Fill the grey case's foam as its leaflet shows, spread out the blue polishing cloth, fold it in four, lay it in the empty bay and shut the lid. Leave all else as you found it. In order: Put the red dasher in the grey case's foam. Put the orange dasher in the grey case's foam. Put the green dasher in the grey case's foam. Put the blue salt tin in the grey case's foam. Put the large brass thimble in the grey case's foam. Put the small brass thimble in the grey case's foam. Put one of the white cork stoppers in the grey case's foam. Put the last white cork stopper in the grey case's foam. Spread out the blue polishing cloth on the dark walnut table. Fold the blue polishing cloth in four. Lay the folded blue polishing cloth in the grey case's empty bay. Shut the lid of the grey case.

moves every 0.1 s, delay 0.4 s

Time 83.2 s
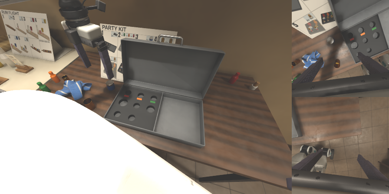C551 R603581242500600500584500445128e625526171 L454571343500600500584500445128e390511304 E534551

hold
B501500504
B503500516
B506500531
L499500500 B510500545
R500500502 B512501557
L499501500 B514501565
B514501570
B514501571
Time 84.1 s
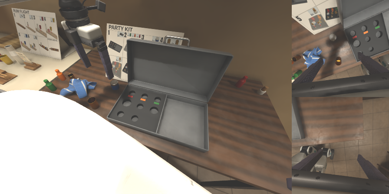C551 R603581242500600500584500445128e625526171 L454570343500600500584500445128e390511304 E534551

B514501568
B513501562
B511500552
B508500540
R500500499 L501499500 B505500525
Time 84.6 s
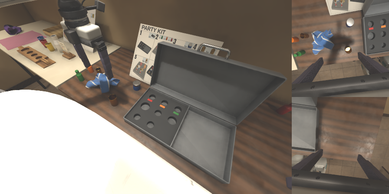C551 R603581243500600500584500445128e625525172 L453571343500600500584500445128e390512304 E534551

R500500499 B502500510
R500500498 L501500500
hold
hold
hold
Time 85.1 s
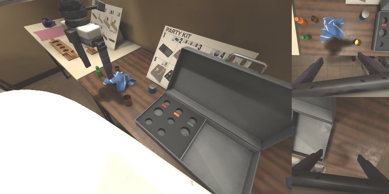C551 R603581242500600500584500445128e625525171 L454571343500600500584500445128e390511304 E534551

E498500
E481497
E452493
E419489
E394486
E387485
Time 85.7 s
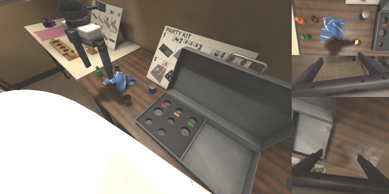C551 R603581243500600500584500446128e625526172 L453571343500600500584500446128e390511303 E533551

E399486
E429490
hold
hold
hold
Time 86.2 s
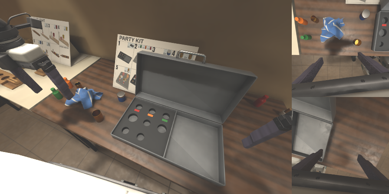C547 R588582285500600500599500489128e640527232 L408572307500600500599500489128e370512243 E506547

hold
hold
hold
R501500502500500500460
R506500513501501500460
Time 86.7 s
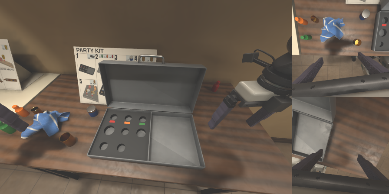C546 R576582300500600500600500508128e637527257 L396572288500600500600500508128e370513218 E496546

R512501526503503500460
R518502540505505499500
R523503551507506499460
R525504555507506499460
R526506555507506499477
R526507555507506499500e494497513
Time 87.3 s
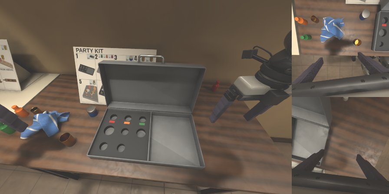C546 R581583310500600504600500504098e636528259 L396572288500600500600500508128e370513218 E496546

R525508555508506499500
R525509555508506499500
R525511555508506499500
R525511555508507499500
R525511555508507499500
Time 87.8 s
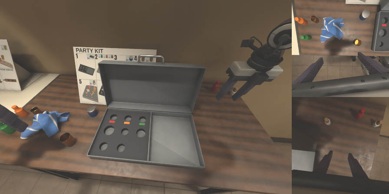C546 R594586340502599515600499493057e633527267 L396572288500600500600500508128e370513218 E496546

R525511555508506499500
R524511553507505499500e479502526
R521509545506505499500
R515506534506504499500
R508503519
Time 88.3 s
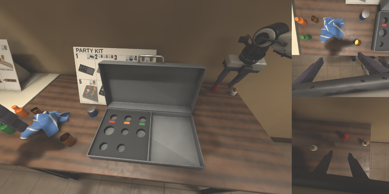C546 R607593370506596527598500481057e625529279 L396572288500600500600500508128e370513218 E496546

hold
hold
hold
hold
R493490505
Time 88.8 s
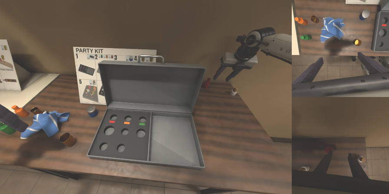C546 R614596384508594533597500476057e617530287 L396573288500600500600500508128e370513218 E496546

R484482511
R472485519500501500500
R464497523500501499500
R468510521
R479518514
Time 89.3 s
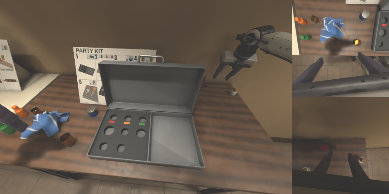C546 R611592387508594533597500476057e615529290 L396572288500600500600500508128e370513218 E496546

R491513507
hold
hold
R500500500
R500502500
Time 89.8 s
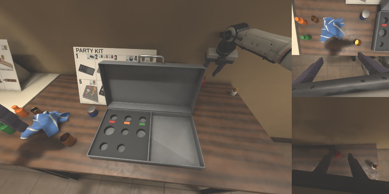C546 R598596395509594533597499475057e602531298 L396573288500600500600500508128e370513218 E496546

R497510501
R495518501
R496524501
R498525501501499501500
R499523500
R500519500500500500500
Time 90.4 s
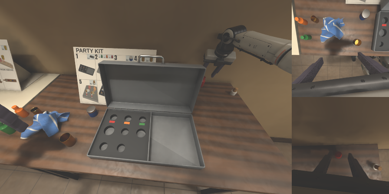C546 R597599395509594533597500475057e602533299 L396573288500600500600500508128e370513218 E496546

R500511500
R500504500
hold
R500500500500500500467
hold
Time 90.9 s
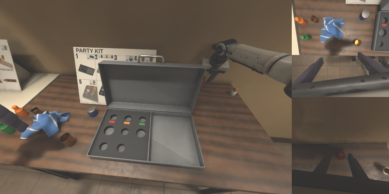C546 R596610396508594533597500476057e601538299 L396572288500600500600500508128e370513218 E496546

hold
hold
hold
hold
hold
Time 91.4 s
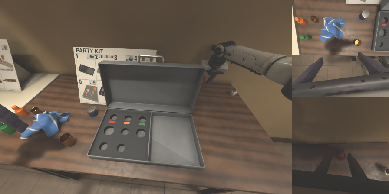C546 R596611396508594534597500475032e601538299 L396573288500600500600500508128e370513218 E496546

R500500500500500500493
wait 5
R500484500
R500465500
R500448499
R499441496
R496441486500499500500
R492447474500498500500
R488461460500497500500
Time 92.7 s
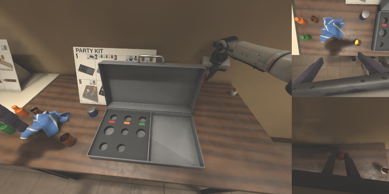C546 R596601396509594534597500475031e602532299 L396573288500600500600500508128e370513218 E496546

R484475449499496501500e535486468
R482485443499495501500
R481489440498495500500
R480490439498495500500
R480490439499495501500
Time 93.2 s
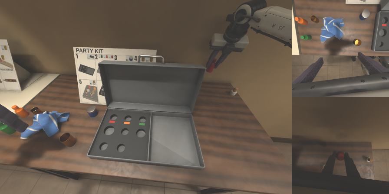C546 R592574382508593535598500479031e616520287 L396573288500600500600500508128e370513218 E496546

R480490439499495501500
R480491439498495500500
R479491439498495500500e512499478
R477491440499495501500e508497481
R471492444499494501500
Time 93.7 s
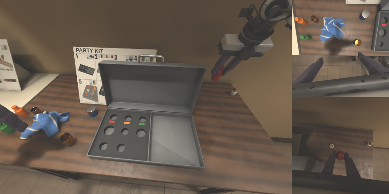C546 R582567350504593536599500488031e630520270 L396572288500600500600500508128e370513218 E496546

R462494450498494500500
R451498461498492500500
R442501474499488500500e477476530
R437505488499487501500e467475538
R435508500499488501500e458477543
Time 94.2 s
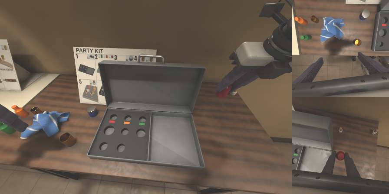C546 R569562319501593536600500498031e633518264 L396572288500600500600500508128e370513218 E496546

R434510509499488501500e452483543
R434510514499489501500e450488540
R435510515500489501500e448494536
R435510515500489502500e448498531
R435511515500489502500e447501526
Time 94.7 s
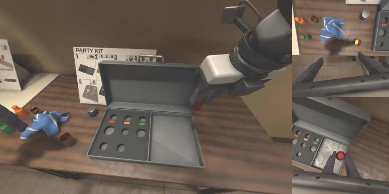C546 R538563310495594534598499518031e613506284 L396572288500600500600500508128e370513218 E496546

R435511515500489501500e446503522
R435511515500489501500
R435511515500489501500
R436513515501489502500
R439516514501489502500
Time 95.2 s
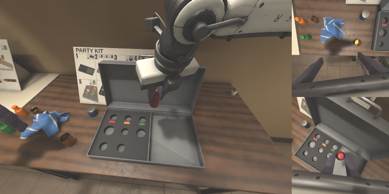C546 R503569317488594532593499537031e584504299 L396572288500600500600500508128e370513218 E496546

R451521511501491501500
R466526507500494501500
R480530504500497501500
R488532503
R494532502
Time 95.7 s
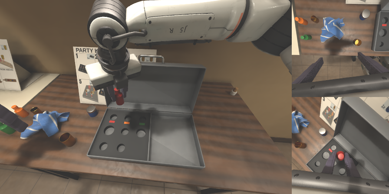C546 R471576325482594528584500555031e557511304 L396572288500600500600500508128e370513218 E496546

R498532500
R499530499
R499527500
R500517500
hold
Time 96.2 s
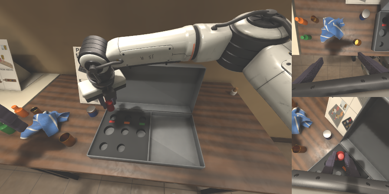C546 R463592327480594528582500558031e551520306 L396572288500600500600500508128e370513218 E496546

hold
hold
R499502500
R499505500
R499510500
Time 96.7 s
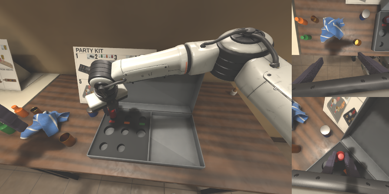C546 R463601326480594528581500558031e550524306 L396572288500600500600500508128e370513218 E496546

R500513500
R500515500
R500515499
R500509500
hold
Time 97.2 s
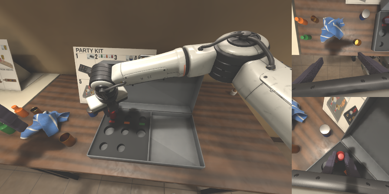C546 R462605326480594528582500558031e549526306 L396572288500600500600500508128e370513218 E496546

hold
R500502500500500500514
hold
hold
hold
hold
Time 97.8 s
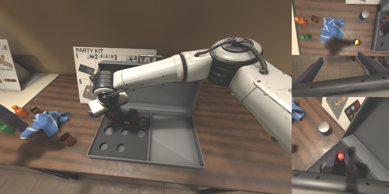C546 R462609327480594528582500558031e549528307 L396572288500600500600500508128e370513218 E496546

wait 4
L499500500500499500500
L496500501501498500500
L493501502501496499500e499504497
L491502502501495499500e499504496
L490502502502493499500e499506496
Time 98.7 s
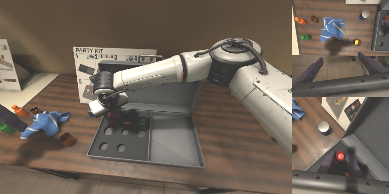C546 R462609326480594528581500558045e549528307 L396572288500600500600500508128e370513218 E496546

L488502502502492499500e498509494
L486503503502491498500e498510496
L485505504502491498500e498511496
L484506505502490498500e497515496
L484507505502489498500e497517498
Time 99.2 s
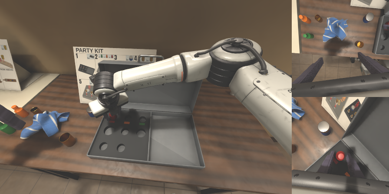C546 R462609326480594528581500558045e549528307 L392573289502600503598498518128e369516215 E496546

L485508506502489498500e498514499
Re500497500 L486509508502489498500e498516500
L486510509501490498500e497518504
L488511510501490499500e497516507
L489511511500490499500e499514508
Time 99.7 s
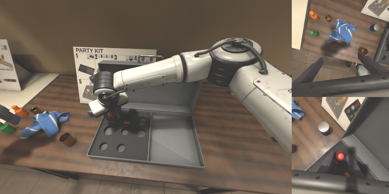C546 R462609326480594528581500558045e549528307 L383576291505600507593493536128e368524213 E496546

L490510513500491499500e499513511
R500499500 L491510513500492500500e499512512
L492508515500493501500e500510513
L492505515500493502500
L492504516500494502500
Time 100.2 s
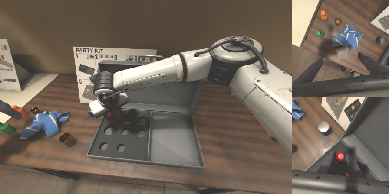C546 R462609326480594528582500558045e549528306 L376581296507599510584489553128e367532217 E496546

L493503515500494503500
L493500515500494504500e501506517
L492498514500495504500e500494514
L492496513500495504500
L492495512500495505500
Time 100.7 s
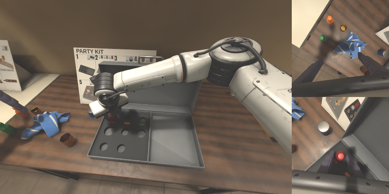C546 R462610326480594528582500558045e549528306 L372586305504599510577490564128e367541226 E496546

L492495510500496505500
L492495508500497504500
L493495507500497503500
L494495506501497503500e499489503
L495496504501498503500
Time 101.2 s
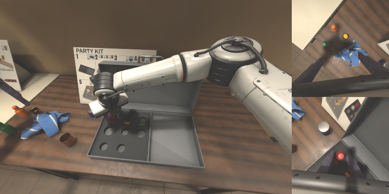C546 R462610326480594528581500558045e549528306 L368584312495599509570497571128e368540234 E496546

L496496502
hold
hold
Le500489498
hold
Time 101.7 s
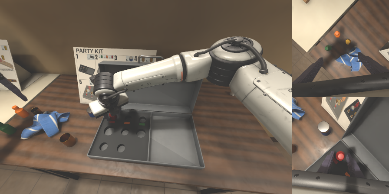C546 R462610326480594528581500558045e549528307 L364582315489599510567501574128e368538237 E496546

hold
R500485500 L489508509500498501460
R500468500 L477517519500495501460
R501453500 L467525529501494501460
R504445499 L461528534501493501500
R516446497499500499500 L464526531502493502460
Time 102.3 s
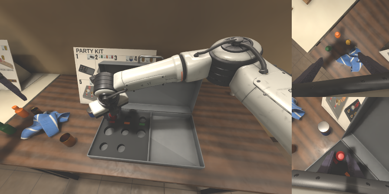C546 R462607326480594528582500558045e549527306 L362583316488599509566501575128e368538238 E496546

R531455495497500498500 L472520524502495502469
R546474492496501497500 L484510513501497502500
R557492489494502496500 L494503505
R561503488494502495500
R562507488494502495500
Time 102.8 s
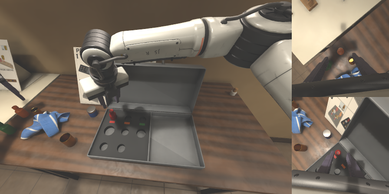C546 R469581325481595527581500558045e558513305 L345596331487599509557500582078e374542254 E496546

R563509488494502495500
R563509488493502495500e548504487
R563509488493503495500e547503483
R560508489494502495500
R551507490495502496500
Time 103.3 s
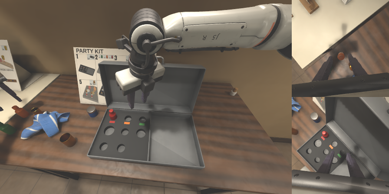C546 R501580320488598518583500555045e584513302 L343597332485598509556501583057e375542255 E496546

R539506492496502496500
R522504496 L500500500
R507502499
hold
hold
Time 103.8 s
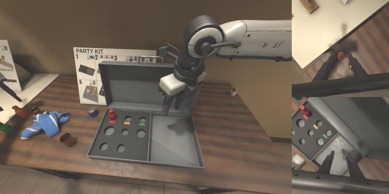C546 R530584314496599509585499552045e606516293 L343597332485598509556501583057e375542255 E496546

L501516500
L502532500501500499500
L502536500
L501529500
L501517500
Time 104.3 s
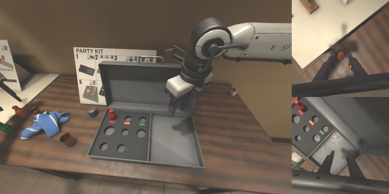C546 R532584314497600509585498552045e607516293 L343599332485598509556501583057e375543255 E496546

hold
hold
L500499500500501500467
hold
hold
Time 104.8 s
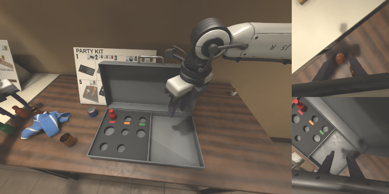C546 R532584314497600509585498552045e607516293 L344612332486598510556500583057e375548253 E496546

hold
hold
hold
hold
L500500500500500500492
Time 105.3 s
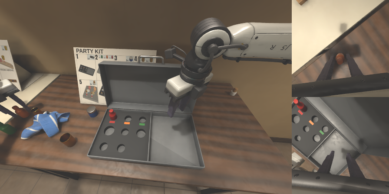C546 R532584314497600509585498552045e607516293 L344612332486599510557500582031e375548253 E496546

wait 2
L500484500
L501466500
L506450500e498481501
L515445499
L532454498500506500500
L549469497499513500500
L559485496499515500500
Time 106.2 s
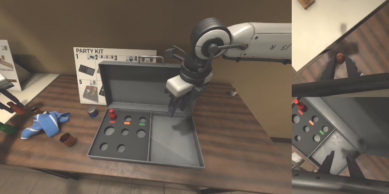C546 R532584314497600509585498552045e607516293 L345599332486598510557499582031e374543253 E496546

L564495497500514499500
L565501497499514499500
L566502496499514499500e503503506
L567501496500515499500e505500511
L566501496500515499500
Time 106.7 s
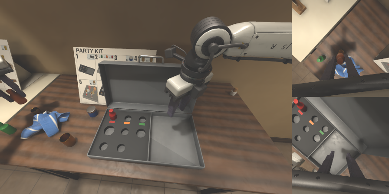C546 R532584314497600509585498552045e607516293 L371583331487598513572500569031e373540251 E496546

L566502496499514499500
R500500500 L566502496499514499500
L566500497499515499500e516500526
L565500496500515499500e518494527
L565500496500514499500e519491527
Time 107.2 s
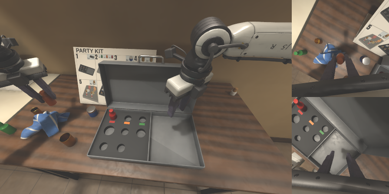C546 R532584314497600509585498552045e607516293 L406584329491598516588501548031e376542257 E496546

L565501496500514499500e525490530
L565500496500514500500e530493532
L565500496500514500500e534497532
L564502496500514499500e535491529
L561504496500514499500e536488526
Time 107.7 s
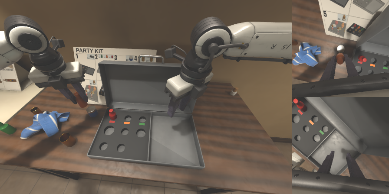C546 R532584314497600509585498552045e607516293 L441584327496598517597501523031e387540273 E496546

L550512496500512499500e530498519
L536520498500509499500
L522526499500505499500
L512530499
L505529500
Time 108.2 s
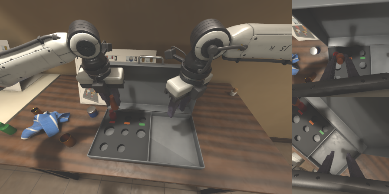C546 R532584314497600509585498552045e607516293 L474587325499599517600501497031e406536288 E496546

L501526500
L500515500
hold
L500500500
hold
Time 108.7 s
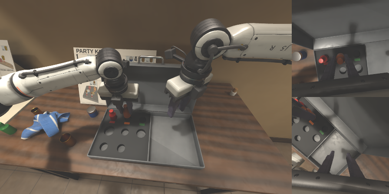C546 R532584314497600509585498552045e607516293 L481602325501599517600500493031e410544290 E496546

hold
L500502499
L500505499
L500509499
L500511499
L500513500
L500512500
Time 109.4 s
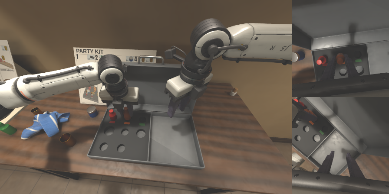C546 R532584314497600509585498552045e607516293 L481604325501599517600500493031e409546289 E496546

L500508500
hold
L500501500
hold
R500500500 L500501500500500500514
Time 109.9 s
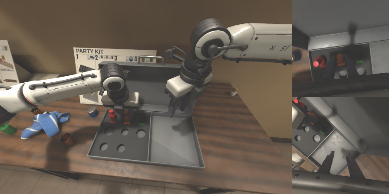C546 R532584314497600509585498552045e607516293 L481610324501599517600500493031e409549289 E496546

hold
hold
hold
hold
hold
R515500489499504500500 L500483500
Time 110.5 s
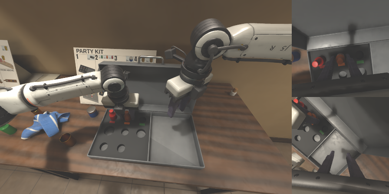C546 R532584314497600509585498552045e607516293 L481611325501598517600500493045e409549289 E496546

R531500478499508500500 L500465500e501479504
R538500473500510500500 L498450499
R534500475500509500500 L493443499500500501512
R520500484499506500500e518502481 L478445498499498500500
Re505498494 L462454497498496500500e475471484
R500500500 L448469495497494500500e462475475
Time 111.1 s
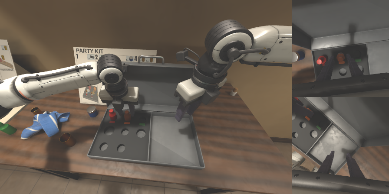C546 R543584307498600509590498543045e617518285 L481597325501598518600500493045e409541290 E496546

L441482494497493500500e459486469
L438488493497493500500
L437489494498493500500
L437490494498493500500
L437491493497493500500
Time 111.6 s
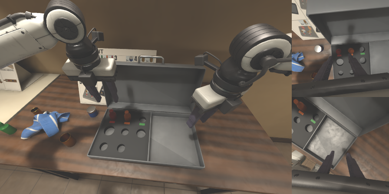C546 R548584303498600508592499539045e622518279 L459576322500599515600500501057e394528280 E496546

L437491493497493500500
L437491494497493500500
L437493494497493500500
L437496494498493501500e487500472
L437502494498492501500e489500473
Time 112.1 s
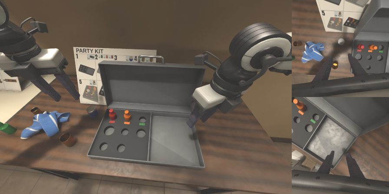C546 R548584303498600508592499539045e622518280 L425570318500599510599498514057e377530259 E496546

L437508493498492501500e491502476
L439515494498493500500e493505479
L440522494498494500500e494506482
L443529494498494501500e496507486
L446534495498494501500e497507489
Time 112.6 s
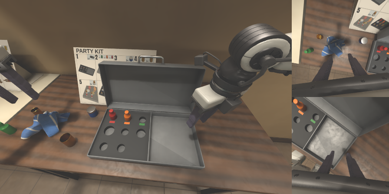C546 R548584303498600508592499539045e622518280 L390570314500600506596499528057e370531244 E496546

L449537496498494501500e499507493
L452538496499495501500e499505497
L459534497499496501500
L468526497499497501500
L483515499500498501500
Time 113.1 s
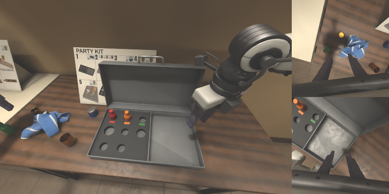C546 R548584303498600508592499539045e622518280 L360585311500600501592499539057e368534237 E496546

hold
hold
hold
L500500501
hold
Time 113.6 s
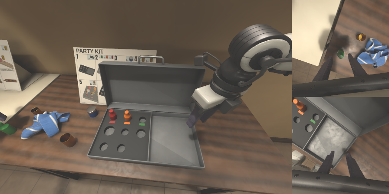C546 R548584303498600508592499539045e622518280 L346597309500600500590500543057e369536238 E496546

L501509500
L501524500500500499500
L501534499
L501534500
L501524500
L500511500
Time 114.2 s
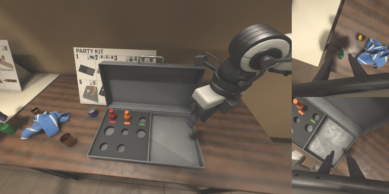C546 R548584303498600508592499539045e622518280 L346600309500600500590500543057e368537238 E496546

hold
hold
L500500500500500500467
hold
hold
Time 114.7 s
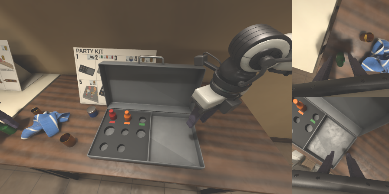C546 R548584303498600508592499539045e622518280 L346612309500600500590500543057e369540238 E496546

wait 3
L500500500500500500492
hold
hold
L500483500
L501465500
L507449501
L516444501
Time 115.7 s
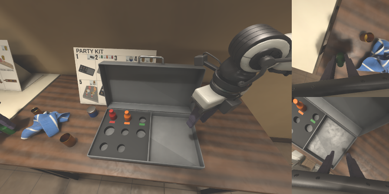C546 R548584303498600508592499539045e622518280 L346612309500600500590500543031e369540238 E496546

L533454503500503500500
Re500501500 L550470504499506500500e500492502
L560486505499506500500
L564495506500506499500
L566500506500507499500
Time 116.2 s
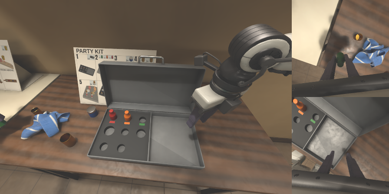C546 R548584303498600508592499539045e622518280 L351590310500600501590500543031e368535237 E496546

L567502506499507499500
L566502505499506499500
Re500501500 L566501505500506498500e509498526
L565500506500507499500e511497528
L565500506500507499500e515498533
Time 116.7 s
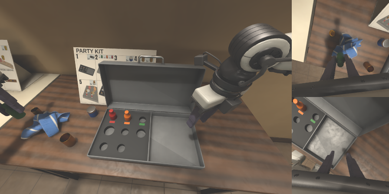C546 R548584303498600508592499539045e622518280 L384584313499600500595501531031e370535243 E496546

L566500506500506499500
L565500506500506499500
L565500505500506499500
L565500505500506499500
L565500506500507499500e538497539
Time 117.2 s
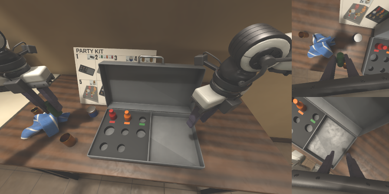C546 R548584303498600508592499539045e622519280 L420585316499600500598501520031e377534260 E496546

L564500506500507500500e542495537
L564500506500506500500e544495533
L565500506500506499500
L565500506501507499500
L562504505501506499500
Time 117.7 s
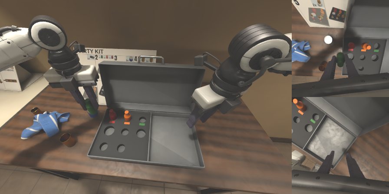C546 R548584303498600508592499539045e622519280 L455585320500600500600500508031e397533282 E496546

L551512504501505499500
L538521503500504499500
L524527502500503499500
L513530502e510513502
L505529501e502512500
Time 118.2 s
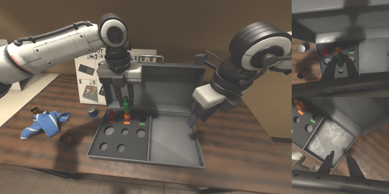C546 R548584303498600508592499539045e622518280 L490585323499600500600501496031e423532295 E496546

L501526500e498512499
L500516500
hold
hold
hold
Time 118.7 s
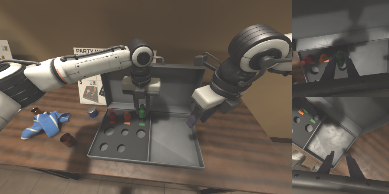C546 R548585303498600508592499539045e622519280 L499601324500600500600500493031e429540297 E496546

L499502500
L499505499
L499510499
L500513499
L500514500
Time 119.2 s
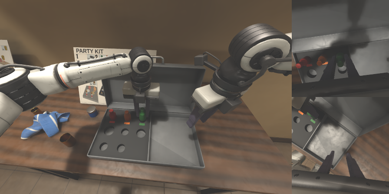C546 R548584303498600508592499539045e622519280 L499604324500600500600500493031e429540297 E496546

L500513500
L500508500
hold
L500501500
hold
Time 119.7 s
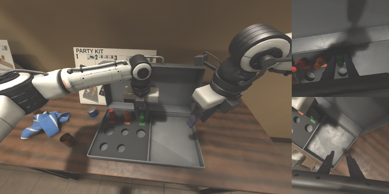C546 R548584303498600508592499539045e622519280 L499610323500600500600500493031e429544296 E496546

L500501500500500500514
hold
hold
hold
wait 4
L500483500
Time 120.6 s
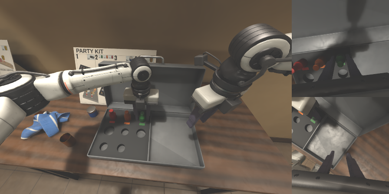C546 R548584303498600508592499539045e622519280 L499611323500600500600500493045e429544296 E496546

L498465500
L490451502e492473500
L479447503501500500524
L463454507503500500500
L449468509504500500500
L441484511504500500500
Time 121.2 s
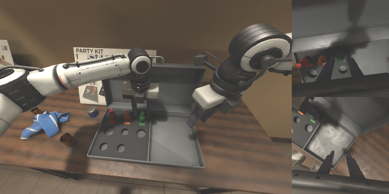C546 R548584303498600508592499539045e622519280 L497598324500600500600500493045e427538296 E496546

L438497512504500500500
L437508512505500500500e454503473
L438514512505500500500
L440520511505500500500
L443524511505500501500
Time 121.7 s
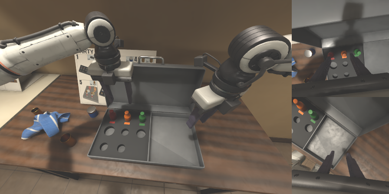C546 R548585303498600508592499539045e622519280 L470584328501600507600499493069e405533288 E496546

L451523509504500501500
L463518507503500500500
L480510504
hold
L500500500
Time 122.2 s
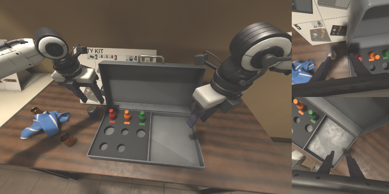C546 R548584303498600508592499539045e622518280 L439593334501599516600500493069e385537271 E496546

hold
L500503500
L500516500
L500531500
L500535500499500500500e501509500
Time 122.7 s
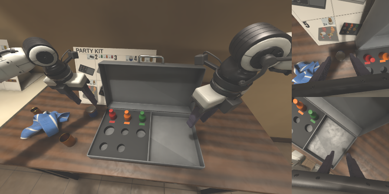C546 R548584303498600508592499539045e622518280 L433596335501598518600500493069e382539268 E496546

L500530500
L500517501
L500506500
hold
L500499500500500500467
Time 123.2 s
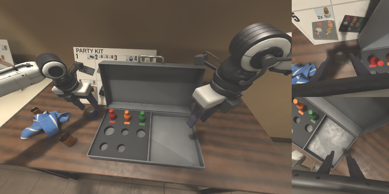C546 R548584303498600508592499539045e622519280 L433610335501599517600500493069e383543268 E496546

hold
L500500500
hold
hold
hold
L500500500500500500492
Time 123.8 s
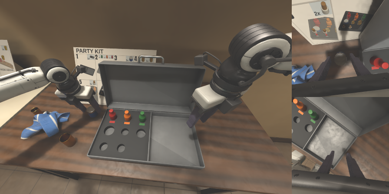C546 R548584303498600508592499539045e622519280 L433611335501599517600500493050e383544267 E496546

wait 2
L501485499
L502468497
L506455489
L512454478
L522469465
L532487456500500500500
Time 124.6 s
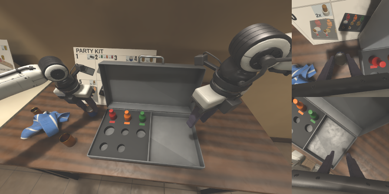C546 R548584303498600508592499539045e622519280 L434605334501599517600500493043e383541267 E496546

L542498458e506495509
L547503466
L542512476
L530521485
L517525492500500499500
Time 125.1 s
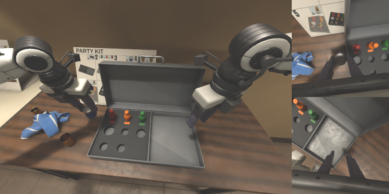C546 R548584303498600508592499539045e622518280 L448591317501598518600501493043e383536268 E496546

L508524496
L503515499
hold
hold
hold
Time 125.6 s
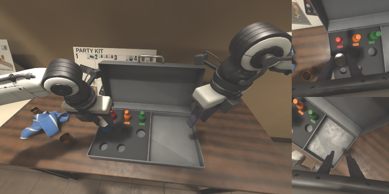C546 R548584303498600508592499539045e622518280 L462601309501598518600500493043e389540275 E496546

L499502500
L499505500
L499509500
L500512500
L500513500
L500513500
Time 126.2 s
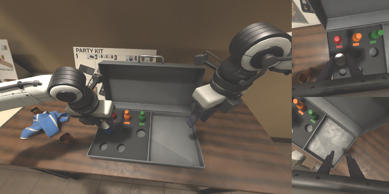C546 R548584303498600508592499539045e622518280 L462604309501598518600500493043e389542275 E496546

L500508500
L500502500
hold
hold
L500501500500500500514
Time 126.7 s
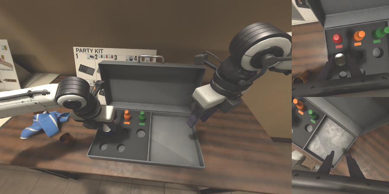C546 R548584303498600508592499539045e622518280 L462610309501598518600500493043e389545275 E496546

hold
hold
hold
hold
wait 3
L498487500
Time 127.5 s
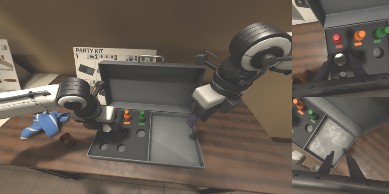C546 R548584303498600508592499539045e622518280 L462610309501598518600500493057e389545275 E496546

L494473498
L481466494498500500500
L467468490495500501507
L455480487494500501500e472485466
L448493484493500501500
L446501483492500501500
L447503484492500501500
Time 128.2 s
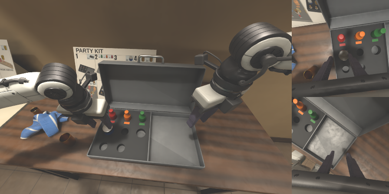C546 R548584303498600508592499539045e622518280 L454597306501599515600500493057e384539269 E496546

L456503487494500501500
L467503490496500501500
L483502495
hold
L500500500
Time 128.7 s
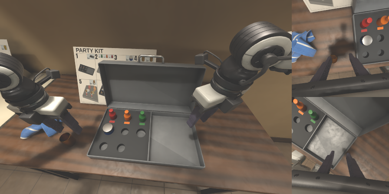C546 R548583303498600508592499539045e622518280 L427596298500600502600500493064e371537246 E496546

hold
L500503500
L500516501499500500500
L501531501
L500535501
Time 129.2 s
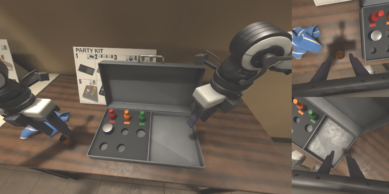C546 R548583303498600508592499539045e622518280 L422596296500600500600500492064e370537243 E496546

L500530500
L500517500
hold
L500500500
L500500500500500500467
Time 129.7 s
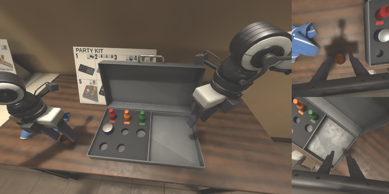C546 R548583303498600508592499539045e622518280 L422610297500600499600500492064e370540243 E496546

hold
hold
hold
hold
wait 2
L500500500500500500492
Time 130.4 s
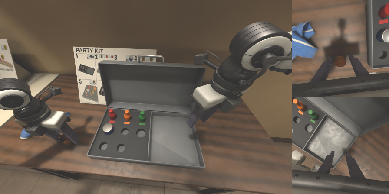C546 R548583303498600508592499539045e622518280 L422611297500600499600500492043e370541243 E496546

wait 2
L501486500
L504470500e500488503
L514460501500503500500
L526458503500507500500
L541469505500513500500
L552482506500519500500
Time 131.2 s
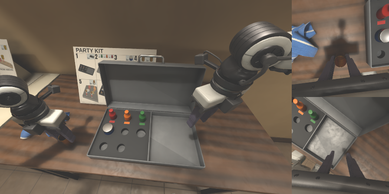C546 R548584303498600508592499539045e622518280 L423605297500600500600500492038e370539244 E496546

L557493506500521500500
L558498506500520499500
L559500506500519499500
L559500507500519499500e545498543
L559500507500520499500e547496538
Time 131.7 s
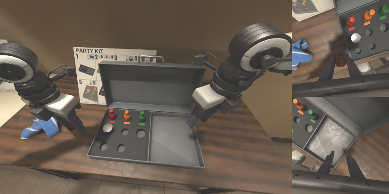C546 R548584303498600508592499539045e622518280 L446592299499600500594501466038e380536265 E496546

L559501506501520499500e549497533
L557503506501520499500
L552506506501519499500
L540512504500514499500
L527518503500508499500
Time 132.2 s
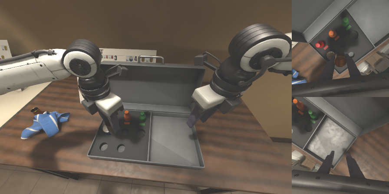C546 R548584303498600508592499539045e622519280 L478592303499600500575500434038e405535288 E496546

L515522502501504499500
L507522501
L503514500
hold
hold
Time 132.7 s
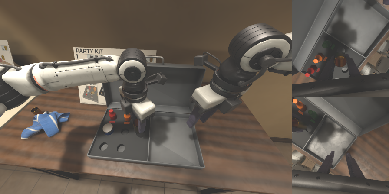C546 R548584303498600508592499539045e622519280 L497600305500600500558500419038e423539295 E496546

hold
L499502500
L499505500
L500509500
L500512501
L500514500
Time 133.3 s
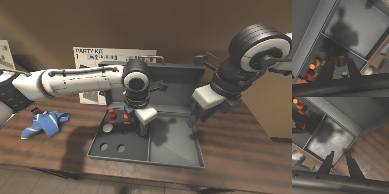C546 R548584303498600508592499539045e622519280 L498603305500600501558500419038e423541295 E496546

L499514500
L500508500
L500502500
hold
hold
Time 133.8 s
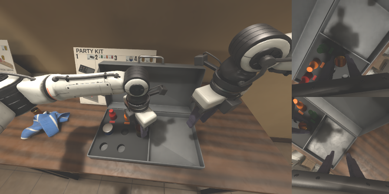C546 R548584303498600508592499539045e622519280 L498609306500600501558500419038e423545295 E496546

L500501500500500500514
hold
hold
hold
hold
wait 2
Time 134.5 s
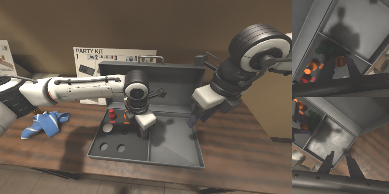C546 R548584303498600508592499539045e622519280 L497611306500600500558500419052e423545295 E496546

hold
L500483500
L498466501e500479502
L489454503500498500500
L477452505500495500504
L459465508501487500500
L446483511502480500500
L439496513502477500500
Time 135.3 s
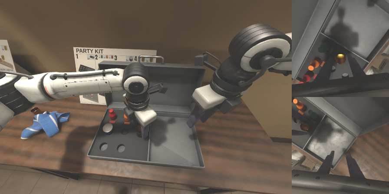C546 R548584303498600508592499539045e622519280 L497601306500600501559501419052e421538295 E496546

L438502514502478500500
L438505514502479500500e455502467
L438505514502480500500e460500465
L437504513503480501500
L437504513503479501500
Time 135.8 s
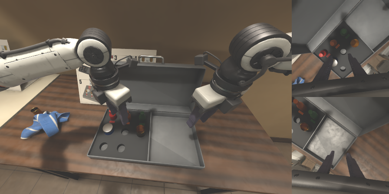C546 R548584303498600508592499539045e622519280 L471588311500600504581502441056e398535283 E496546

L438504514502479500500
L438505514502479500500
L437504513503480500500
L437504513503480500500e486498474
L438504514503479500500
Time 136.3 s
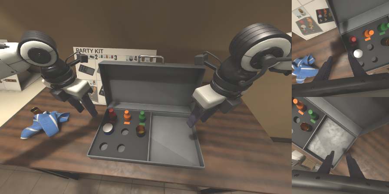C546 R548584303498600508592499539045e622518280 L437591318498600509597504476056e379536263 E496546

L438504514503479501500
L437505513502479501500
L437504513502480500500
L438504513503480500500
L440504513503480501500
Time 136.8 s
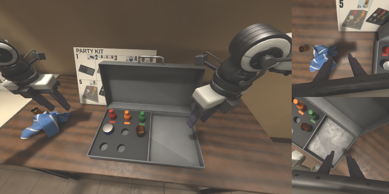C546 R548584303498600508592499539045e622519280 L402593325496599512599502516056e372536250 E496546

L449503511503483501500e501499504
L463502509502488500500e502498505
L480500505501493501500e501497502
Le501499502
hold
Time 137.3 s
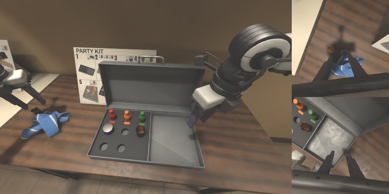C546 R548584303498600508592499539045e622519280 L369596332491599513586501551056e372537249 E496546

hold
hold
hold
L501517501501500499500
L501533502501501499500
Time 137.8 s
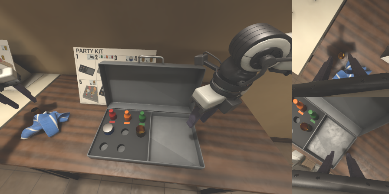C546 R548584303498600508592499539045e622519280 L361596333489599513581501559056e372537250 E496546

L501537502
L501530501
L501518500
hold
hold
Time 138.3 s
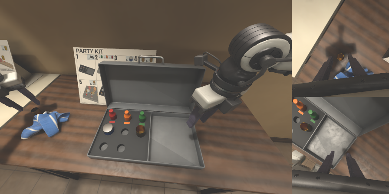C546 R548584303498600508592499539045e622519280 L362605334490599514581500558056e372540249 E496546

L500499500500500500467
hold
hold
hold
hold
hold
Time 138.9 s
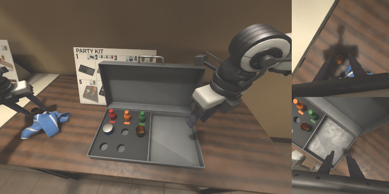C546 R548584303498600508592499539045e622519280 L362611334490599514581500558056e372541249 E496546

hold
L500500500500500500492
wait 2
L501485500
L504470499
L515458496500502500500
L529457493500504500500
L543469490500507500500e497490494
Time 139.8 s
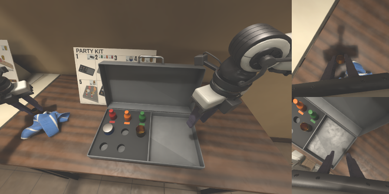C546 R548584303498600508592499539045e622519280 L362611334490599514581500558030e372541249 E496546

L554485487500510500500e498494496
L559495486499511500500e499498498
L560500486499510499500e501500503
L560501486499510499500e503501507
L560501486499510499500e505500513
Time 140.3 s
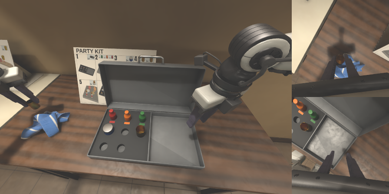C546 R548584303498600508592499539045e622519280 L377592331491598516586500551030e371536246 E496546

L561501486499510499500
L560501486500511499500
L560501486500511499500
L560501486499510499500
L560500486499510500500e520498533
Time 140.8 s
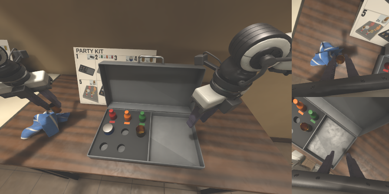C546 R548584303498600508592499539045e622519280 L409591324493598517594500534030e373536251 E496546

L560500486500510500500e523496534
L560500486500510499500
L559501486500510499500
L558502487500511499500
L556506487500511500500
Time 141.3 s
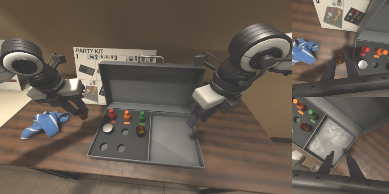C546 R548584303498600508592499539045e622519280 L442592316497598518599501515030e382536267 E496546

L544512490500508500500
L530518493500505499500
L517522496
L508523498
L503514500500500500500
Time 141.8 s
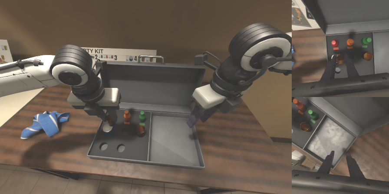C546 R548584303498600508592499539045e622518280 L473593309500598518600501496030e401537285 E496546

hold
L500500500
hold
hold
L499502500
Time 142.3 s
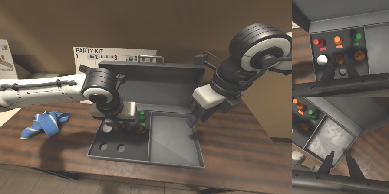C546 R548584303498600508592499539045e622518280 L480603308501598518600500493030e405542287 E496546

L499505500
L499509499e499502499
L499512499e500503499
L500513500e499505499
L500513500
hold
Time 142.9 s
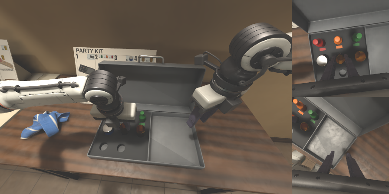C546 R548584303498600508592499539045e622518280 L480605308501598518600500493030e405543287 E496546

L500502500
L500501500
hold
L500501500500500500514
hold
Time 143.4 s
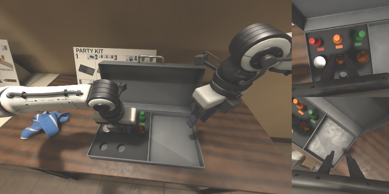C546 R548584303498600508592499539045e622518280 L480610308501598518600500493030e404545287 E496546

hold
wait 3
R510499511500501500500 L499485501
R521497523500502500500 L495470502
R531496533499503500500 L486458504499500500500
R538495539499503499500e509504489 L475455506498499500500
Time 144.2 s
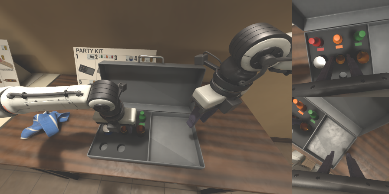C546 R548584303498600508592499539045e622518280 L480610308501598518600500493044e404545287 E496546

R540494543499503499500e507501491 L461462510498499501500
R541494544500504500500 L451473513497499501500
R541494544500504500500 L446484515497498501500
R541495544499504499500 L444490516497498501500
R541495544499503499500 L442494515497498501500
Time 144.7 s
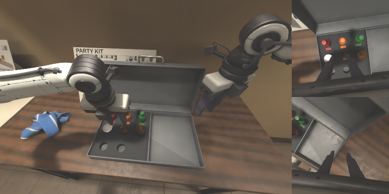C546 R562582319499600506594499535045e627521274 L471592310501599517600500494044e396535282 E496546

R539495545500504499500 L443496515497498501500e479497473
R534498548500505499500 L453498512497499501500
R526504550500505499500 L465500509498499501500
R505516548499506499500 L480501506
R483524543499507498500
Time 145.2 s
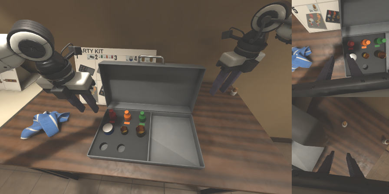C546 R585579342498600504596501528045e625522278 L441584317500599511600500497044e381534266 E496546

R464529531500507498500
R455529519500506499500
R457525511500505499500
R466519507500504500500
R482510504
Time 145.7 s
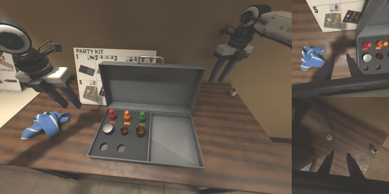C546 R588587366500600501599500517045e607525295 L428585321499600508600501498044e378534262 E496546

R494503501
R499500500
hold
R500503500
R500516500
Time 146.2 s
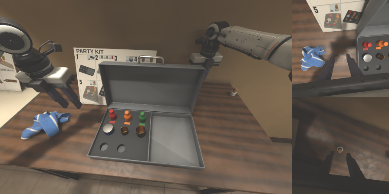C546 R571597371500600500600500510045e598528300 L428585321499600509600501498044e379534262 E496546

R500530500
R501536500
R501531500e498510501
R500517500
hold
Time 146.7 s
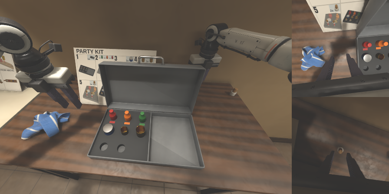C546 R571601371500600500600500510045e598531301 L428585321499600509600501498044e379534262 E496546

R499499501
R500500500500500500465
hold
hold
hold
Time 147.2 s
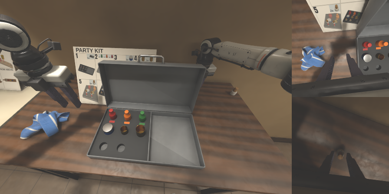C546 R571611371500600500600500510045e597533301 L428583321499600509600501498044e379534262 E496546

hold
hold
hold
hold
R500484500
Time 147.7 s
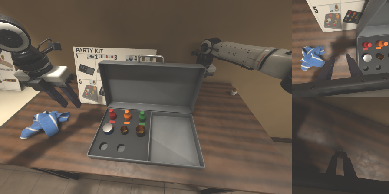C546 R571611371500600500600500510018e597533301 L428584321499600509600501498044e379534262 E496546

R500466500
R500450499
R501443497
R505441488500499500500
R511446475500497500500
R518460461499495500500
R522473451499494500500
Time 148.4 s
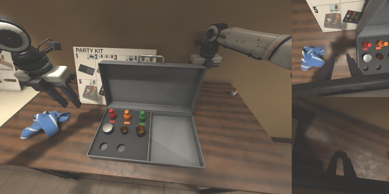C546 R571591370500600501600500510018e598524300 L428584321499600509600501498044e379534262 E496546

R524483445499494500500
R525487442498493500500e541500458
R525489441498493500500
R524490442498493500500
R523490442498493500500
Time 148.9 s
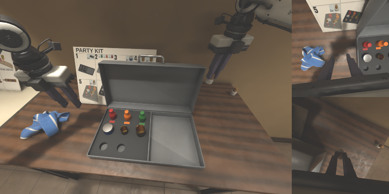C546 R581571349500600502598499519018e618517284 L428584321499600508600501498044e379534262 E496546

R520490441498493500500
R508491440499492500500
R492493441499491500500
R470498453498492500500
R452502467498494501500e496489508
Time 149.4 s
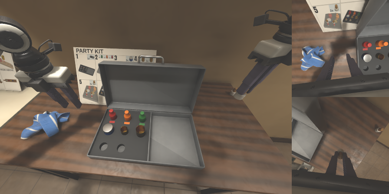C546 R594565318500600501595499531018e635523260 L428584321499600508600501498044e379534262 E496546

R441505481498495501500
R437507491499496501500
R435509495499497501500
R435509496499497501500e466473546
R435509496499497501500e460473545
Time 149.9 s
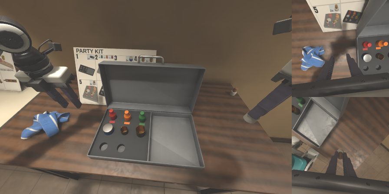C546 R577564296501600501590498543018e636522257 L428584321499600509600501498044e379534262 E496546

R435508497500497502500e454476543
R434508497500496502500e448480541
R434508497499496502500e443484538
R434509496499497501500e439487533
R434509496500497501500e437490527
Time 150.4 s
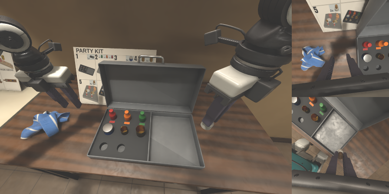C546 R543568293502600501587498548018e616507282 L428584321499600509600501498044e379534262 E496546

R434509496500497502500e436495521
R435509497500497502500e437498516
R436512497500496501500e437502511
R439516496500496501500e440506507
R452521497
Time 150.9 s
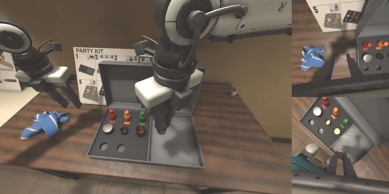C546 R509572291501600500584499554018e582500298 L428584321499600509600501498044e379534262 E496546

R467526498500499502500
R480530499500499502500
R488532499
R494532499
R498531500
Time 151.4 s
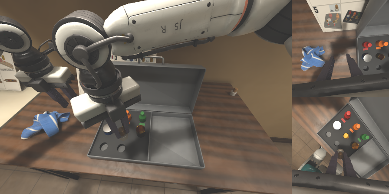C546 R482582290501600500581499558018e555504301 L429584321499600509600501498044e379534262 E496546

R500530500
R500526500e495510502
R500516500
hold
hold
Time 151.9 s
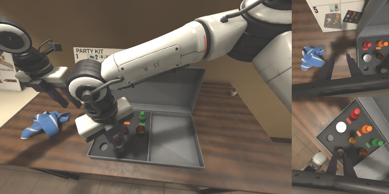C546 R479599289500600500581500559018e550513304 L428584321499600509600501498044e379534262 E496546

hold
R499502500
R498505500
R499509500
R500512500
R500513500
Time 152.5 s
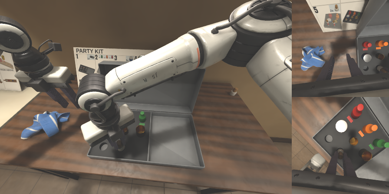C546 R479603289500600500581500559018e549514304 L428584321499600509600501498044e379534262 E496546

R500512500
R500508500
hold
hold
R500501500500500500513
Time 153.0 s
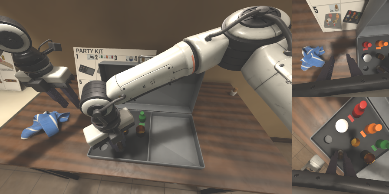C546 R478609289500600500581500559018e548517304 L428584321499600509600501498044e379534262 E496546

hold
hold
hold
hold
hold
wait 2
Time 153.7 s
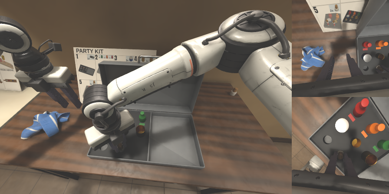C546 R478610289500600500581500559031e548518304 L428584321499600509600501498044e379534262 E496546

R500484500
R502468501
R509455503
R519450505500501500512
R534458509503505500500e539473494
R547472513505509500500e549476492
R555484515506510501500e557484490
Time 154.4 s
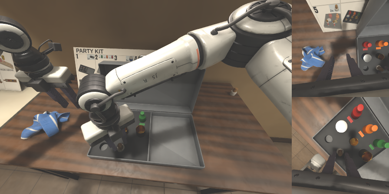C546 R480598290500600500581500559031e552512304 L428584321499600509600501498044e379534262 E496546

R559492517506509501500e560492488
R560495517505509500500e560498485
R560495517505509500500e559501480
R560496516505509500500e560504474
R559496516505509500500e557509470
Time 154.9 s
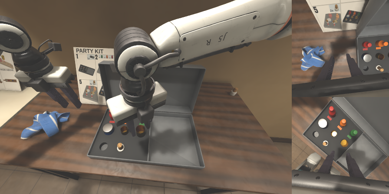C546 R505583297498600509588497547043e579501299 L428584321499600509600501498044e379534262 E496546

R559496518505509500500e553514467
R559497520505509500500e551517463
R559498523506509500500
R558500525506509500500
R556502528505509500500
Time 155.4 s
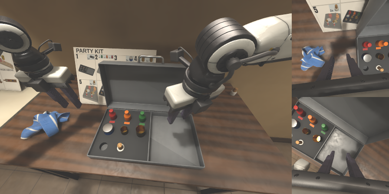C546 R537581307498598519595496531043e612505284 L428584321499600509600501498044e379534262 E496546

R555505530505509500500
R554506533505508499500
R553508535505508499500
R551509537505508500500e508512484
R550510539505508500500e506508488
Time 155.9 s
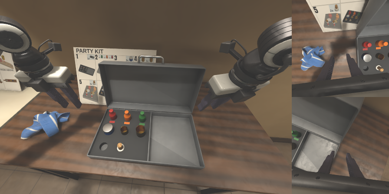C546 R567581321500596529599496514043e633519264 L428584321499600509600501498044e379534262 E496546

R550510540505508500500e503506494
R550511539505508500500
R549510539506508500500
R549510539506507500500
R550510539505507500500
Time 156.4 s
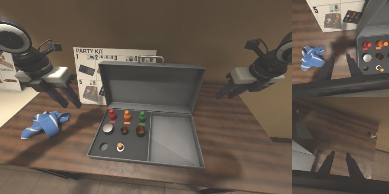C546 R595586341504593536600496500043e637526256 L428584321499600509600501498044e379534262 E496546

R550510539505508500500
R549510539506508500500
R547509539506507500500e491497519
R540508533505506500500
R531505525504505499500
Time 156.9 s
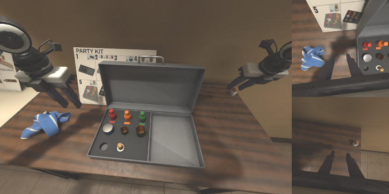C546 R621591361508590543599498485043e636528260 L428584321499600509600501498044e379534262 E496546

R517503514502503499500
R505501506
hold
R500500501
R500502501
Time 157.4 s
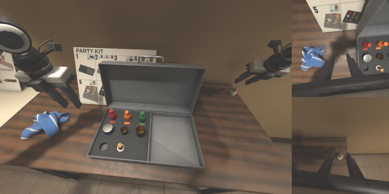C546 R639595376512587548597500476043e632527269 L428584321499600509600501498044e379534262 E496546

R500516501
R501531500
R501536500
R500531500501500500500
R500517500
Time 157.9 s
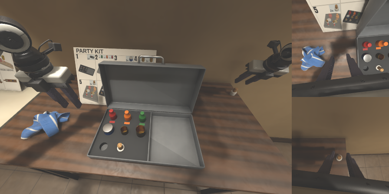C546 R640597377512587548597500476043e631528269 L428584321499600509600501498044e379534262 E496546

R500505500
R500500500
R500500500500500500467
hold
hold
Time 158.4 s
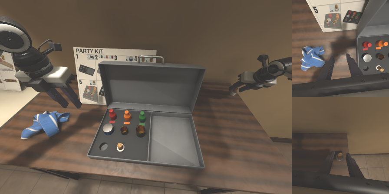C546 R640610377512586549597500476043e631532271 L428584321499600509600501498044e379534262 E496546

hold
hold
hold
hold
hold
R500485500
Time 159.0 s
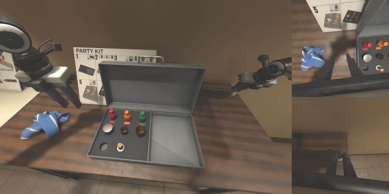C546 R640610376512586549597500476018e631532271 L428584321499600509600501498044e379534262 E496546

R500467500
R499451499
R497443498e502483494
R490442493e502481492
R481447485499498500500
R471459475499494500500
R461470468500491500500
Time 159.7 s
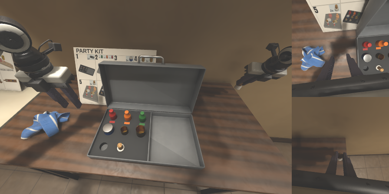C546 R639591376512586549597500476018e632527268 L428584321499600509600501498044e379534262 E496546

R455480463500490500500
R452485461499490501500
R451488460499490501500
R451489461499490501500
R450490462499490501500
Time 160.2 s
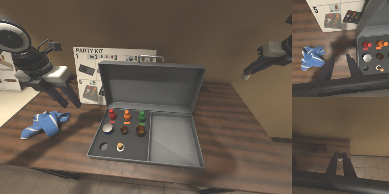C546 R622569362507586551599499487018e637524256 L428584321499600509600501498044e379534262 E496546

R448492464499490500500
R445494466499490500500
R443496469499489501500e498490504
R442499472499488501500
R441501474499488501500
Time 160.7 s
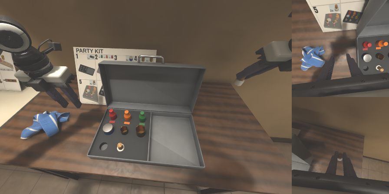C546 R596563341498586551600499505018e639528249 L428584321499600508600501498044e379534262 E496546

R439504476499488501500
R438505479499487501500
R438506481499487501500e481473530
R438508481499488501500e475470533
R438508482500488501500e469471535
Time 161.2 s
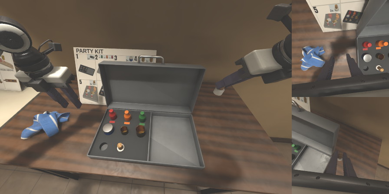C546 R565562326488586549597499525018e636521256 L428584321499600509600501498044e379534262 E496546

R437508482500488501500
R437507482499488501500
R438507481499488501500
R438507481499487501500e450481532
R437508482500487501500e446483529
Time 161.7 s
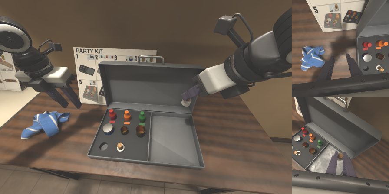C546 R532566316478586545589499545018e621505274 L428584321499600509600501498044e379534262 E496546

R437508482500488501500e444488526
R438507481499488501500e443494522
R438507481499488501500e443497518
R438508482500488502500e443501514
R439511482500487502500e445506511
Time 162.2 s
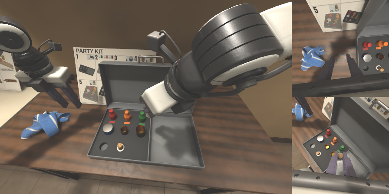C546 R499570305469587539577499564018e592495291 L428584321499600509600501498044e379534262 E496546

R443514483500488501500
R457520487500491501500
R471524491500494501500
R483527496
R491530498
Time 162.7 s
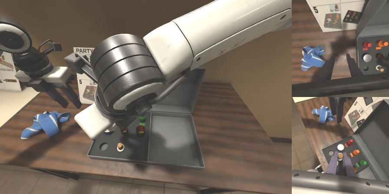C546 R468576295461587531561499579018e562496298 L428584321499600509600501498044e379534262 E496546

R496531499
R499530500
R500529499
R500526499
R500515500
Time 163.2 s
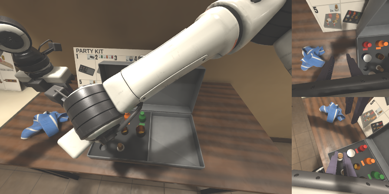C546 R459591292459587529557499582018e550504300 L428584321499600509600501498044e379534262 E496546

hold
hold
hold
R501502499
R501506498
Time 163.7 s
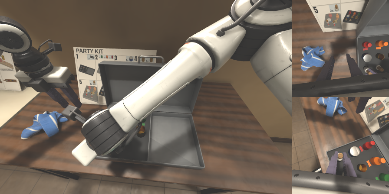C546 R459601292459587528557500582018e547510302 L428584321499600509600501498044e379534262 E496546

R501510498
R500513499
R500514500
R500513500
R500508500
hold
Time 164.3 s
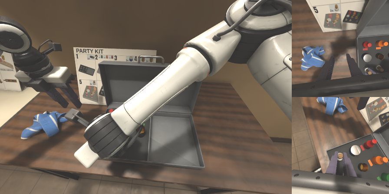C546 R459605292459587528557500582018e546512303 L428584321499600509600501498044e379534262 E496546

hold
R500501500499500500513
hold
hold
hold
hold
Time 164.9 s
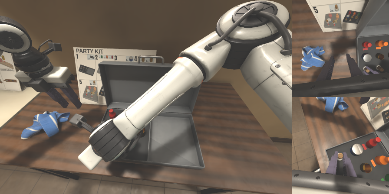C546 R459608292459587528557500582018e546515303 L428584321499600509600501498044e379534262 E496546

hold
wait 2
R503485501
R506470502500501500529e512477495
R512465503497508502500e519476495
R518469504494517504500
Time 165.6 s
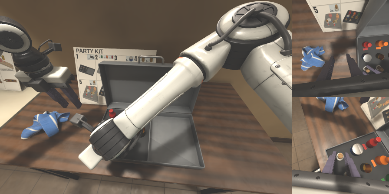C546 R459609292459587528557501582031e546515303 L428584321499600509600501498044e379534262 E496546

R519477506490527507500 L500500500
R518486506488534508500
R519493505486537509500
R520494505486538509500
R522496506486538509500
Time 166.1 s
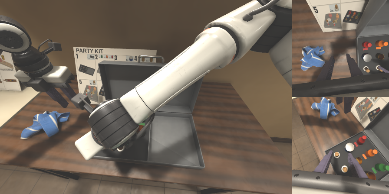C546 R466593294460587530574511566060e556506302 L428584321499600509600501498044e379534262 E496546

R523497506487537509500
R525498506487537509500e520503501
R525499505486538509500e521502500
R525499505486538509500
R525499505486538509500
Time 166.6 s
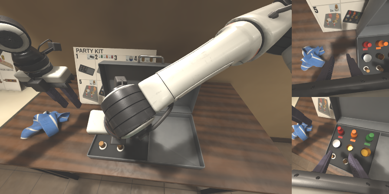C546 R477589297468589532594535497060e565508304 L428584321499600509600501498044e379534262 E496546

R524499506486538509500
R523499505487537509500
R523499505487537509500
R524500505486538509500e527504493
R524499505488538508500e525503493
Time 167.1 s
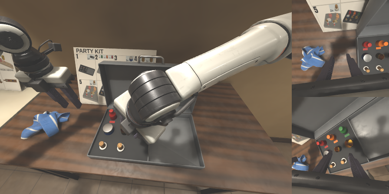C546 R491589300475592529559538429060e578512303 L428584321499600509600501498044e378534262 E496546

R525499506490538507500e523503492
R525500506490539507500
R526499506491540506500
R526499506491540506500
R525500506492538506500
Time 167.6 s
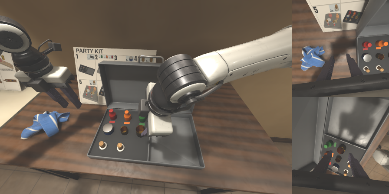C546 R504588303478595523491522403060e593515300 L428584321499600509600501498044e379534262 E496546

R522501505493533504500e517499491
R516500503494526503500
R508500502497515502500
hold
hold
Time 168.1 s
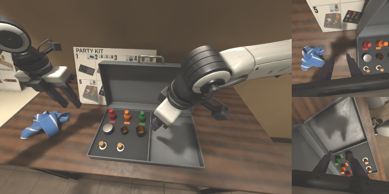C546 R518588306483596522427503431060e604516295 L428584321499600509600501498044e378534262 E496546

R500500500
hold
B498500504
B495500512
B492500522
B488500530
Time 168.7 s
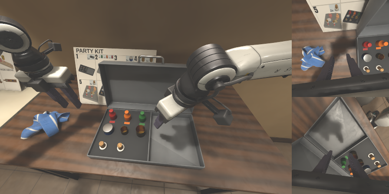C546 R520588307484597521419500441060e605516294 L428584321499600509600501498044e379534262 E496546

R499500500 L499500499 B485499538
B482499546
B480499554
B477499560
B475499565
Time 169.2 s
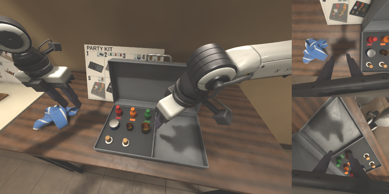C546 R520588307484597521419500441060e605516294 L428584321499600508600501498044e378534262 E496546

B473498570
R499499500 L499500499 B471498575
B470498578
B470498580
B469497581
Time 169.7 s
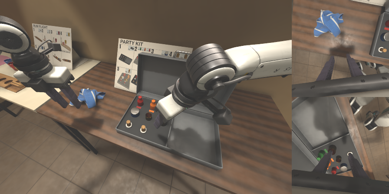C546 R520588307485597521419500441060e605516294 L428584320499600509600501498044e378534262 E496546

B469497581
B469498581
B470498579
B471498576
B472498572
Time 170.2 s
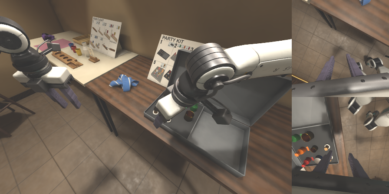C546 R519588307485597521419500441060e605516294 L428584320499600509600501498044e378534261 E496546

B474498568
B476498563
L501500501 B479499557
R501500500 B481499549
B484500542
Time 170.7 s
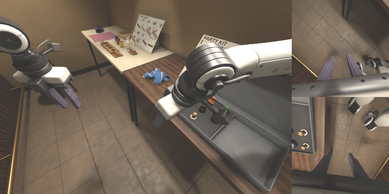C546 R519588307485597521419500441060e605516294 L428584320499600509600501498044e378534262 E496546

B487500534
B490500526
R501501500 L501500501 B494500517
B497500508
B502500501
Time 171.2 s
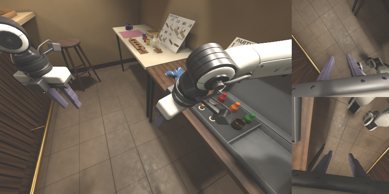C546 R520588307485597521419500441060e605516294 L428584321499600509600501498044e378534262 E496546

B508500499
R500500501 B516500500
B524500500
B532500500
B539500499
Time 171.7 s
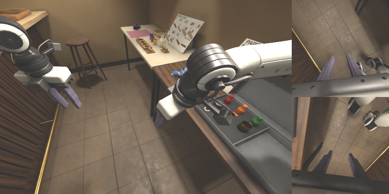C546 R520588307484596521419500441060e605517294 L428584321499600509600501498044e378534262 E496546

B545500499
B550500499
B555500500
B560500499
B564500499
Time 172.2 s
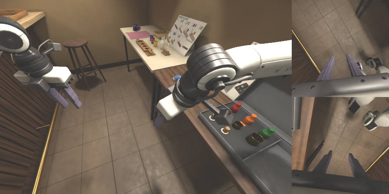C546 R520588307484596521419500441060e605516294 L428584321499600509600501498044e378534262 E496546

B567500499
B569500499
B570500499
B571500499
B571500499
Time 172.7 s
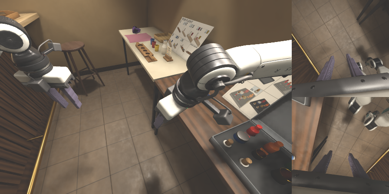C546 R520588307484596521419500441060e605516294 L428584321499600509600501498044e378534262 E496546

B569500499
B567499499
B564499499
B561500499
B557501499
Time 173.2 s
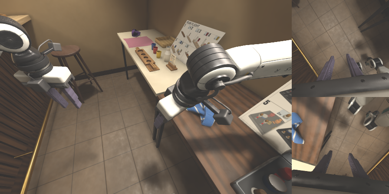C546 R520588307484597521419500441060e605516294 L428584321499600508600501498044e379534262 E496546

B552500499
B546500500
B539500500
B533500499
R500500499500500500500 B526500499
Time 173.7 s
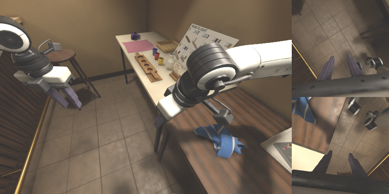C546 R520588307485597521419500441060e605516294 L428584320499600508600501498044e379534262 E496546

B518500500
B510500500
R500499499 B504500499
B500500493
B500500484
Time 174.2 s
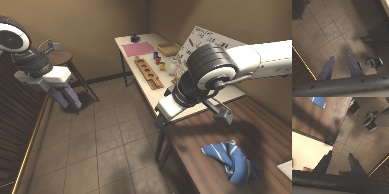C546 R520588306484597521419499441060e605516294 L428584320499600508600501498044e378534262 E496546

B500500474
L501500501 B500500464
R501500500 L501500501 B500500454
B501500446
B501500439
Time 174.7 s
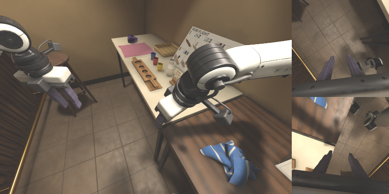C546 R520588307484597521419500441060e605517294 L428584321499600509600501498044e379534262 E496546

L501500501 B500500433
B500500428
B500500424
B500500422
B500500421
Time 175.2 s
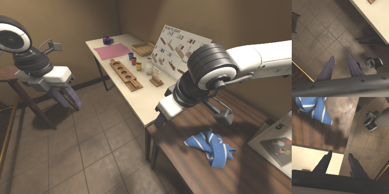C546 R520588307484597521419500441060e606517294 L429584321499600508600501498044e379534262 E496546

R501500499 B500500421
B500500422
R500500500 B500500425
B500500430
B500500435
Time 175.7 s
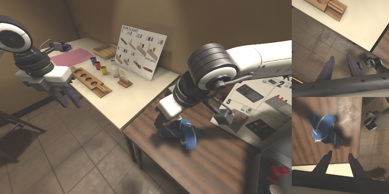C546 R520588307484597521419500441060e606517294 L429584321499600508600501498044e379534263 E496546

B500500442
B500500449
L499500499 B500500457
R499500500 B500500467
B500500477
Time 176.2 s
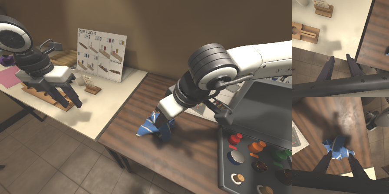C546 R520588307484597521419499441060e606517294 L429584321499600508600501498044e379534263 E496546

B500500487
R499500500 L499500499
hold
hold
hold
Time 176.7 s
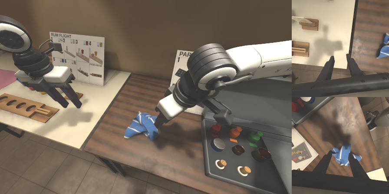C546 R520588307484597521419500441060e605517294 L429584321499600508600501498044e379534262 E496546

hold
L513503497499501500512
L527507494499503500500
L541510491498504500500
L550512489498504500500
L554513487497505500500
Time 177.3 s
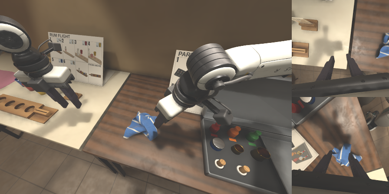C546 R520588307484597521419500441060e605517294 L429584320499600508600501498044e379534263 E496546

L554513487497505499500e530502530
L554513488497505499500
L553514488498505499500
L547517489498505499500
L538520491498505499500
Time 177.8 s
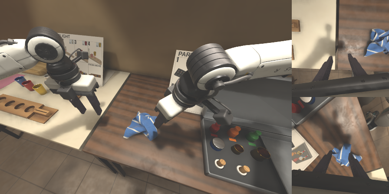C546 R520588307485597521419500441060e605517294 L454590315499600504599501490056e392536278 E496546

L525522494
R499502498 L514522497
R497512490500498500500 L506514499
R495523482500496500500 L501504500500500500500
R495529484
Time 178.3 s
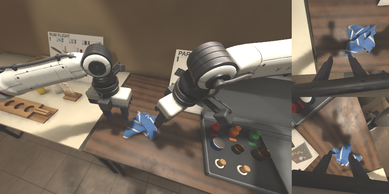C546 R520588307484597521419500441060e605516294 L478599309500600500598500481056e407541289 E496546

R497529490
R499518496 L500500500
R500506499
hold
hold
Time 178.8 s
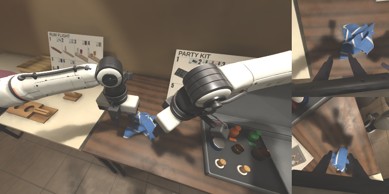C546 R518598301484597520421500438060e602522297 L481604309500600500598500481056e409543289 E496546

R489502508500500499500e486498508 L504515494
R478506516e476498513 L508530488
R478514515 L507533489
R486520510 L504527494500500499486
R493521505 L502515498
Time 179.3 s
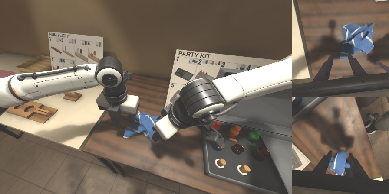C546 R516602301484597520421500439060e600523299 L481607308500600500598500481056e409544289 E496546

R498521502501500501485 L501505501500500500472
R501513501 L500501502
R501504501500500500470 L500501502500500500460
R501500501 L499501502500500500477
R501500501500500500490 L499501502500500501492
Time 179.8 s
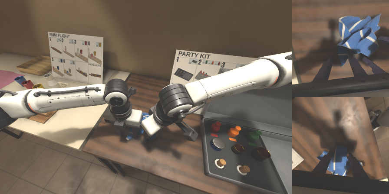C546 R509611306485597521421500439060e592528303 L484617305501600500598499481056e410550289 E496546

R502500502500500500490 L500501502500500501493
R502500502500500500490 L500502502500500500494
R502500501500500500490 L500502502500500500494
R501500501500500500492 L500502501500500500494
R501500501500500500494
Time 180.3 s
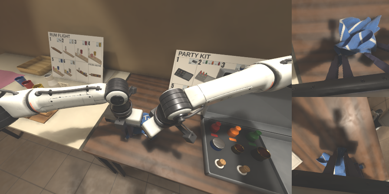C546 R510612307484597521421500438020e593529303 L484617306500600500598500480012e410550289 E496546

R500500500500500500494 L499502500
R500500500500500500495
R500500500500500500495
R500500500500500500495
hold
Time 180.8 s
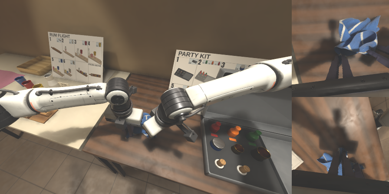C546 R511612307484597521421500438010e593529303 L484617306501600500598499480011e410550289 E496546

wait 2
R500494499500489498500 L496494500501509499500
R500488497500478495500 L492485500502519498500
R500483495500469493500 L488475500504528497500
R500480493500463491500e496479499 L486469500505535496500
R500478493500460491500 L486467500505537495500
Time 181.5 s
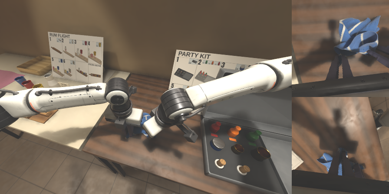C546 R511611306484597520425501434010e594528302 L483616306501600501597499475008e409549288 E496546

R500478494500459491500 L486467499504537495500
R500479494500459491500 L486468499504538495500e476485483
R500478494501459491500 L486468499505538495500e477485482
R500479494501459491500 L485467498505537495500
R500479494500459491500 L484466496504535496500
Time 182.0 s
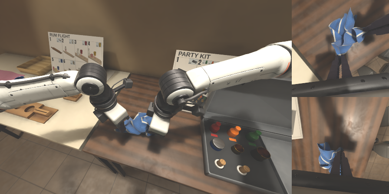C546 R511601303489599511485509402003e592519302 L476601306512599506564497423005e397542282 E496546

R500479494500459491500 L480460494503527498500
R498476494501461491500 L475454492501517500500
R493465488500469494500e485481498 L472451491500512501500
R487453483498477497500e486476495 L471451491500511501500
R484447480497482499500e484476494 L471451490500511501500
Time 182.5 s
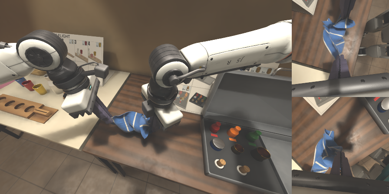C546 R511589300499600508559507419003e586513302 L467581304523597502505501400003e386535272 E496546

R481445479497483499500e481476493 L473454492500511501500e494475488
R480445479497483499500e478477493 L478468507501510501500e498477492
R482450483497483499500e478481493 L484486523502509501500e502485499
R491476506499486499500e489495499 L496511536503505500500e506498507
R501506530501491498500e500510506 L507531542504501500500e508509513
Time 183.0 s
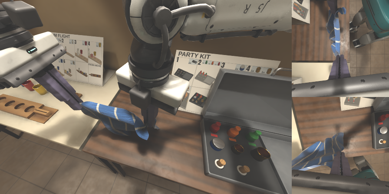C546 R504564291501600506589502454004e577501299 L452555299522598498483502401003e381524265 E496546

R510529543502496498500e509520510 L511541543504499500500e509515515
R513541545503499498500 L511544541504499499500e509518515
R514547544504500499500 L511545539504498499500e509517513
R513550543504500499500 L510546538504498500500e511519514
R513551542504501498500 L511546538505499500500e512525515
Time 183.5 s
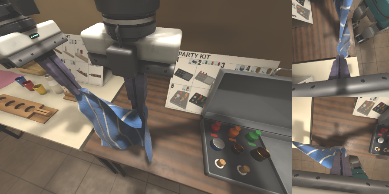C546 R500556298502600506597500474004e573501300 L451562317522597501475507403003e385524269 E496546

R513550541505501498500 L511546538505499499500e513524515
R513550541505500499500 L510545537505498499500
R514549541504500499500 L510542536504498499500
R513542538505501498500 L510535533505499499500
R512536533505501498500 L509530530506499499500
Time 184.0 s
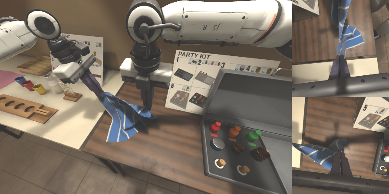C546 R506582320504599513597500474003e578514304 L457586337524597507476513404003e391535277 E496546

R511531531505500498500 L508527528506498499500
R511530531506500499500 L508526529506498499500
R510529531506501499500 L508526529506498499500
R511529531506501498500 L509525529505498498500
R510526529505500498500 L508523527505499498500
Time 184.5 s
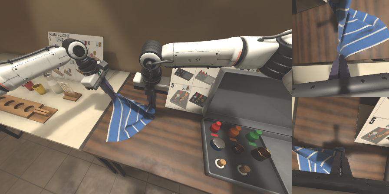C546 R511601339506598520597499474004e579525306 L461603354525596515479521405003e400543284 E496546

R510523525504500498500 L507520523505499499500e515506507
R507515515503501499500 L504512514e509504503
Le503502501
hold
hold
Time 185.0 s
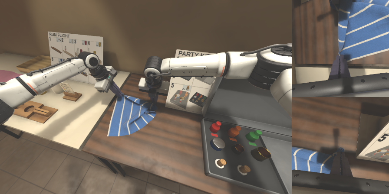C546 R515615355508596528597500474004e577532307 L465616368527593523481529406003e409549288 E496546

hold
R503503500500500499514 L500501500500500500515
R503502500500500499532 L500500500500500500533
R503501500 L500499500
R501497500 L500495499
R499488496 L497485495
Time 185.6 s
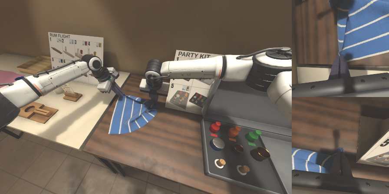C546 R516616356508595530597500474004e577533307 L465616370527593524481530407003e409550289 E496546

R498478490499500500510 L493476490499497500525
R499472477495500502500 L491475481496486500500
R501471463489500503500 L491479473493475500500
R503475454485501504500 L491485468491468501500
R504479451483501505500e518491494 L491490465489464501500e489488494
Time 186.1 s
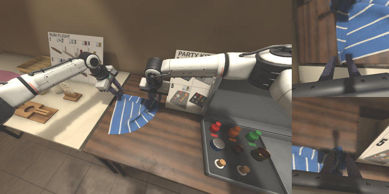C546 R516611354508595529597499474046e578530307 L464610368527593525483530406046e406547287 E496546

R504485459485500504500 L492493464489463501500e492488496
R502490470489500503500 L493493464489463501500
R501495484493500501500 L492493463489462501500
R501498495 L493492462489462500500
L493492462489463500500
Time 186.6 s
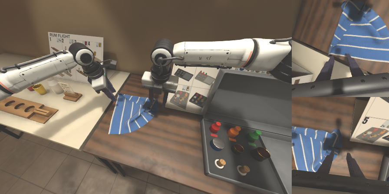C546 R517597332501600506597500474046e588524304 L459602351512597521539515409046e398540283 E496546

L494492463489464501500
L496494469490470501500
L497496477492478500500
L498498488496488500500
L499499496498496500500
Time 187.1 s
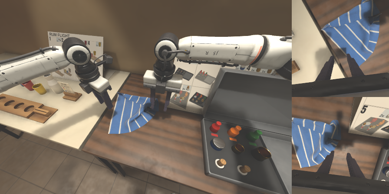C546 R518596328501600500597499474046e589524304 L455597330501600507589502454046e395538281 E496546

Le500497500
hold
hold
hold
hold
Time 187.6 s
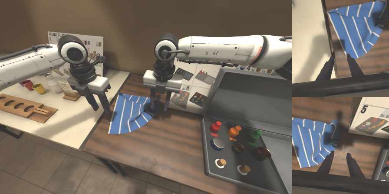C546 R518596328501600500597499474046e589524304 L454596324500600500597500474046e394538280 E496546

R500500501500512500488 L509501493500493500500
R499500503500524500500 L518504486500485500500
R499501505500533500500 L524508482500480500500
R500501505501538500500 L524512481500479500500
R500501505501541500500 L519517485500486500500
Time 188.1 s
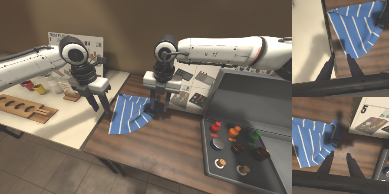C546 R518597328501600500595499467046e589525304 L456597323500600500597500478046e395538280 E496546

R500501505500541501500 L513520491
R500502505500541501500e498496500 L506514496
R500502505500541500500
R499501504500541500500
R499502503500541500500
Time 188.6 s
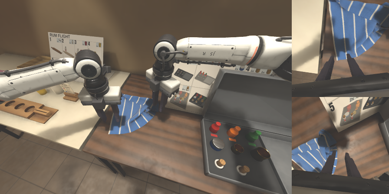C546 R517597331500600500551500414034e588524304 L466604315500600500600500505046e399542283 E496546

R500502503501541500500
R500504504501537500500 L500500500
R500513506500523500500
R499520507500509500500
R500515504
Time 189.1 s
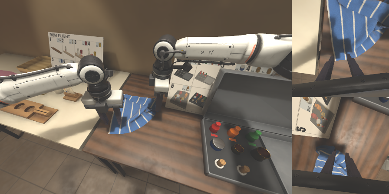C546 R517598333500600500476500403034e586523304 L467606315500600500600500505046e399543283 E496546

hold
R500500500
hold
R499501501 L500502499
R492506502500496501500 L500513493e498503498
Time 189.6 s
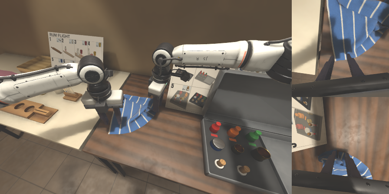C546 R517604335500600500456500410034e585526305 L467606315500600500600500505046e399543283 E496546

R486512502499493501500 L500525487e496507496
R488517502499494500500 L500529489e497511496
R494520501 L500525494500500500488e499513497
R499521500 L501515497
R501519500501500500492 L501505499500500500477
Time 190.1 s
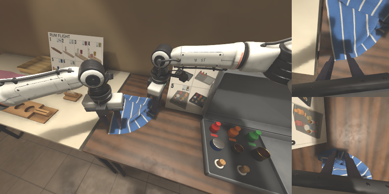C546 R514607336499600500461500408034e582528306 L467611312500600500600500505046e398544282 E496546

R500511501 L502501500
R500504501500500500483 L502501500500500500490
R501500502 L502501499500500500490
R501500503500500500481 L502501499500500500490
R501500504 L502501500500501500490
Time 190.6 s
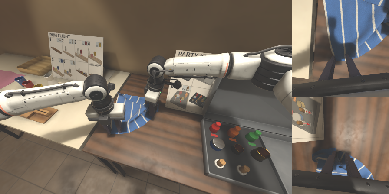C546 R513616336500600500463500407034e580532307 L467618310500600500600500505023e398548282 E496546

R502500504500500500495
R502500504 L501501500500500500493
R502500504 L500501500500500500493
R501500503 L500501500500500500495
hold
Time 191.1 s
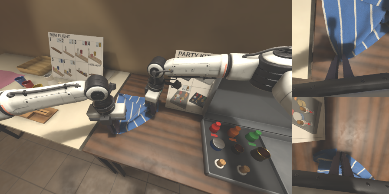C546 R513616337500600500463500407002e580533307 L468618310500600501600500504014e398548282 E496546

hold
hold
hold
hold
R502489502501507500500 L499490508500501501500
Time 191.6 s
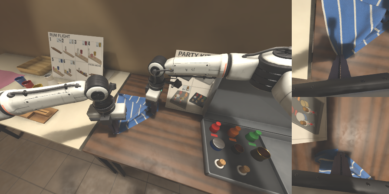C546 R513616339499600500463500407002e580533307 L468618310500600501600500505002e398548282 E496546

R504477504502515500500 L498477517501502501500
R507467505502521501500e509477496 L497465524502503500500
R508462505503526501500e510476495 L497459528503504499500
R508459507503528500500e507478495 L497456531504504500500
R507459508503528500500e504478495 L497456532504503500500
R507459511504527501500e502478495 L498457533505503500500
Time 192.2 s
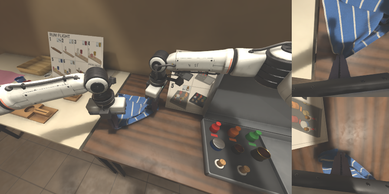C546 R515608340499600502446501416002e582527306 L468609317500600502600500502002e400544284 E496546

R507459514506525502500e503478494 L500458535506503500500
R506459520509522503500 L501459540510503500500
R506459526513518503500 L503459546514503499500
R506460530515516503500 L504459548516502498500
R505460532516515504500 L505459548516502499500
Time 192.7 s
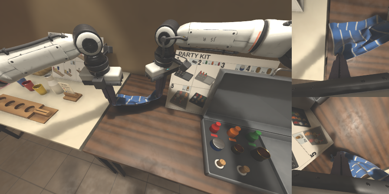C546 R519586345500599511412505454002e586515303 L466586334501599510600500496002e404532287 E496546

R505460532516515504500 L505459549516502499500e512482503
R505460532515515504500 L505459549516502499500e512483502
R505460532515515503500 L505459548517502499500e514484503
R505461531515515503500 L505460546516502499500
R505466526513513503500 L504467539513502499500
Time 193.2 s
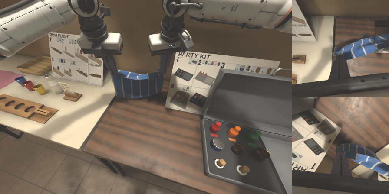C546 R522563361500593537401506485002e587506299 L468563360504593536600500491002e411523290 E496546

R504474519510510502500 L503475529510501499500
R503486511506505501500 L501487516506500499500
L501496505
L500500501
hold
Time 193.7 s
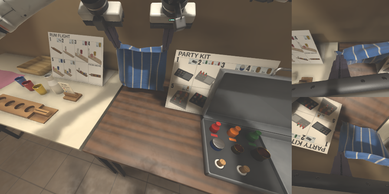C546 R525544376507582557401500511002e583499297 L470544382506582557599501488002e419516292 E496546

hold
hold
R500500500
hold
hold
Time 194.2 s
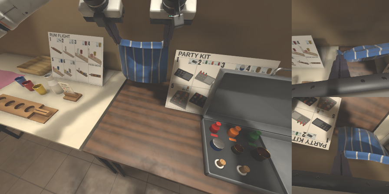C546 R525543377507581559401500512002e583499297 L470543383507580559599500488002e419516292 E496546

hold
hold
hold
hold
hold
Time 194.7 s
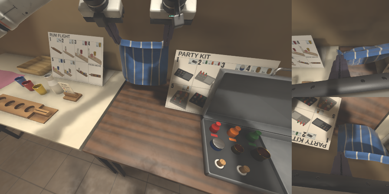C546 R525543377507581559401500512002e583499297 L470543383507581559599500488002e419516292 E496546

hold
hold
hold
hold
hold
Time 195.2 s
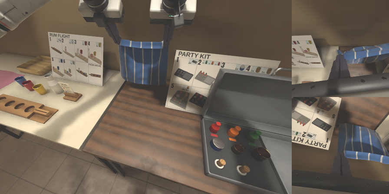C546 R525543377507581559401500512002e583499297 L470543383507581559599500488002e419516292 E496546

R498510486498501501500 L498510487498501500500
R496521471495501501500 L496521472495501501500
R495530459493500501500 L494530459493500501500
R494537451490500501500e512503498 L493537451490500501500e473512490
R494542448488500501500 L493543448488500501500e475513490
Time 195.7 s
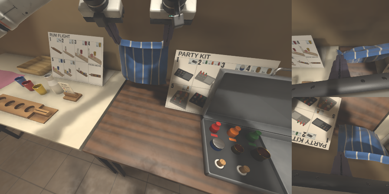C546 R525545375507581558401499513002e584499297 L470544381507581558599500488002e417517291 E496546

R493545449486500501500 L493546448486500502500e481515492
R493547451485500502500 L493548450484500502500e484518493
R493548452484500502500 L493548452484500502500e487518494
R493548452484500502500 L493549452484500502500e490517495
R493547452484500502500 L493549452484500502500
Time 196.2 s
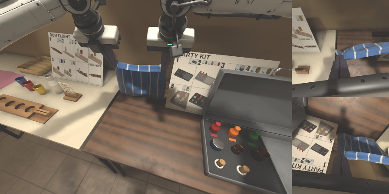C546 R522565350505590543401500513002e589502297 L467565356505590543599500488002e404524286 E496546

R494544453485500502500 L494545453485500502500
R494541456487500502500 L494541455486500502500
R495534461491500502500 L494534460490500501500
R495528465495500501500 L495528465494500501500
R495525466496500501500 L496526467496500501500
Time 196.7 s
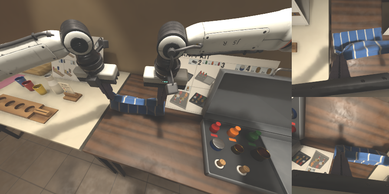C546 R518591323502599515401500512002e590513300 L464591330502599517599500488002e397535283 E496546

R495525467497500501500 L496525467497500500500e488508489
R496524467497500500500e491509505 L496524467497501500500
R495523466497500500500e489507505 L495523467497501500500
R496521469497500500500 L495522469497500500500
R497519474497500500500 L496519474497500500500
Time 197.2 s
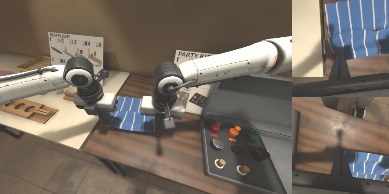C546 R516607303500600504401499513002e589521303 L461607310500600505599500488002e392542277 E496546

R498510485 L498510485
R499503495
hold
hold
hold
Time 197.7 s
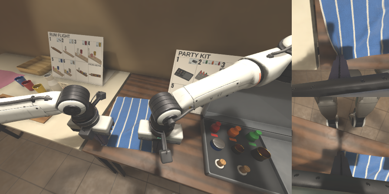C546 R514616289500600500401500512002e583525305 L459617296500600501599500487002e387546272 E496546

R508500497500500500519 L495500497500500500523
R517501494500500500540 L489500494500500501540
R521501492 L486500492500500501540
R524499492 L482498494500499501540
R514487497 L488487498500499501528
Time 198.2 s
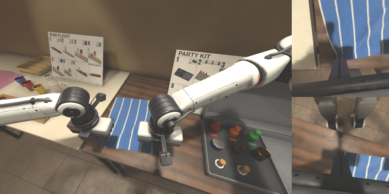C546 R515616288500600500401500512002e585525305 L458617295500600500599500487002e387546272 E496546

R504475503500498500523 L497475503500498501503
R500474511500486500500 L500474511500487500500
R499479517500474499500 L501479518500474500500
R498485522500466499500e502492498 L500486523499466500500
R498490525500463500500e502497499 L501490526500463500500
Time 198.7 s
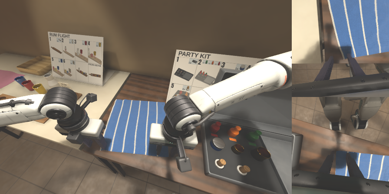C546 R522611287499600500401499511046e594522302 L453611293500600501599500489050e383543267 E496546

R499493526500462500500e503498499 L500492527500462500500
R499493526500462500500 L501493528500462500500
R498492527500461500500 L500493528500462500500
R498493526500461500500 L500493528501462500500e511495511
R498493526500461501500 L500493528501462500500e510495510
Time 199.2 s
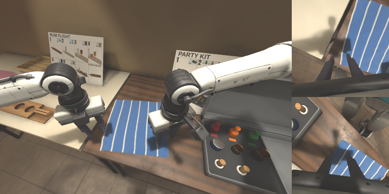C546 R521604298500600500412500452046e595519300 L453604305500600500588500548045e386541272 E496546

R498493526501463501500 L500493527501463500500e509495509
R499494522501468500500 L501494522501469500500
R499496516501476500500 L501495517501476500500
R499498508500487500500 L500497509500487500500
R499499502500495500500 L500499503500496500500
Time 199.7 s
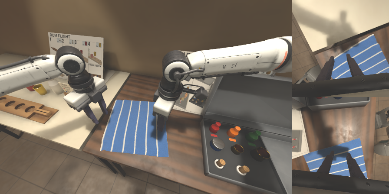C546 R520600313499600499465499406046e594521301 L453600321500600500534500594045e392539278 E496546

hold
R500500500
R501502501500500500504 L501502500500500500505
R503513503 L506512500
R505525505500499500500 L511524499500499500500
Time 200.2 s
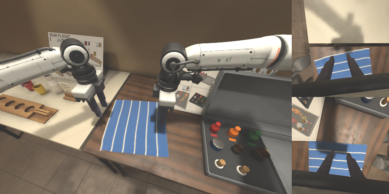C546 R520598317500600500488500401046e593521301 L453598325500600500512500599045e394538280 E496546

R506534506501497500500 L515534500501497500500
R506537506501497500500 L516538499501497499500
R504532504 L511532499
R502523503500499500488 L505524500500499500487
R501512501 L502513500
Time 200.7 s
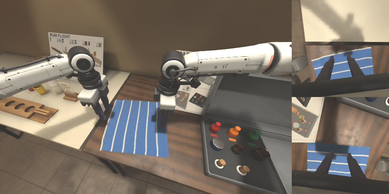C546 R522608319500600500490500400050e594526302 L458607325499600500510500600050e397543281 E496546

R501504500500500500475 L500504500500500500474
R502501500 L499501500
R502501500500500500490 L498501500500500500490
R502501499500500500490 L498501500500500500490
R502501499500500499490 L497501500500500500490
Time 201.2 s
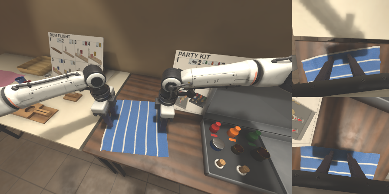C546 R523618320500600500492500400050e594531303 L461618325500600500508500600030e399548282 E496546

R502501500500500499490 L497501501500500500493
R502501500500500500490 L498501501500500500495
R502501500500501500490
R501501500500501500492
R501501500500500500493
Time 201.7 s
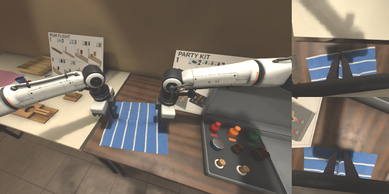C546 R524618320500600500492500400029e594531302 L460618325500600500508500600006e398548282 E496546

R501501500500500500493
R501501499500500500491
R501501499500500499491
R501501500500500499495
R501501500499500500495
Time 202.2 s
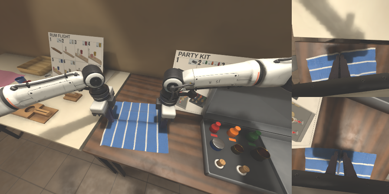C546 R524618320499600501492501400019e595531302 L460618325500600500508500600003e398548282 E496546

R501501500499500500495
hold
hold
R501487504e500490499 L499487503e500490502
R501472507 L499471507
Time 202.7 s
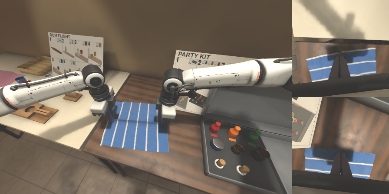C546 R524618320500600500492500400003e595531302 L460618325500600500508500600003e398548282 E496546

R501459510 L500459510
R501454511 L501454510
R502452512 L501452511
R502453510 L501453511
R501457505 L500457506
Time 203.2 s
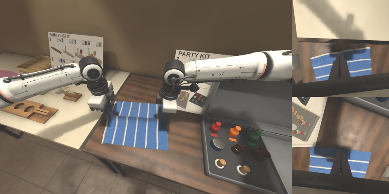C546 R524607323500600500492500400003e595525301 L460607328500600500508499600003e399542283 E496546

R500467498 L499467498e501480500
R499494487 L498494486e491494494
R498521476 L497521477
R497535472 L497535473
R497535472 L497535472
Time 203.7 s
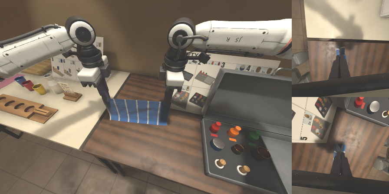C546 R525584326500600500492500400003e595516299 L460584331500600500508500600003e402531286 E496546

R498532473e501509501 L497532472
R498528474 L497529474
R498525474 L497526475
R498523475 L498523475
R498522475 L498522475
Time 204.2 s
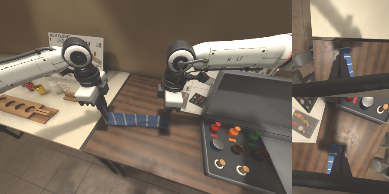C546 R523599312500600500492500400003e597521300 L459599317500600501508499600003e394539280 E496546

R498522475 L497521475e491506490
R498520476 L497520476
R498518478500500500515 L498518478500500500515
R499511482 L498511481
R499504484500500500533 L498503485500500500533
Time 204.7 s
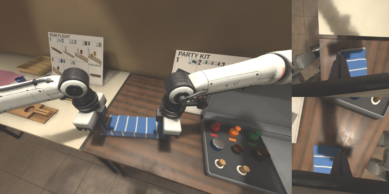C546 R522612298500600500492500400003e595526301 L458612303500600501508499600003e388545274 E496546

R499500485 L498500486
R499497486 L499498486
R500485492 L501486492
R503472499500498500514 L504473499499503500510
R510467504499488500500e516478490 L511470506499513500500
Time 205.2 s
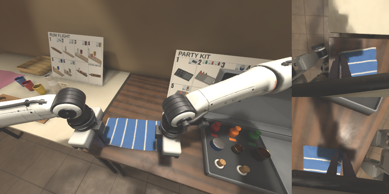C546 R522617288500600501492501400036e593529303 L457616293500600501508499600028e385547270 E496546

R518469507499477500500 L518475510500524500500
R524475510500468500500 L523484513500532500500
R527481512500463500500 L527491514500537501500
R529484513500461499500 L529494515500539501500e527493524
R531485512500460499500 L529496516500539500500
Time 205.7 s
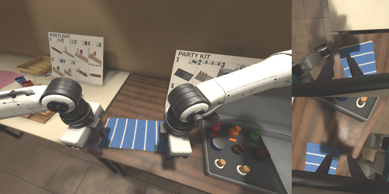C546 R526603288500600500509500400050e599521299 L461605294500600501526499596046e388542274 E496546

R531486512500460499500 L529496516500539500500
R530486513500460500500e526501475 L530496515500539500500
R530485513500460500500 L530496516501539500500
R530485512500461499500 L529496516501538499500
R525488510500468499500 L524496513500532499500
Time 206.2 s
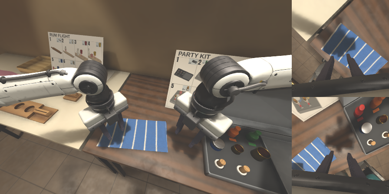C546 R542594295500600501573501432050e617521286 L476601302500600500584500555046e403540286 E496546

R518492508500476499500 L518497510500524500500
R510496504500486499500 L509499505501513500500
R503499501 L503500501
hold
hold
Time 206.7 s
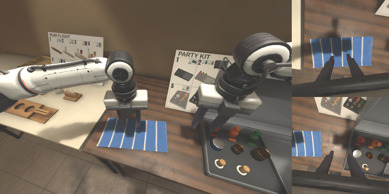C546 R556587301499600500599501488050e627523275 L490599309500600500600500495046e417539293 E496546

L499514498
L498528495
L497533494499499500500
L498531496e496514497
L499528498e499511498
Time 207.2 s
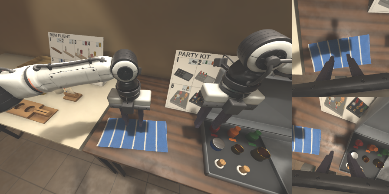C546 R556587301500600500600500492050e627523275 L491601309500600501600500492046e417540293 E496546

L500522499500500500483e499510498
L500513500e500506499
L500504502501500500466
hold
L500502502
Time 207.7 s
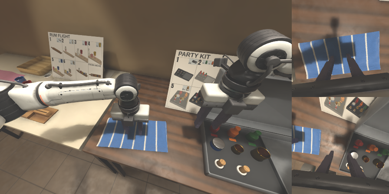C546 R556587301500600500600500492050e627523275 L490617307500600500600500493046e416548292 E496546

hold
L500502501500500500520
L500497501
L500492501500500500540
L500491500500500500540
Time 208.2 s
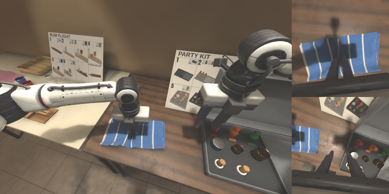C546 R556587301500600500600500492050e627523275 L490618308500600500600500493012e416548292 E496546

L500494498500500500540
L500499497500500500539
L500502498
L500507498
L500511499500500500484
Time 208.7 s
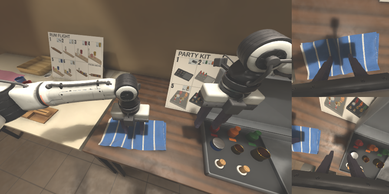C546 R556587301500600500600500492050e627523275 L490615308500600500600500493078e416546292 E496546

L499508500
L500503502500500500468
hold
L500502502500500500490
L500502502500500500490
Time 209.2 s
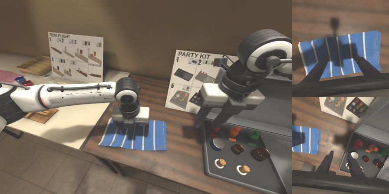C546 R556587301500600500600500492050e627523275 L490618307500600500600500493097e416548292 E496546

L500502502500500500490
L500502502500500500490
L500502502500500500490
L500502503500500500490
L500502503500500500490
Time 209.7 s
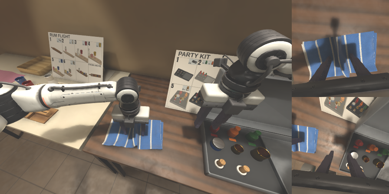C546 R556587301500600500600500492050e627523275 L490618308500600500600500493068e417548292 E496546

L500502503500500500490
L500502502500500500490
L500502502500500500490
L499502501500500500490
L499502500500500500490
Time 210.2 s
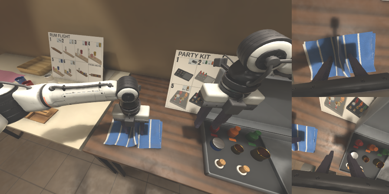C546 R556587301500600500600500492050e627523275 L490618309500600500600500493058e417548292 E496546

L500503500500500500490
L500503500500500500490
L500502500500500500490
L499502500500500500490
L499503500500500500490
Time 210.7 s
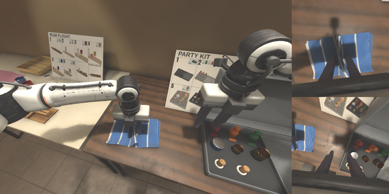C546 R556587301500600500600500492050e627523275 L490618309500600500600500493038e417548292 E496546

L500503500500500500490
L500502500500500500490
L499502500500500500490
L499503500500500500490
L499503500500500500492
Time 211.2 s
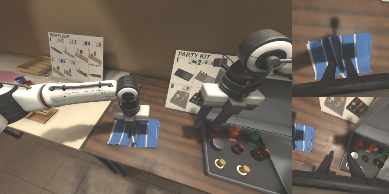C546 R556587301500600500600500492050e627523275 L490618310500600500600500493028e417548292 E496546

L499503500499500500491
L500503500499500500491
L500503500500500500492
L499503500500500501495
hold
hold
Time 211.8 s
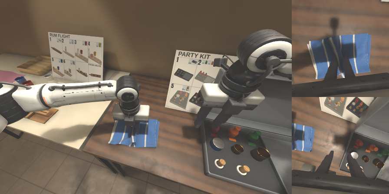C546 R556587301500600500600500492050e627523275 L490618310501600500600499493009e417548292 E496546

hold
L498501500
L498498500500500500490
L498489500
L497479500
L497475500
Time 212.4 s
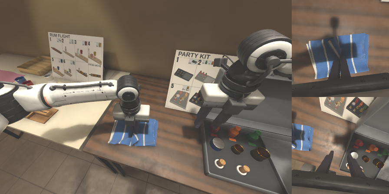C546 R556587301500600500600500492050e627523275 L490618310500600500600500492004e417548292 E496546

L497478500
L498486500
hold
hold
hold
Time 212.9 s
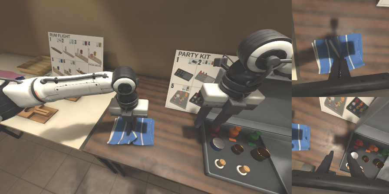C546 R556587301500600500600500492050e627523275 L489608309500600500600500492003e415543292 E496546

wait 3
L495487501
L488474501e489482497
L482464502e486479495
Re500499500 L479460502e484480493
L477458502e484480492
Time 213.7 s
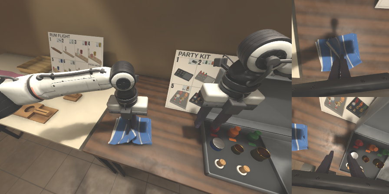C546 R556587301500600500600500492050e627523275 L488605309500600500600500492003e415542292 E496546

L477462501e484482491
L482479501
L490500501
L501519500
L509531499
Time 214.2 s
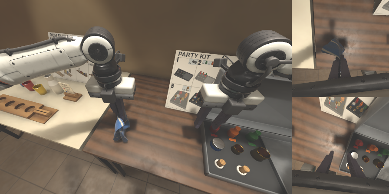C546 R556587301500600500600500492050e627523275 L477584310501600500600499492003e406531288 E496546

L517534498
L524532499
L527529498
L529527498
L528524498
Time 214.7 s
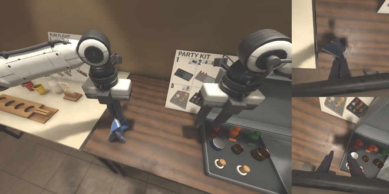C546 R557587301500600500600500492050e627523275 L478593310500600500600500492003e407536289 E496546

L526521498
L525519498
L524519498e521508505
L523518498e520507504
L522515498500500500515e521506504
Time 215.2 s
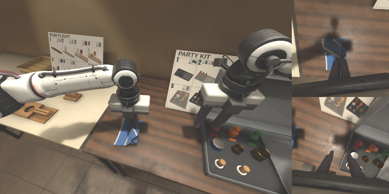C546 R556587301500600500600500492050e627523275 L493607309500600500600500492003e419543294 E496546

L519509498
L517503499501500499533
L516501499
L514497499
L507484499
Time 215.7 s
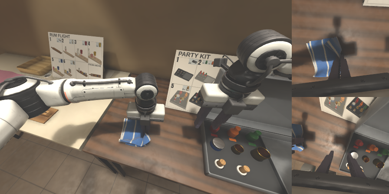C546 R556587301500600500600500492050e627523275 L505615308499600500600501493003e431547296 E496546

R498500501500500500492 L497469500
R487503506 L479461502
R473506513e480493525 L463460503
R463508518e468492534 L450465504499500500500
R458509521e464495535 L444471505
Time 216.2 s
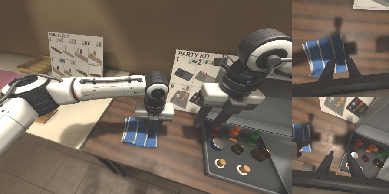C546 R556587301500600500600500492050e627523275 L509609308500600501600500493036e435544297 E496546

R456511522e462499533 L443475505
R456510522e459501530 L443475504
R456510522e459502526 L442474504
R456509522501499501500e459503522 L444475505e460482474
R461508519e463504518 L453479504e468480474
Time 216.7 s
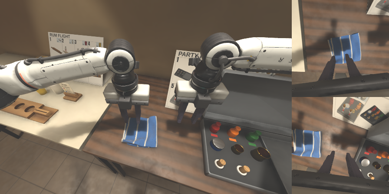C546 R537592310501600500600499492042e609521292 L484591310501600500600499493036e411536291 E496546

R468507516e469504513 L464484503e477486479
R482504510 L480491501
R494502503
R500500500
hold
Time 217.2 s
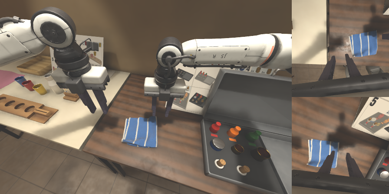C546 R515596321501600500600499493042e588522304 L457579312501600500600499492036e392528277 E496546

hold
hold
R499508492500499500500
R498518484
R497527478500498500500
R497531475
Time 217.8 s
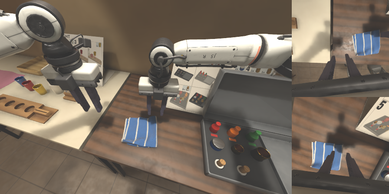C546 R513597321500600500600500493042e586522304 L455578312500600500600500493036e391528277 E496546

R498529481500498500500
R499524490
R499521497
R499519499499500500487
R496511500
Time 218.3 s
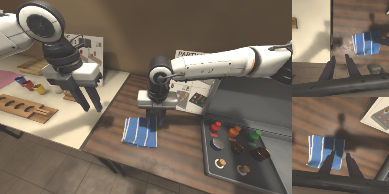C546 R512609312500600500600500495042e586529305 L455578312500600500600500493036e391528277 E496546

R494503501500500500473
R492502500
R492501500500500500490
R492501500500500500492
R492501501500500500492
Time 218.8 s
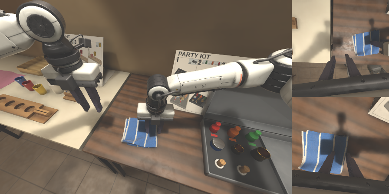C546 R511617310500600500600500496038e584533306 L455578312500600500600500493036e391528277 E496546

R495501500500500500492
hold
hold
hold
hold
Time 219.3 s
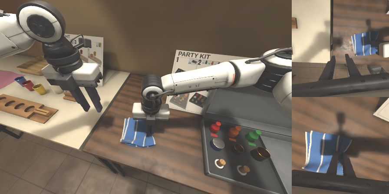C546 R507617310500600500600500496006e580533307 L455578312500600500600500493036e391528277 E496546

R500500500
R499496500
R497487500500500500495
R495477500e496486500
R494470500e498480499
R495467501
R499463500
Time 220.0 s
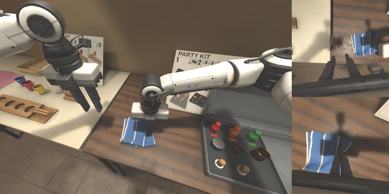C546 R506616310500600500600500496004e580532307 L455578312500600500600500493036e391528277 E496546

R503459500
R509453500 L500500500
R514447499
R516444499
R516446499
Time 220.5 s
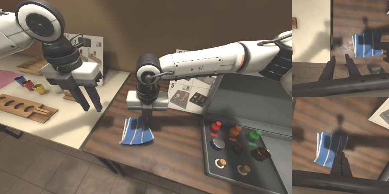C546 R505598310500600500600500496003e580521305 L455578312500600500600500493036e391527277 E496546

R513455499e509478490
R510466500
R506481500
hold
hold
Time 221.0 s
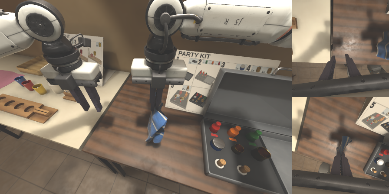C546 R512569310499600500600501496003e587509300 L455578312500600500600500493036e391527277 E496546

hold
hold
hold
hold
hold
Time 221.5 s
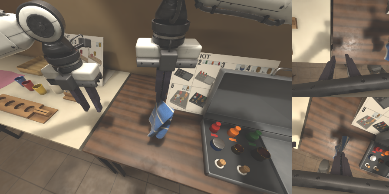C546 R514563310500600500600500496003e588507299 L455578312500600500600500493036e391528277 E496546

hold
hold
hold
hold
hold
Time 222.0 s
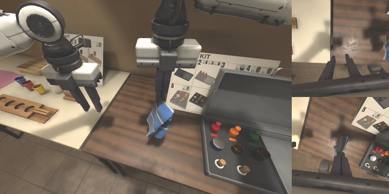C546 R514563310500600500600500496003e588507299 L455578312500600500600500493036e391528277 E496546

R512498502499507499500
R525497505498515497500
R541495508498523496500
R550494509498528495500
R544495507498525495500e525497486
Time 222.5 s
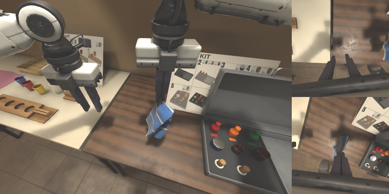C546 R515563310500600500600500495003e589507299 L455578312500600500600500493036e391528277 E496546

R531496505498518495500
R516498503499510497500
hold
hold
hold
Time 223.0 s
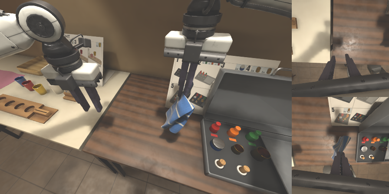C546 R536560314506600495589492455003e602506292 L455578312500600500600500493036e391528276 E496546

hold
hold
hold
B500500497
B500500489
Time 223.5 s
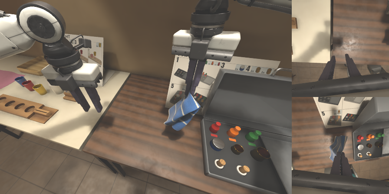C546 R539560315508600494586490450003e602507292 L455578312500600500600500493036e391528277 E496546

B500500480
R501500500 B500500471
L501500501 B500500463
R501500500 B500500454
B500500447
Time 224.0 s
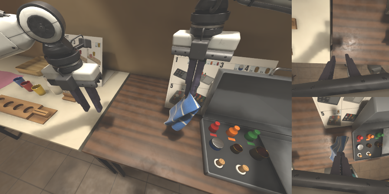C546 R539560315508599494586490450003e603507291 L455578312500600500600500493036e392528278 E496546

R501500500 B500500440
B500500435
B500500430
L501500500 B500500425
B500500422
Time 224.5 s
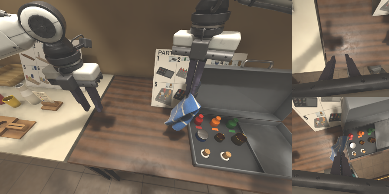C546 R539560315508600494586490450003e605507289 L455578312500600500600500493036e393528279 E496546

R501500500 B500500420
B500500419
B500500419
B500500420
B500500421
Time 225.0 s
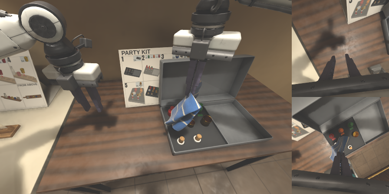C546 R539560315507600494586490450003e605507289 L456578312500600500600500493036e393528280 E496546

B500500424
B500500429
B500500434
B500500439
B500500446
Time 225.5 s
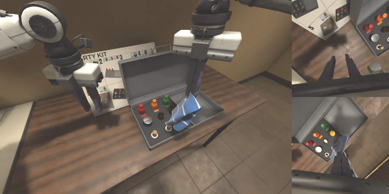C546 R539560315507600494586490450003e605507289 L455578312500600500600500493036e393528280 E496546

B500500453
R499499500 L499500500 B500500461
B500500470
R499500500 L499500499 B500500479
B500500487
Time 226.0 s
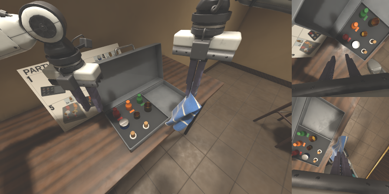C546 R539560315507600494586490450003e604507290 L455578312500600500600500493036e392528279 E496546

R499500500 L499500500
hold
hold
hold
hold
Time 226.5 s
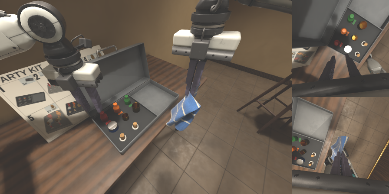C546 R539560315508600494586490450003e603507292 L455578312500600500600500493036e391528277 E496546

hold
hold
hold
hold
hold
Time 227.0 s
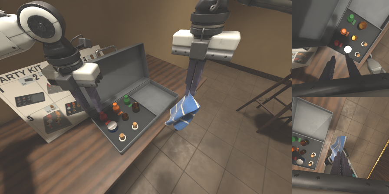C546 R539560315508600494586490450003e602507292 L455578312500600500600500493036e391528277 E496546

hold
hold
hold
hold
hold
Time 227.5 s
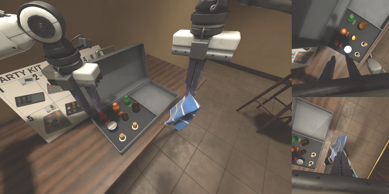C546 R539560315508600494586490450003e602507292 L455578312500600500600500493036e391528277 E496546

hold
hold
hold
hold
hold
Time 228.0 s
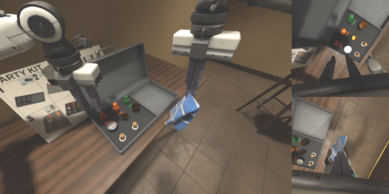C546 R539560315508600494586490450003e602507292 L455578312500600500600500493036e391528277 E496546

hold
R507507512500504499500
R515515524499509498500
R521525533499514498500
R521534537500515497500
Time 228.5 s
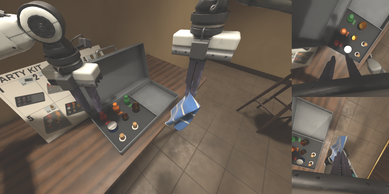C546 R539560315508600494586490450003e602507292 L455578312500600500600500493036e391528277 E496546

R514545528501510498500
R504552517502503501500
R496555511503500502500e503521504
R490553511503500503500e497518506
R481542517504500504500e490517509
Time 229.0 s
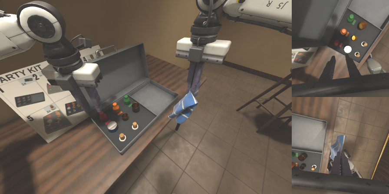C546 R547573330510599490574486434003e603515295 L455578312500600500600500493036e391528277 E496546

R473529524505500505500
R468517529506500506500
R466511531506500506500
R467510531506500505500
R469511529506500505500
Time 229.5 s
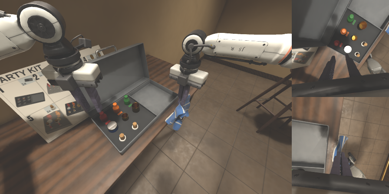C546 R542599338505600495574493433003e599525299 L455578312500600500600500493036e391528277 E496546

R472513526505500505500
R474514524504500505500
R474513524504500504500
R475511524504500504500
R476510523504500503500
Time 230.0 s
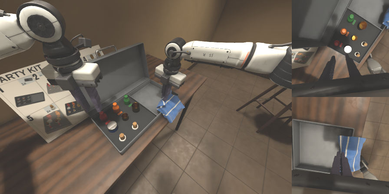C546 R524606353495600504574506433003e585531305 L455578312500600500600500493036e391528277 E496546

R477508521503501502500
R478507520502501502500
R480506519502500502510
R484504515
R489501510501500500523
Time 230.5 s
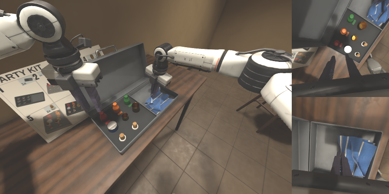C546 R510613366489599510573515434003e570536308 L455578312500600500600500493036e391528277 E496546

R491500509
R493498508
R500483501
R509466496
R521452498
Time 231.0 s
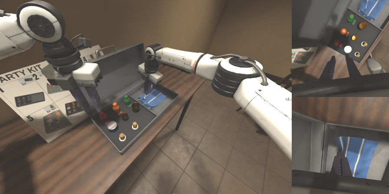C546 R502614374487599511573517434013e556539308 L455578312500600500600500493036e391528277 E496546

R529447502
R531453506
R526464506
R515481504
R505494502
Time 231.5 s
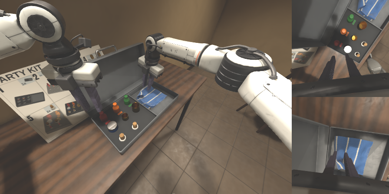C546 R507599374487598512573517434026e564529308 L455578312500600500600500493036e391528277 E496546

hold
hold
R494511491501500500474
R489522481501500501500
R486529476501500501500
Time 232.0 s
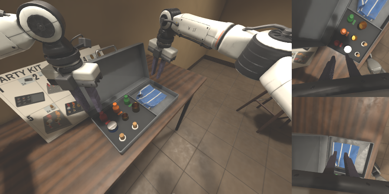C546 R516586377487599512573517434026e568525308 L455578312500600500600500493036e391528277 E496546

R484530475501500502500
R483531476501500502500
R485530480501500502500e506510500
R486527489502500502500e502510500
R487524496502500502500e498510500
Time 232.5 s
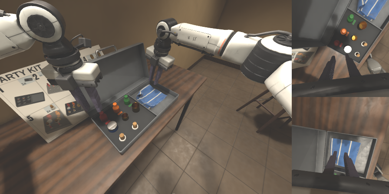C546 R510595369486598513573519434020e575529307 L455578312500600500600500493036e391528277 E496546

R484518500501500502500
R482511503501500502500
R480505504
R480504504501500501500
R480503504
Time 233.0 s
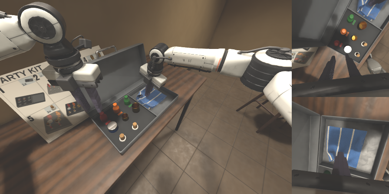C546 R503610361483597516572524435000e574535308 L455578312500600500600500493036e391528277 E496546

R482502504501500501500
R484500504
R486495504501500501500
R493482503500500500500
R502469501500500499535
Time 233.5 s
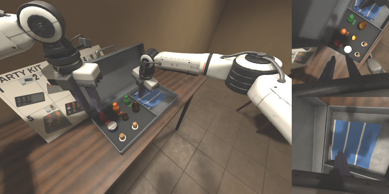C546 R492613363481597517571526435000e565537308 L455578312500600500600500493036e391528277 E496546

R513462499499500498500
R522462497497500498500
R524465497497500498500
R522471497498500497500
R513484498
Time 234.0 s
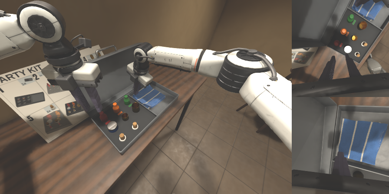C546 R489604365481597518572526435000e563531308 L455578312500600500600500493036e391528277 E496546

R504495500
R500500500499500500500
hold
R499498500 L498500498
R492486503502500503500 L487503490501499500500
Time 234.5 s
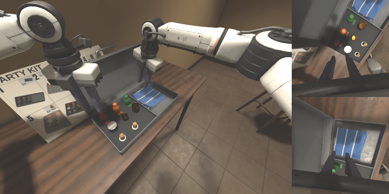C546 R499589364485598515572521434035e568525308 L455578312500600500600500493036e391528277 E496546

R484470505505500506500 L474506480503497500500
R476455507508500508500 L461509470504496501500
R470445509510500510500 L454511465504496501500
R467441510510500511500 L458510468504496501500
R466441511511500512500 L468508475503497501500
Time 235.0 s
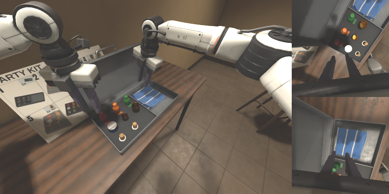C546 R496585364482597516572524435035e568523307 L451579309500600501600500494036e385529270 E496546

R462444512513500514500 L483504486501498501500
R458450513513500515500 L495501496
R461464512512500514500
R467478510511500511500
R481490506507499507500 L500500500500500500500
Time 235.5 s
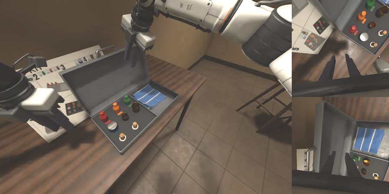C546 R479555370463587534564550442035e564513305 L431584293499600509600501501036e371532246 E496546

R494497502
hold
hold
R494509506500501500500
R488518511
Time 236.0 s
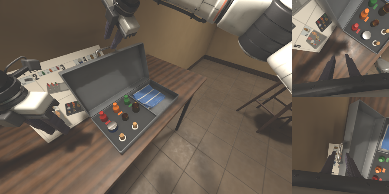C546 R463541374447571547553571453035e561512305 L431584293498600509600502501036e371532246 E496546

R485522513
R487519513
R492511508
hold
R499503501
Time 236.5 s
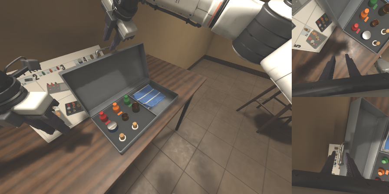C546 R460546377448571547552571452035e556515305 L431584293498600509600502501036e371532246 E496546

R500503500500500500474
hold
hold
R499501501
R500501500500500500497
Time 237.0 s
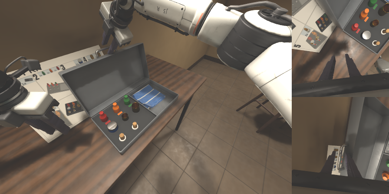C546 R457549380448571548552571452035e553517305 L431584293498600509600502501036e371532247 E496546

hold
hold
R508498493498500498506
R516494484497500496500
R527493474495500494500e525484498
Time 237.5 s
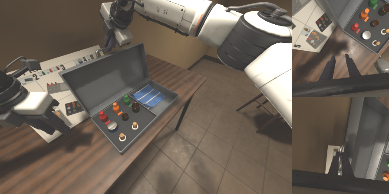C546 R457550380447570548552571452010e553517305 L431584293498600509600502501036e371532246 E496546

R535493467494499493500e533482496
R539497464493499493500
R539502463493500492500
R539507463493500492500
R538511463492499492500
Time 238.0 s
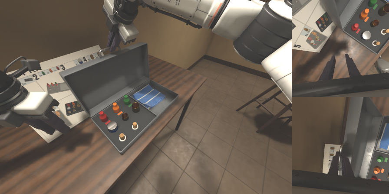C546 R467546370452576544556565448010e563511305 L431584293498600509600502501036e371532246 E496546

R537515464492500492500
R536519465492500492500
R535523466491500492500
R534526467490500491500
R532530469490500491500
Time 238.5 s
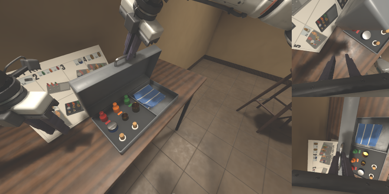C546 R488549351463586534564550442010e581508301 L431584293498600509600502501036e371532246 E496546

R530532471490501491500
R528536473490501491500
R525539475490501491500e507508500
R522541477491501491500
R520543480491501491500
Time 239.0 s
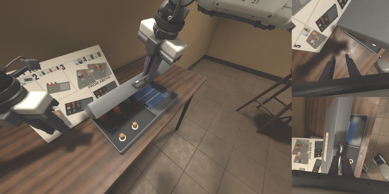C546 R507564334478595520571530436010e593511299 L431584293498600509600502501036e371532246 E496546

R517546483490501491500
R514545486490501492500
R509538489492501493500
R506530492494501494500
R504522495496501495500
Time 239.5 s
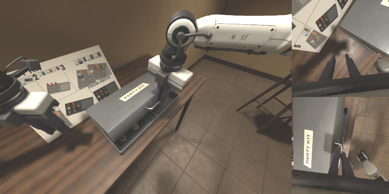C546 R519588323496600504574506433010e594518300 L431584293498600509600502501036e371532246 E496546

R503516496497501497500
R502509498498501498500
R502506498498501499500
hold
hold
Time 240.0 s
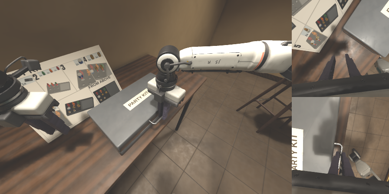C546 R522603320506600496574493433010e590525303 L431584293498600509600502501036e371532246 E496546

R502506498499501499510
R502506498499501499508
hold
hold
R499496501
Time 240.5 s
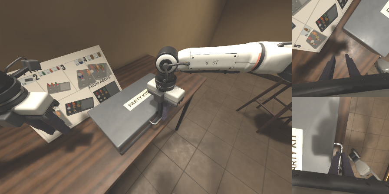C546 R522603320506600495574492433010e590525304 L431584293498600509600502501036e371532246 E496546

R498483502
R498467502500500500540e500481497
R498452502500500500540e500474495
R498444501500500500540e499473494
R499449501500500500540e497477495
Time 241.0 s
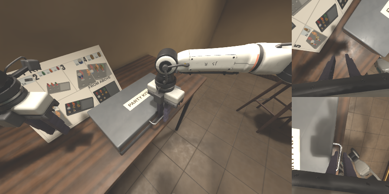C546 R522601320507600494574491433018e589524303 L431584293498600509600502501036e371532246 E496546

R500461500500500500540e496482496
R500479500500500500523
R500493500
hold
hold
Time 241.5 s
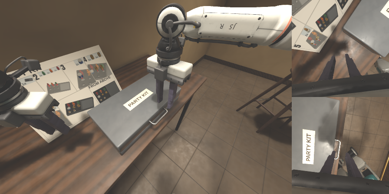C546 R522576321506600494574491433058e589512301 L431584293498600509600502501036e371532246 E496546

hold
hold
hold
hold
hold
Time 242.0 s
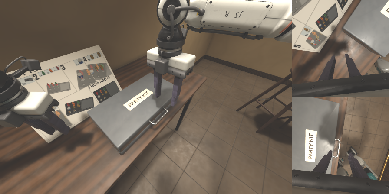C546 R522574320506600494574491433060e589511300 L431584293498600509600502501036e371532246 E496546

hold
hold
hold
hold
hold
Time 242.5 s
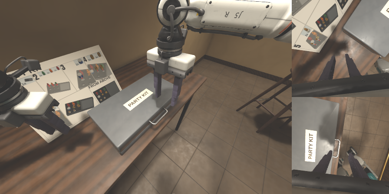C546 R522574320506600494574491433060e589511300 L431584293498600509600502501036e371532246 E496546

done
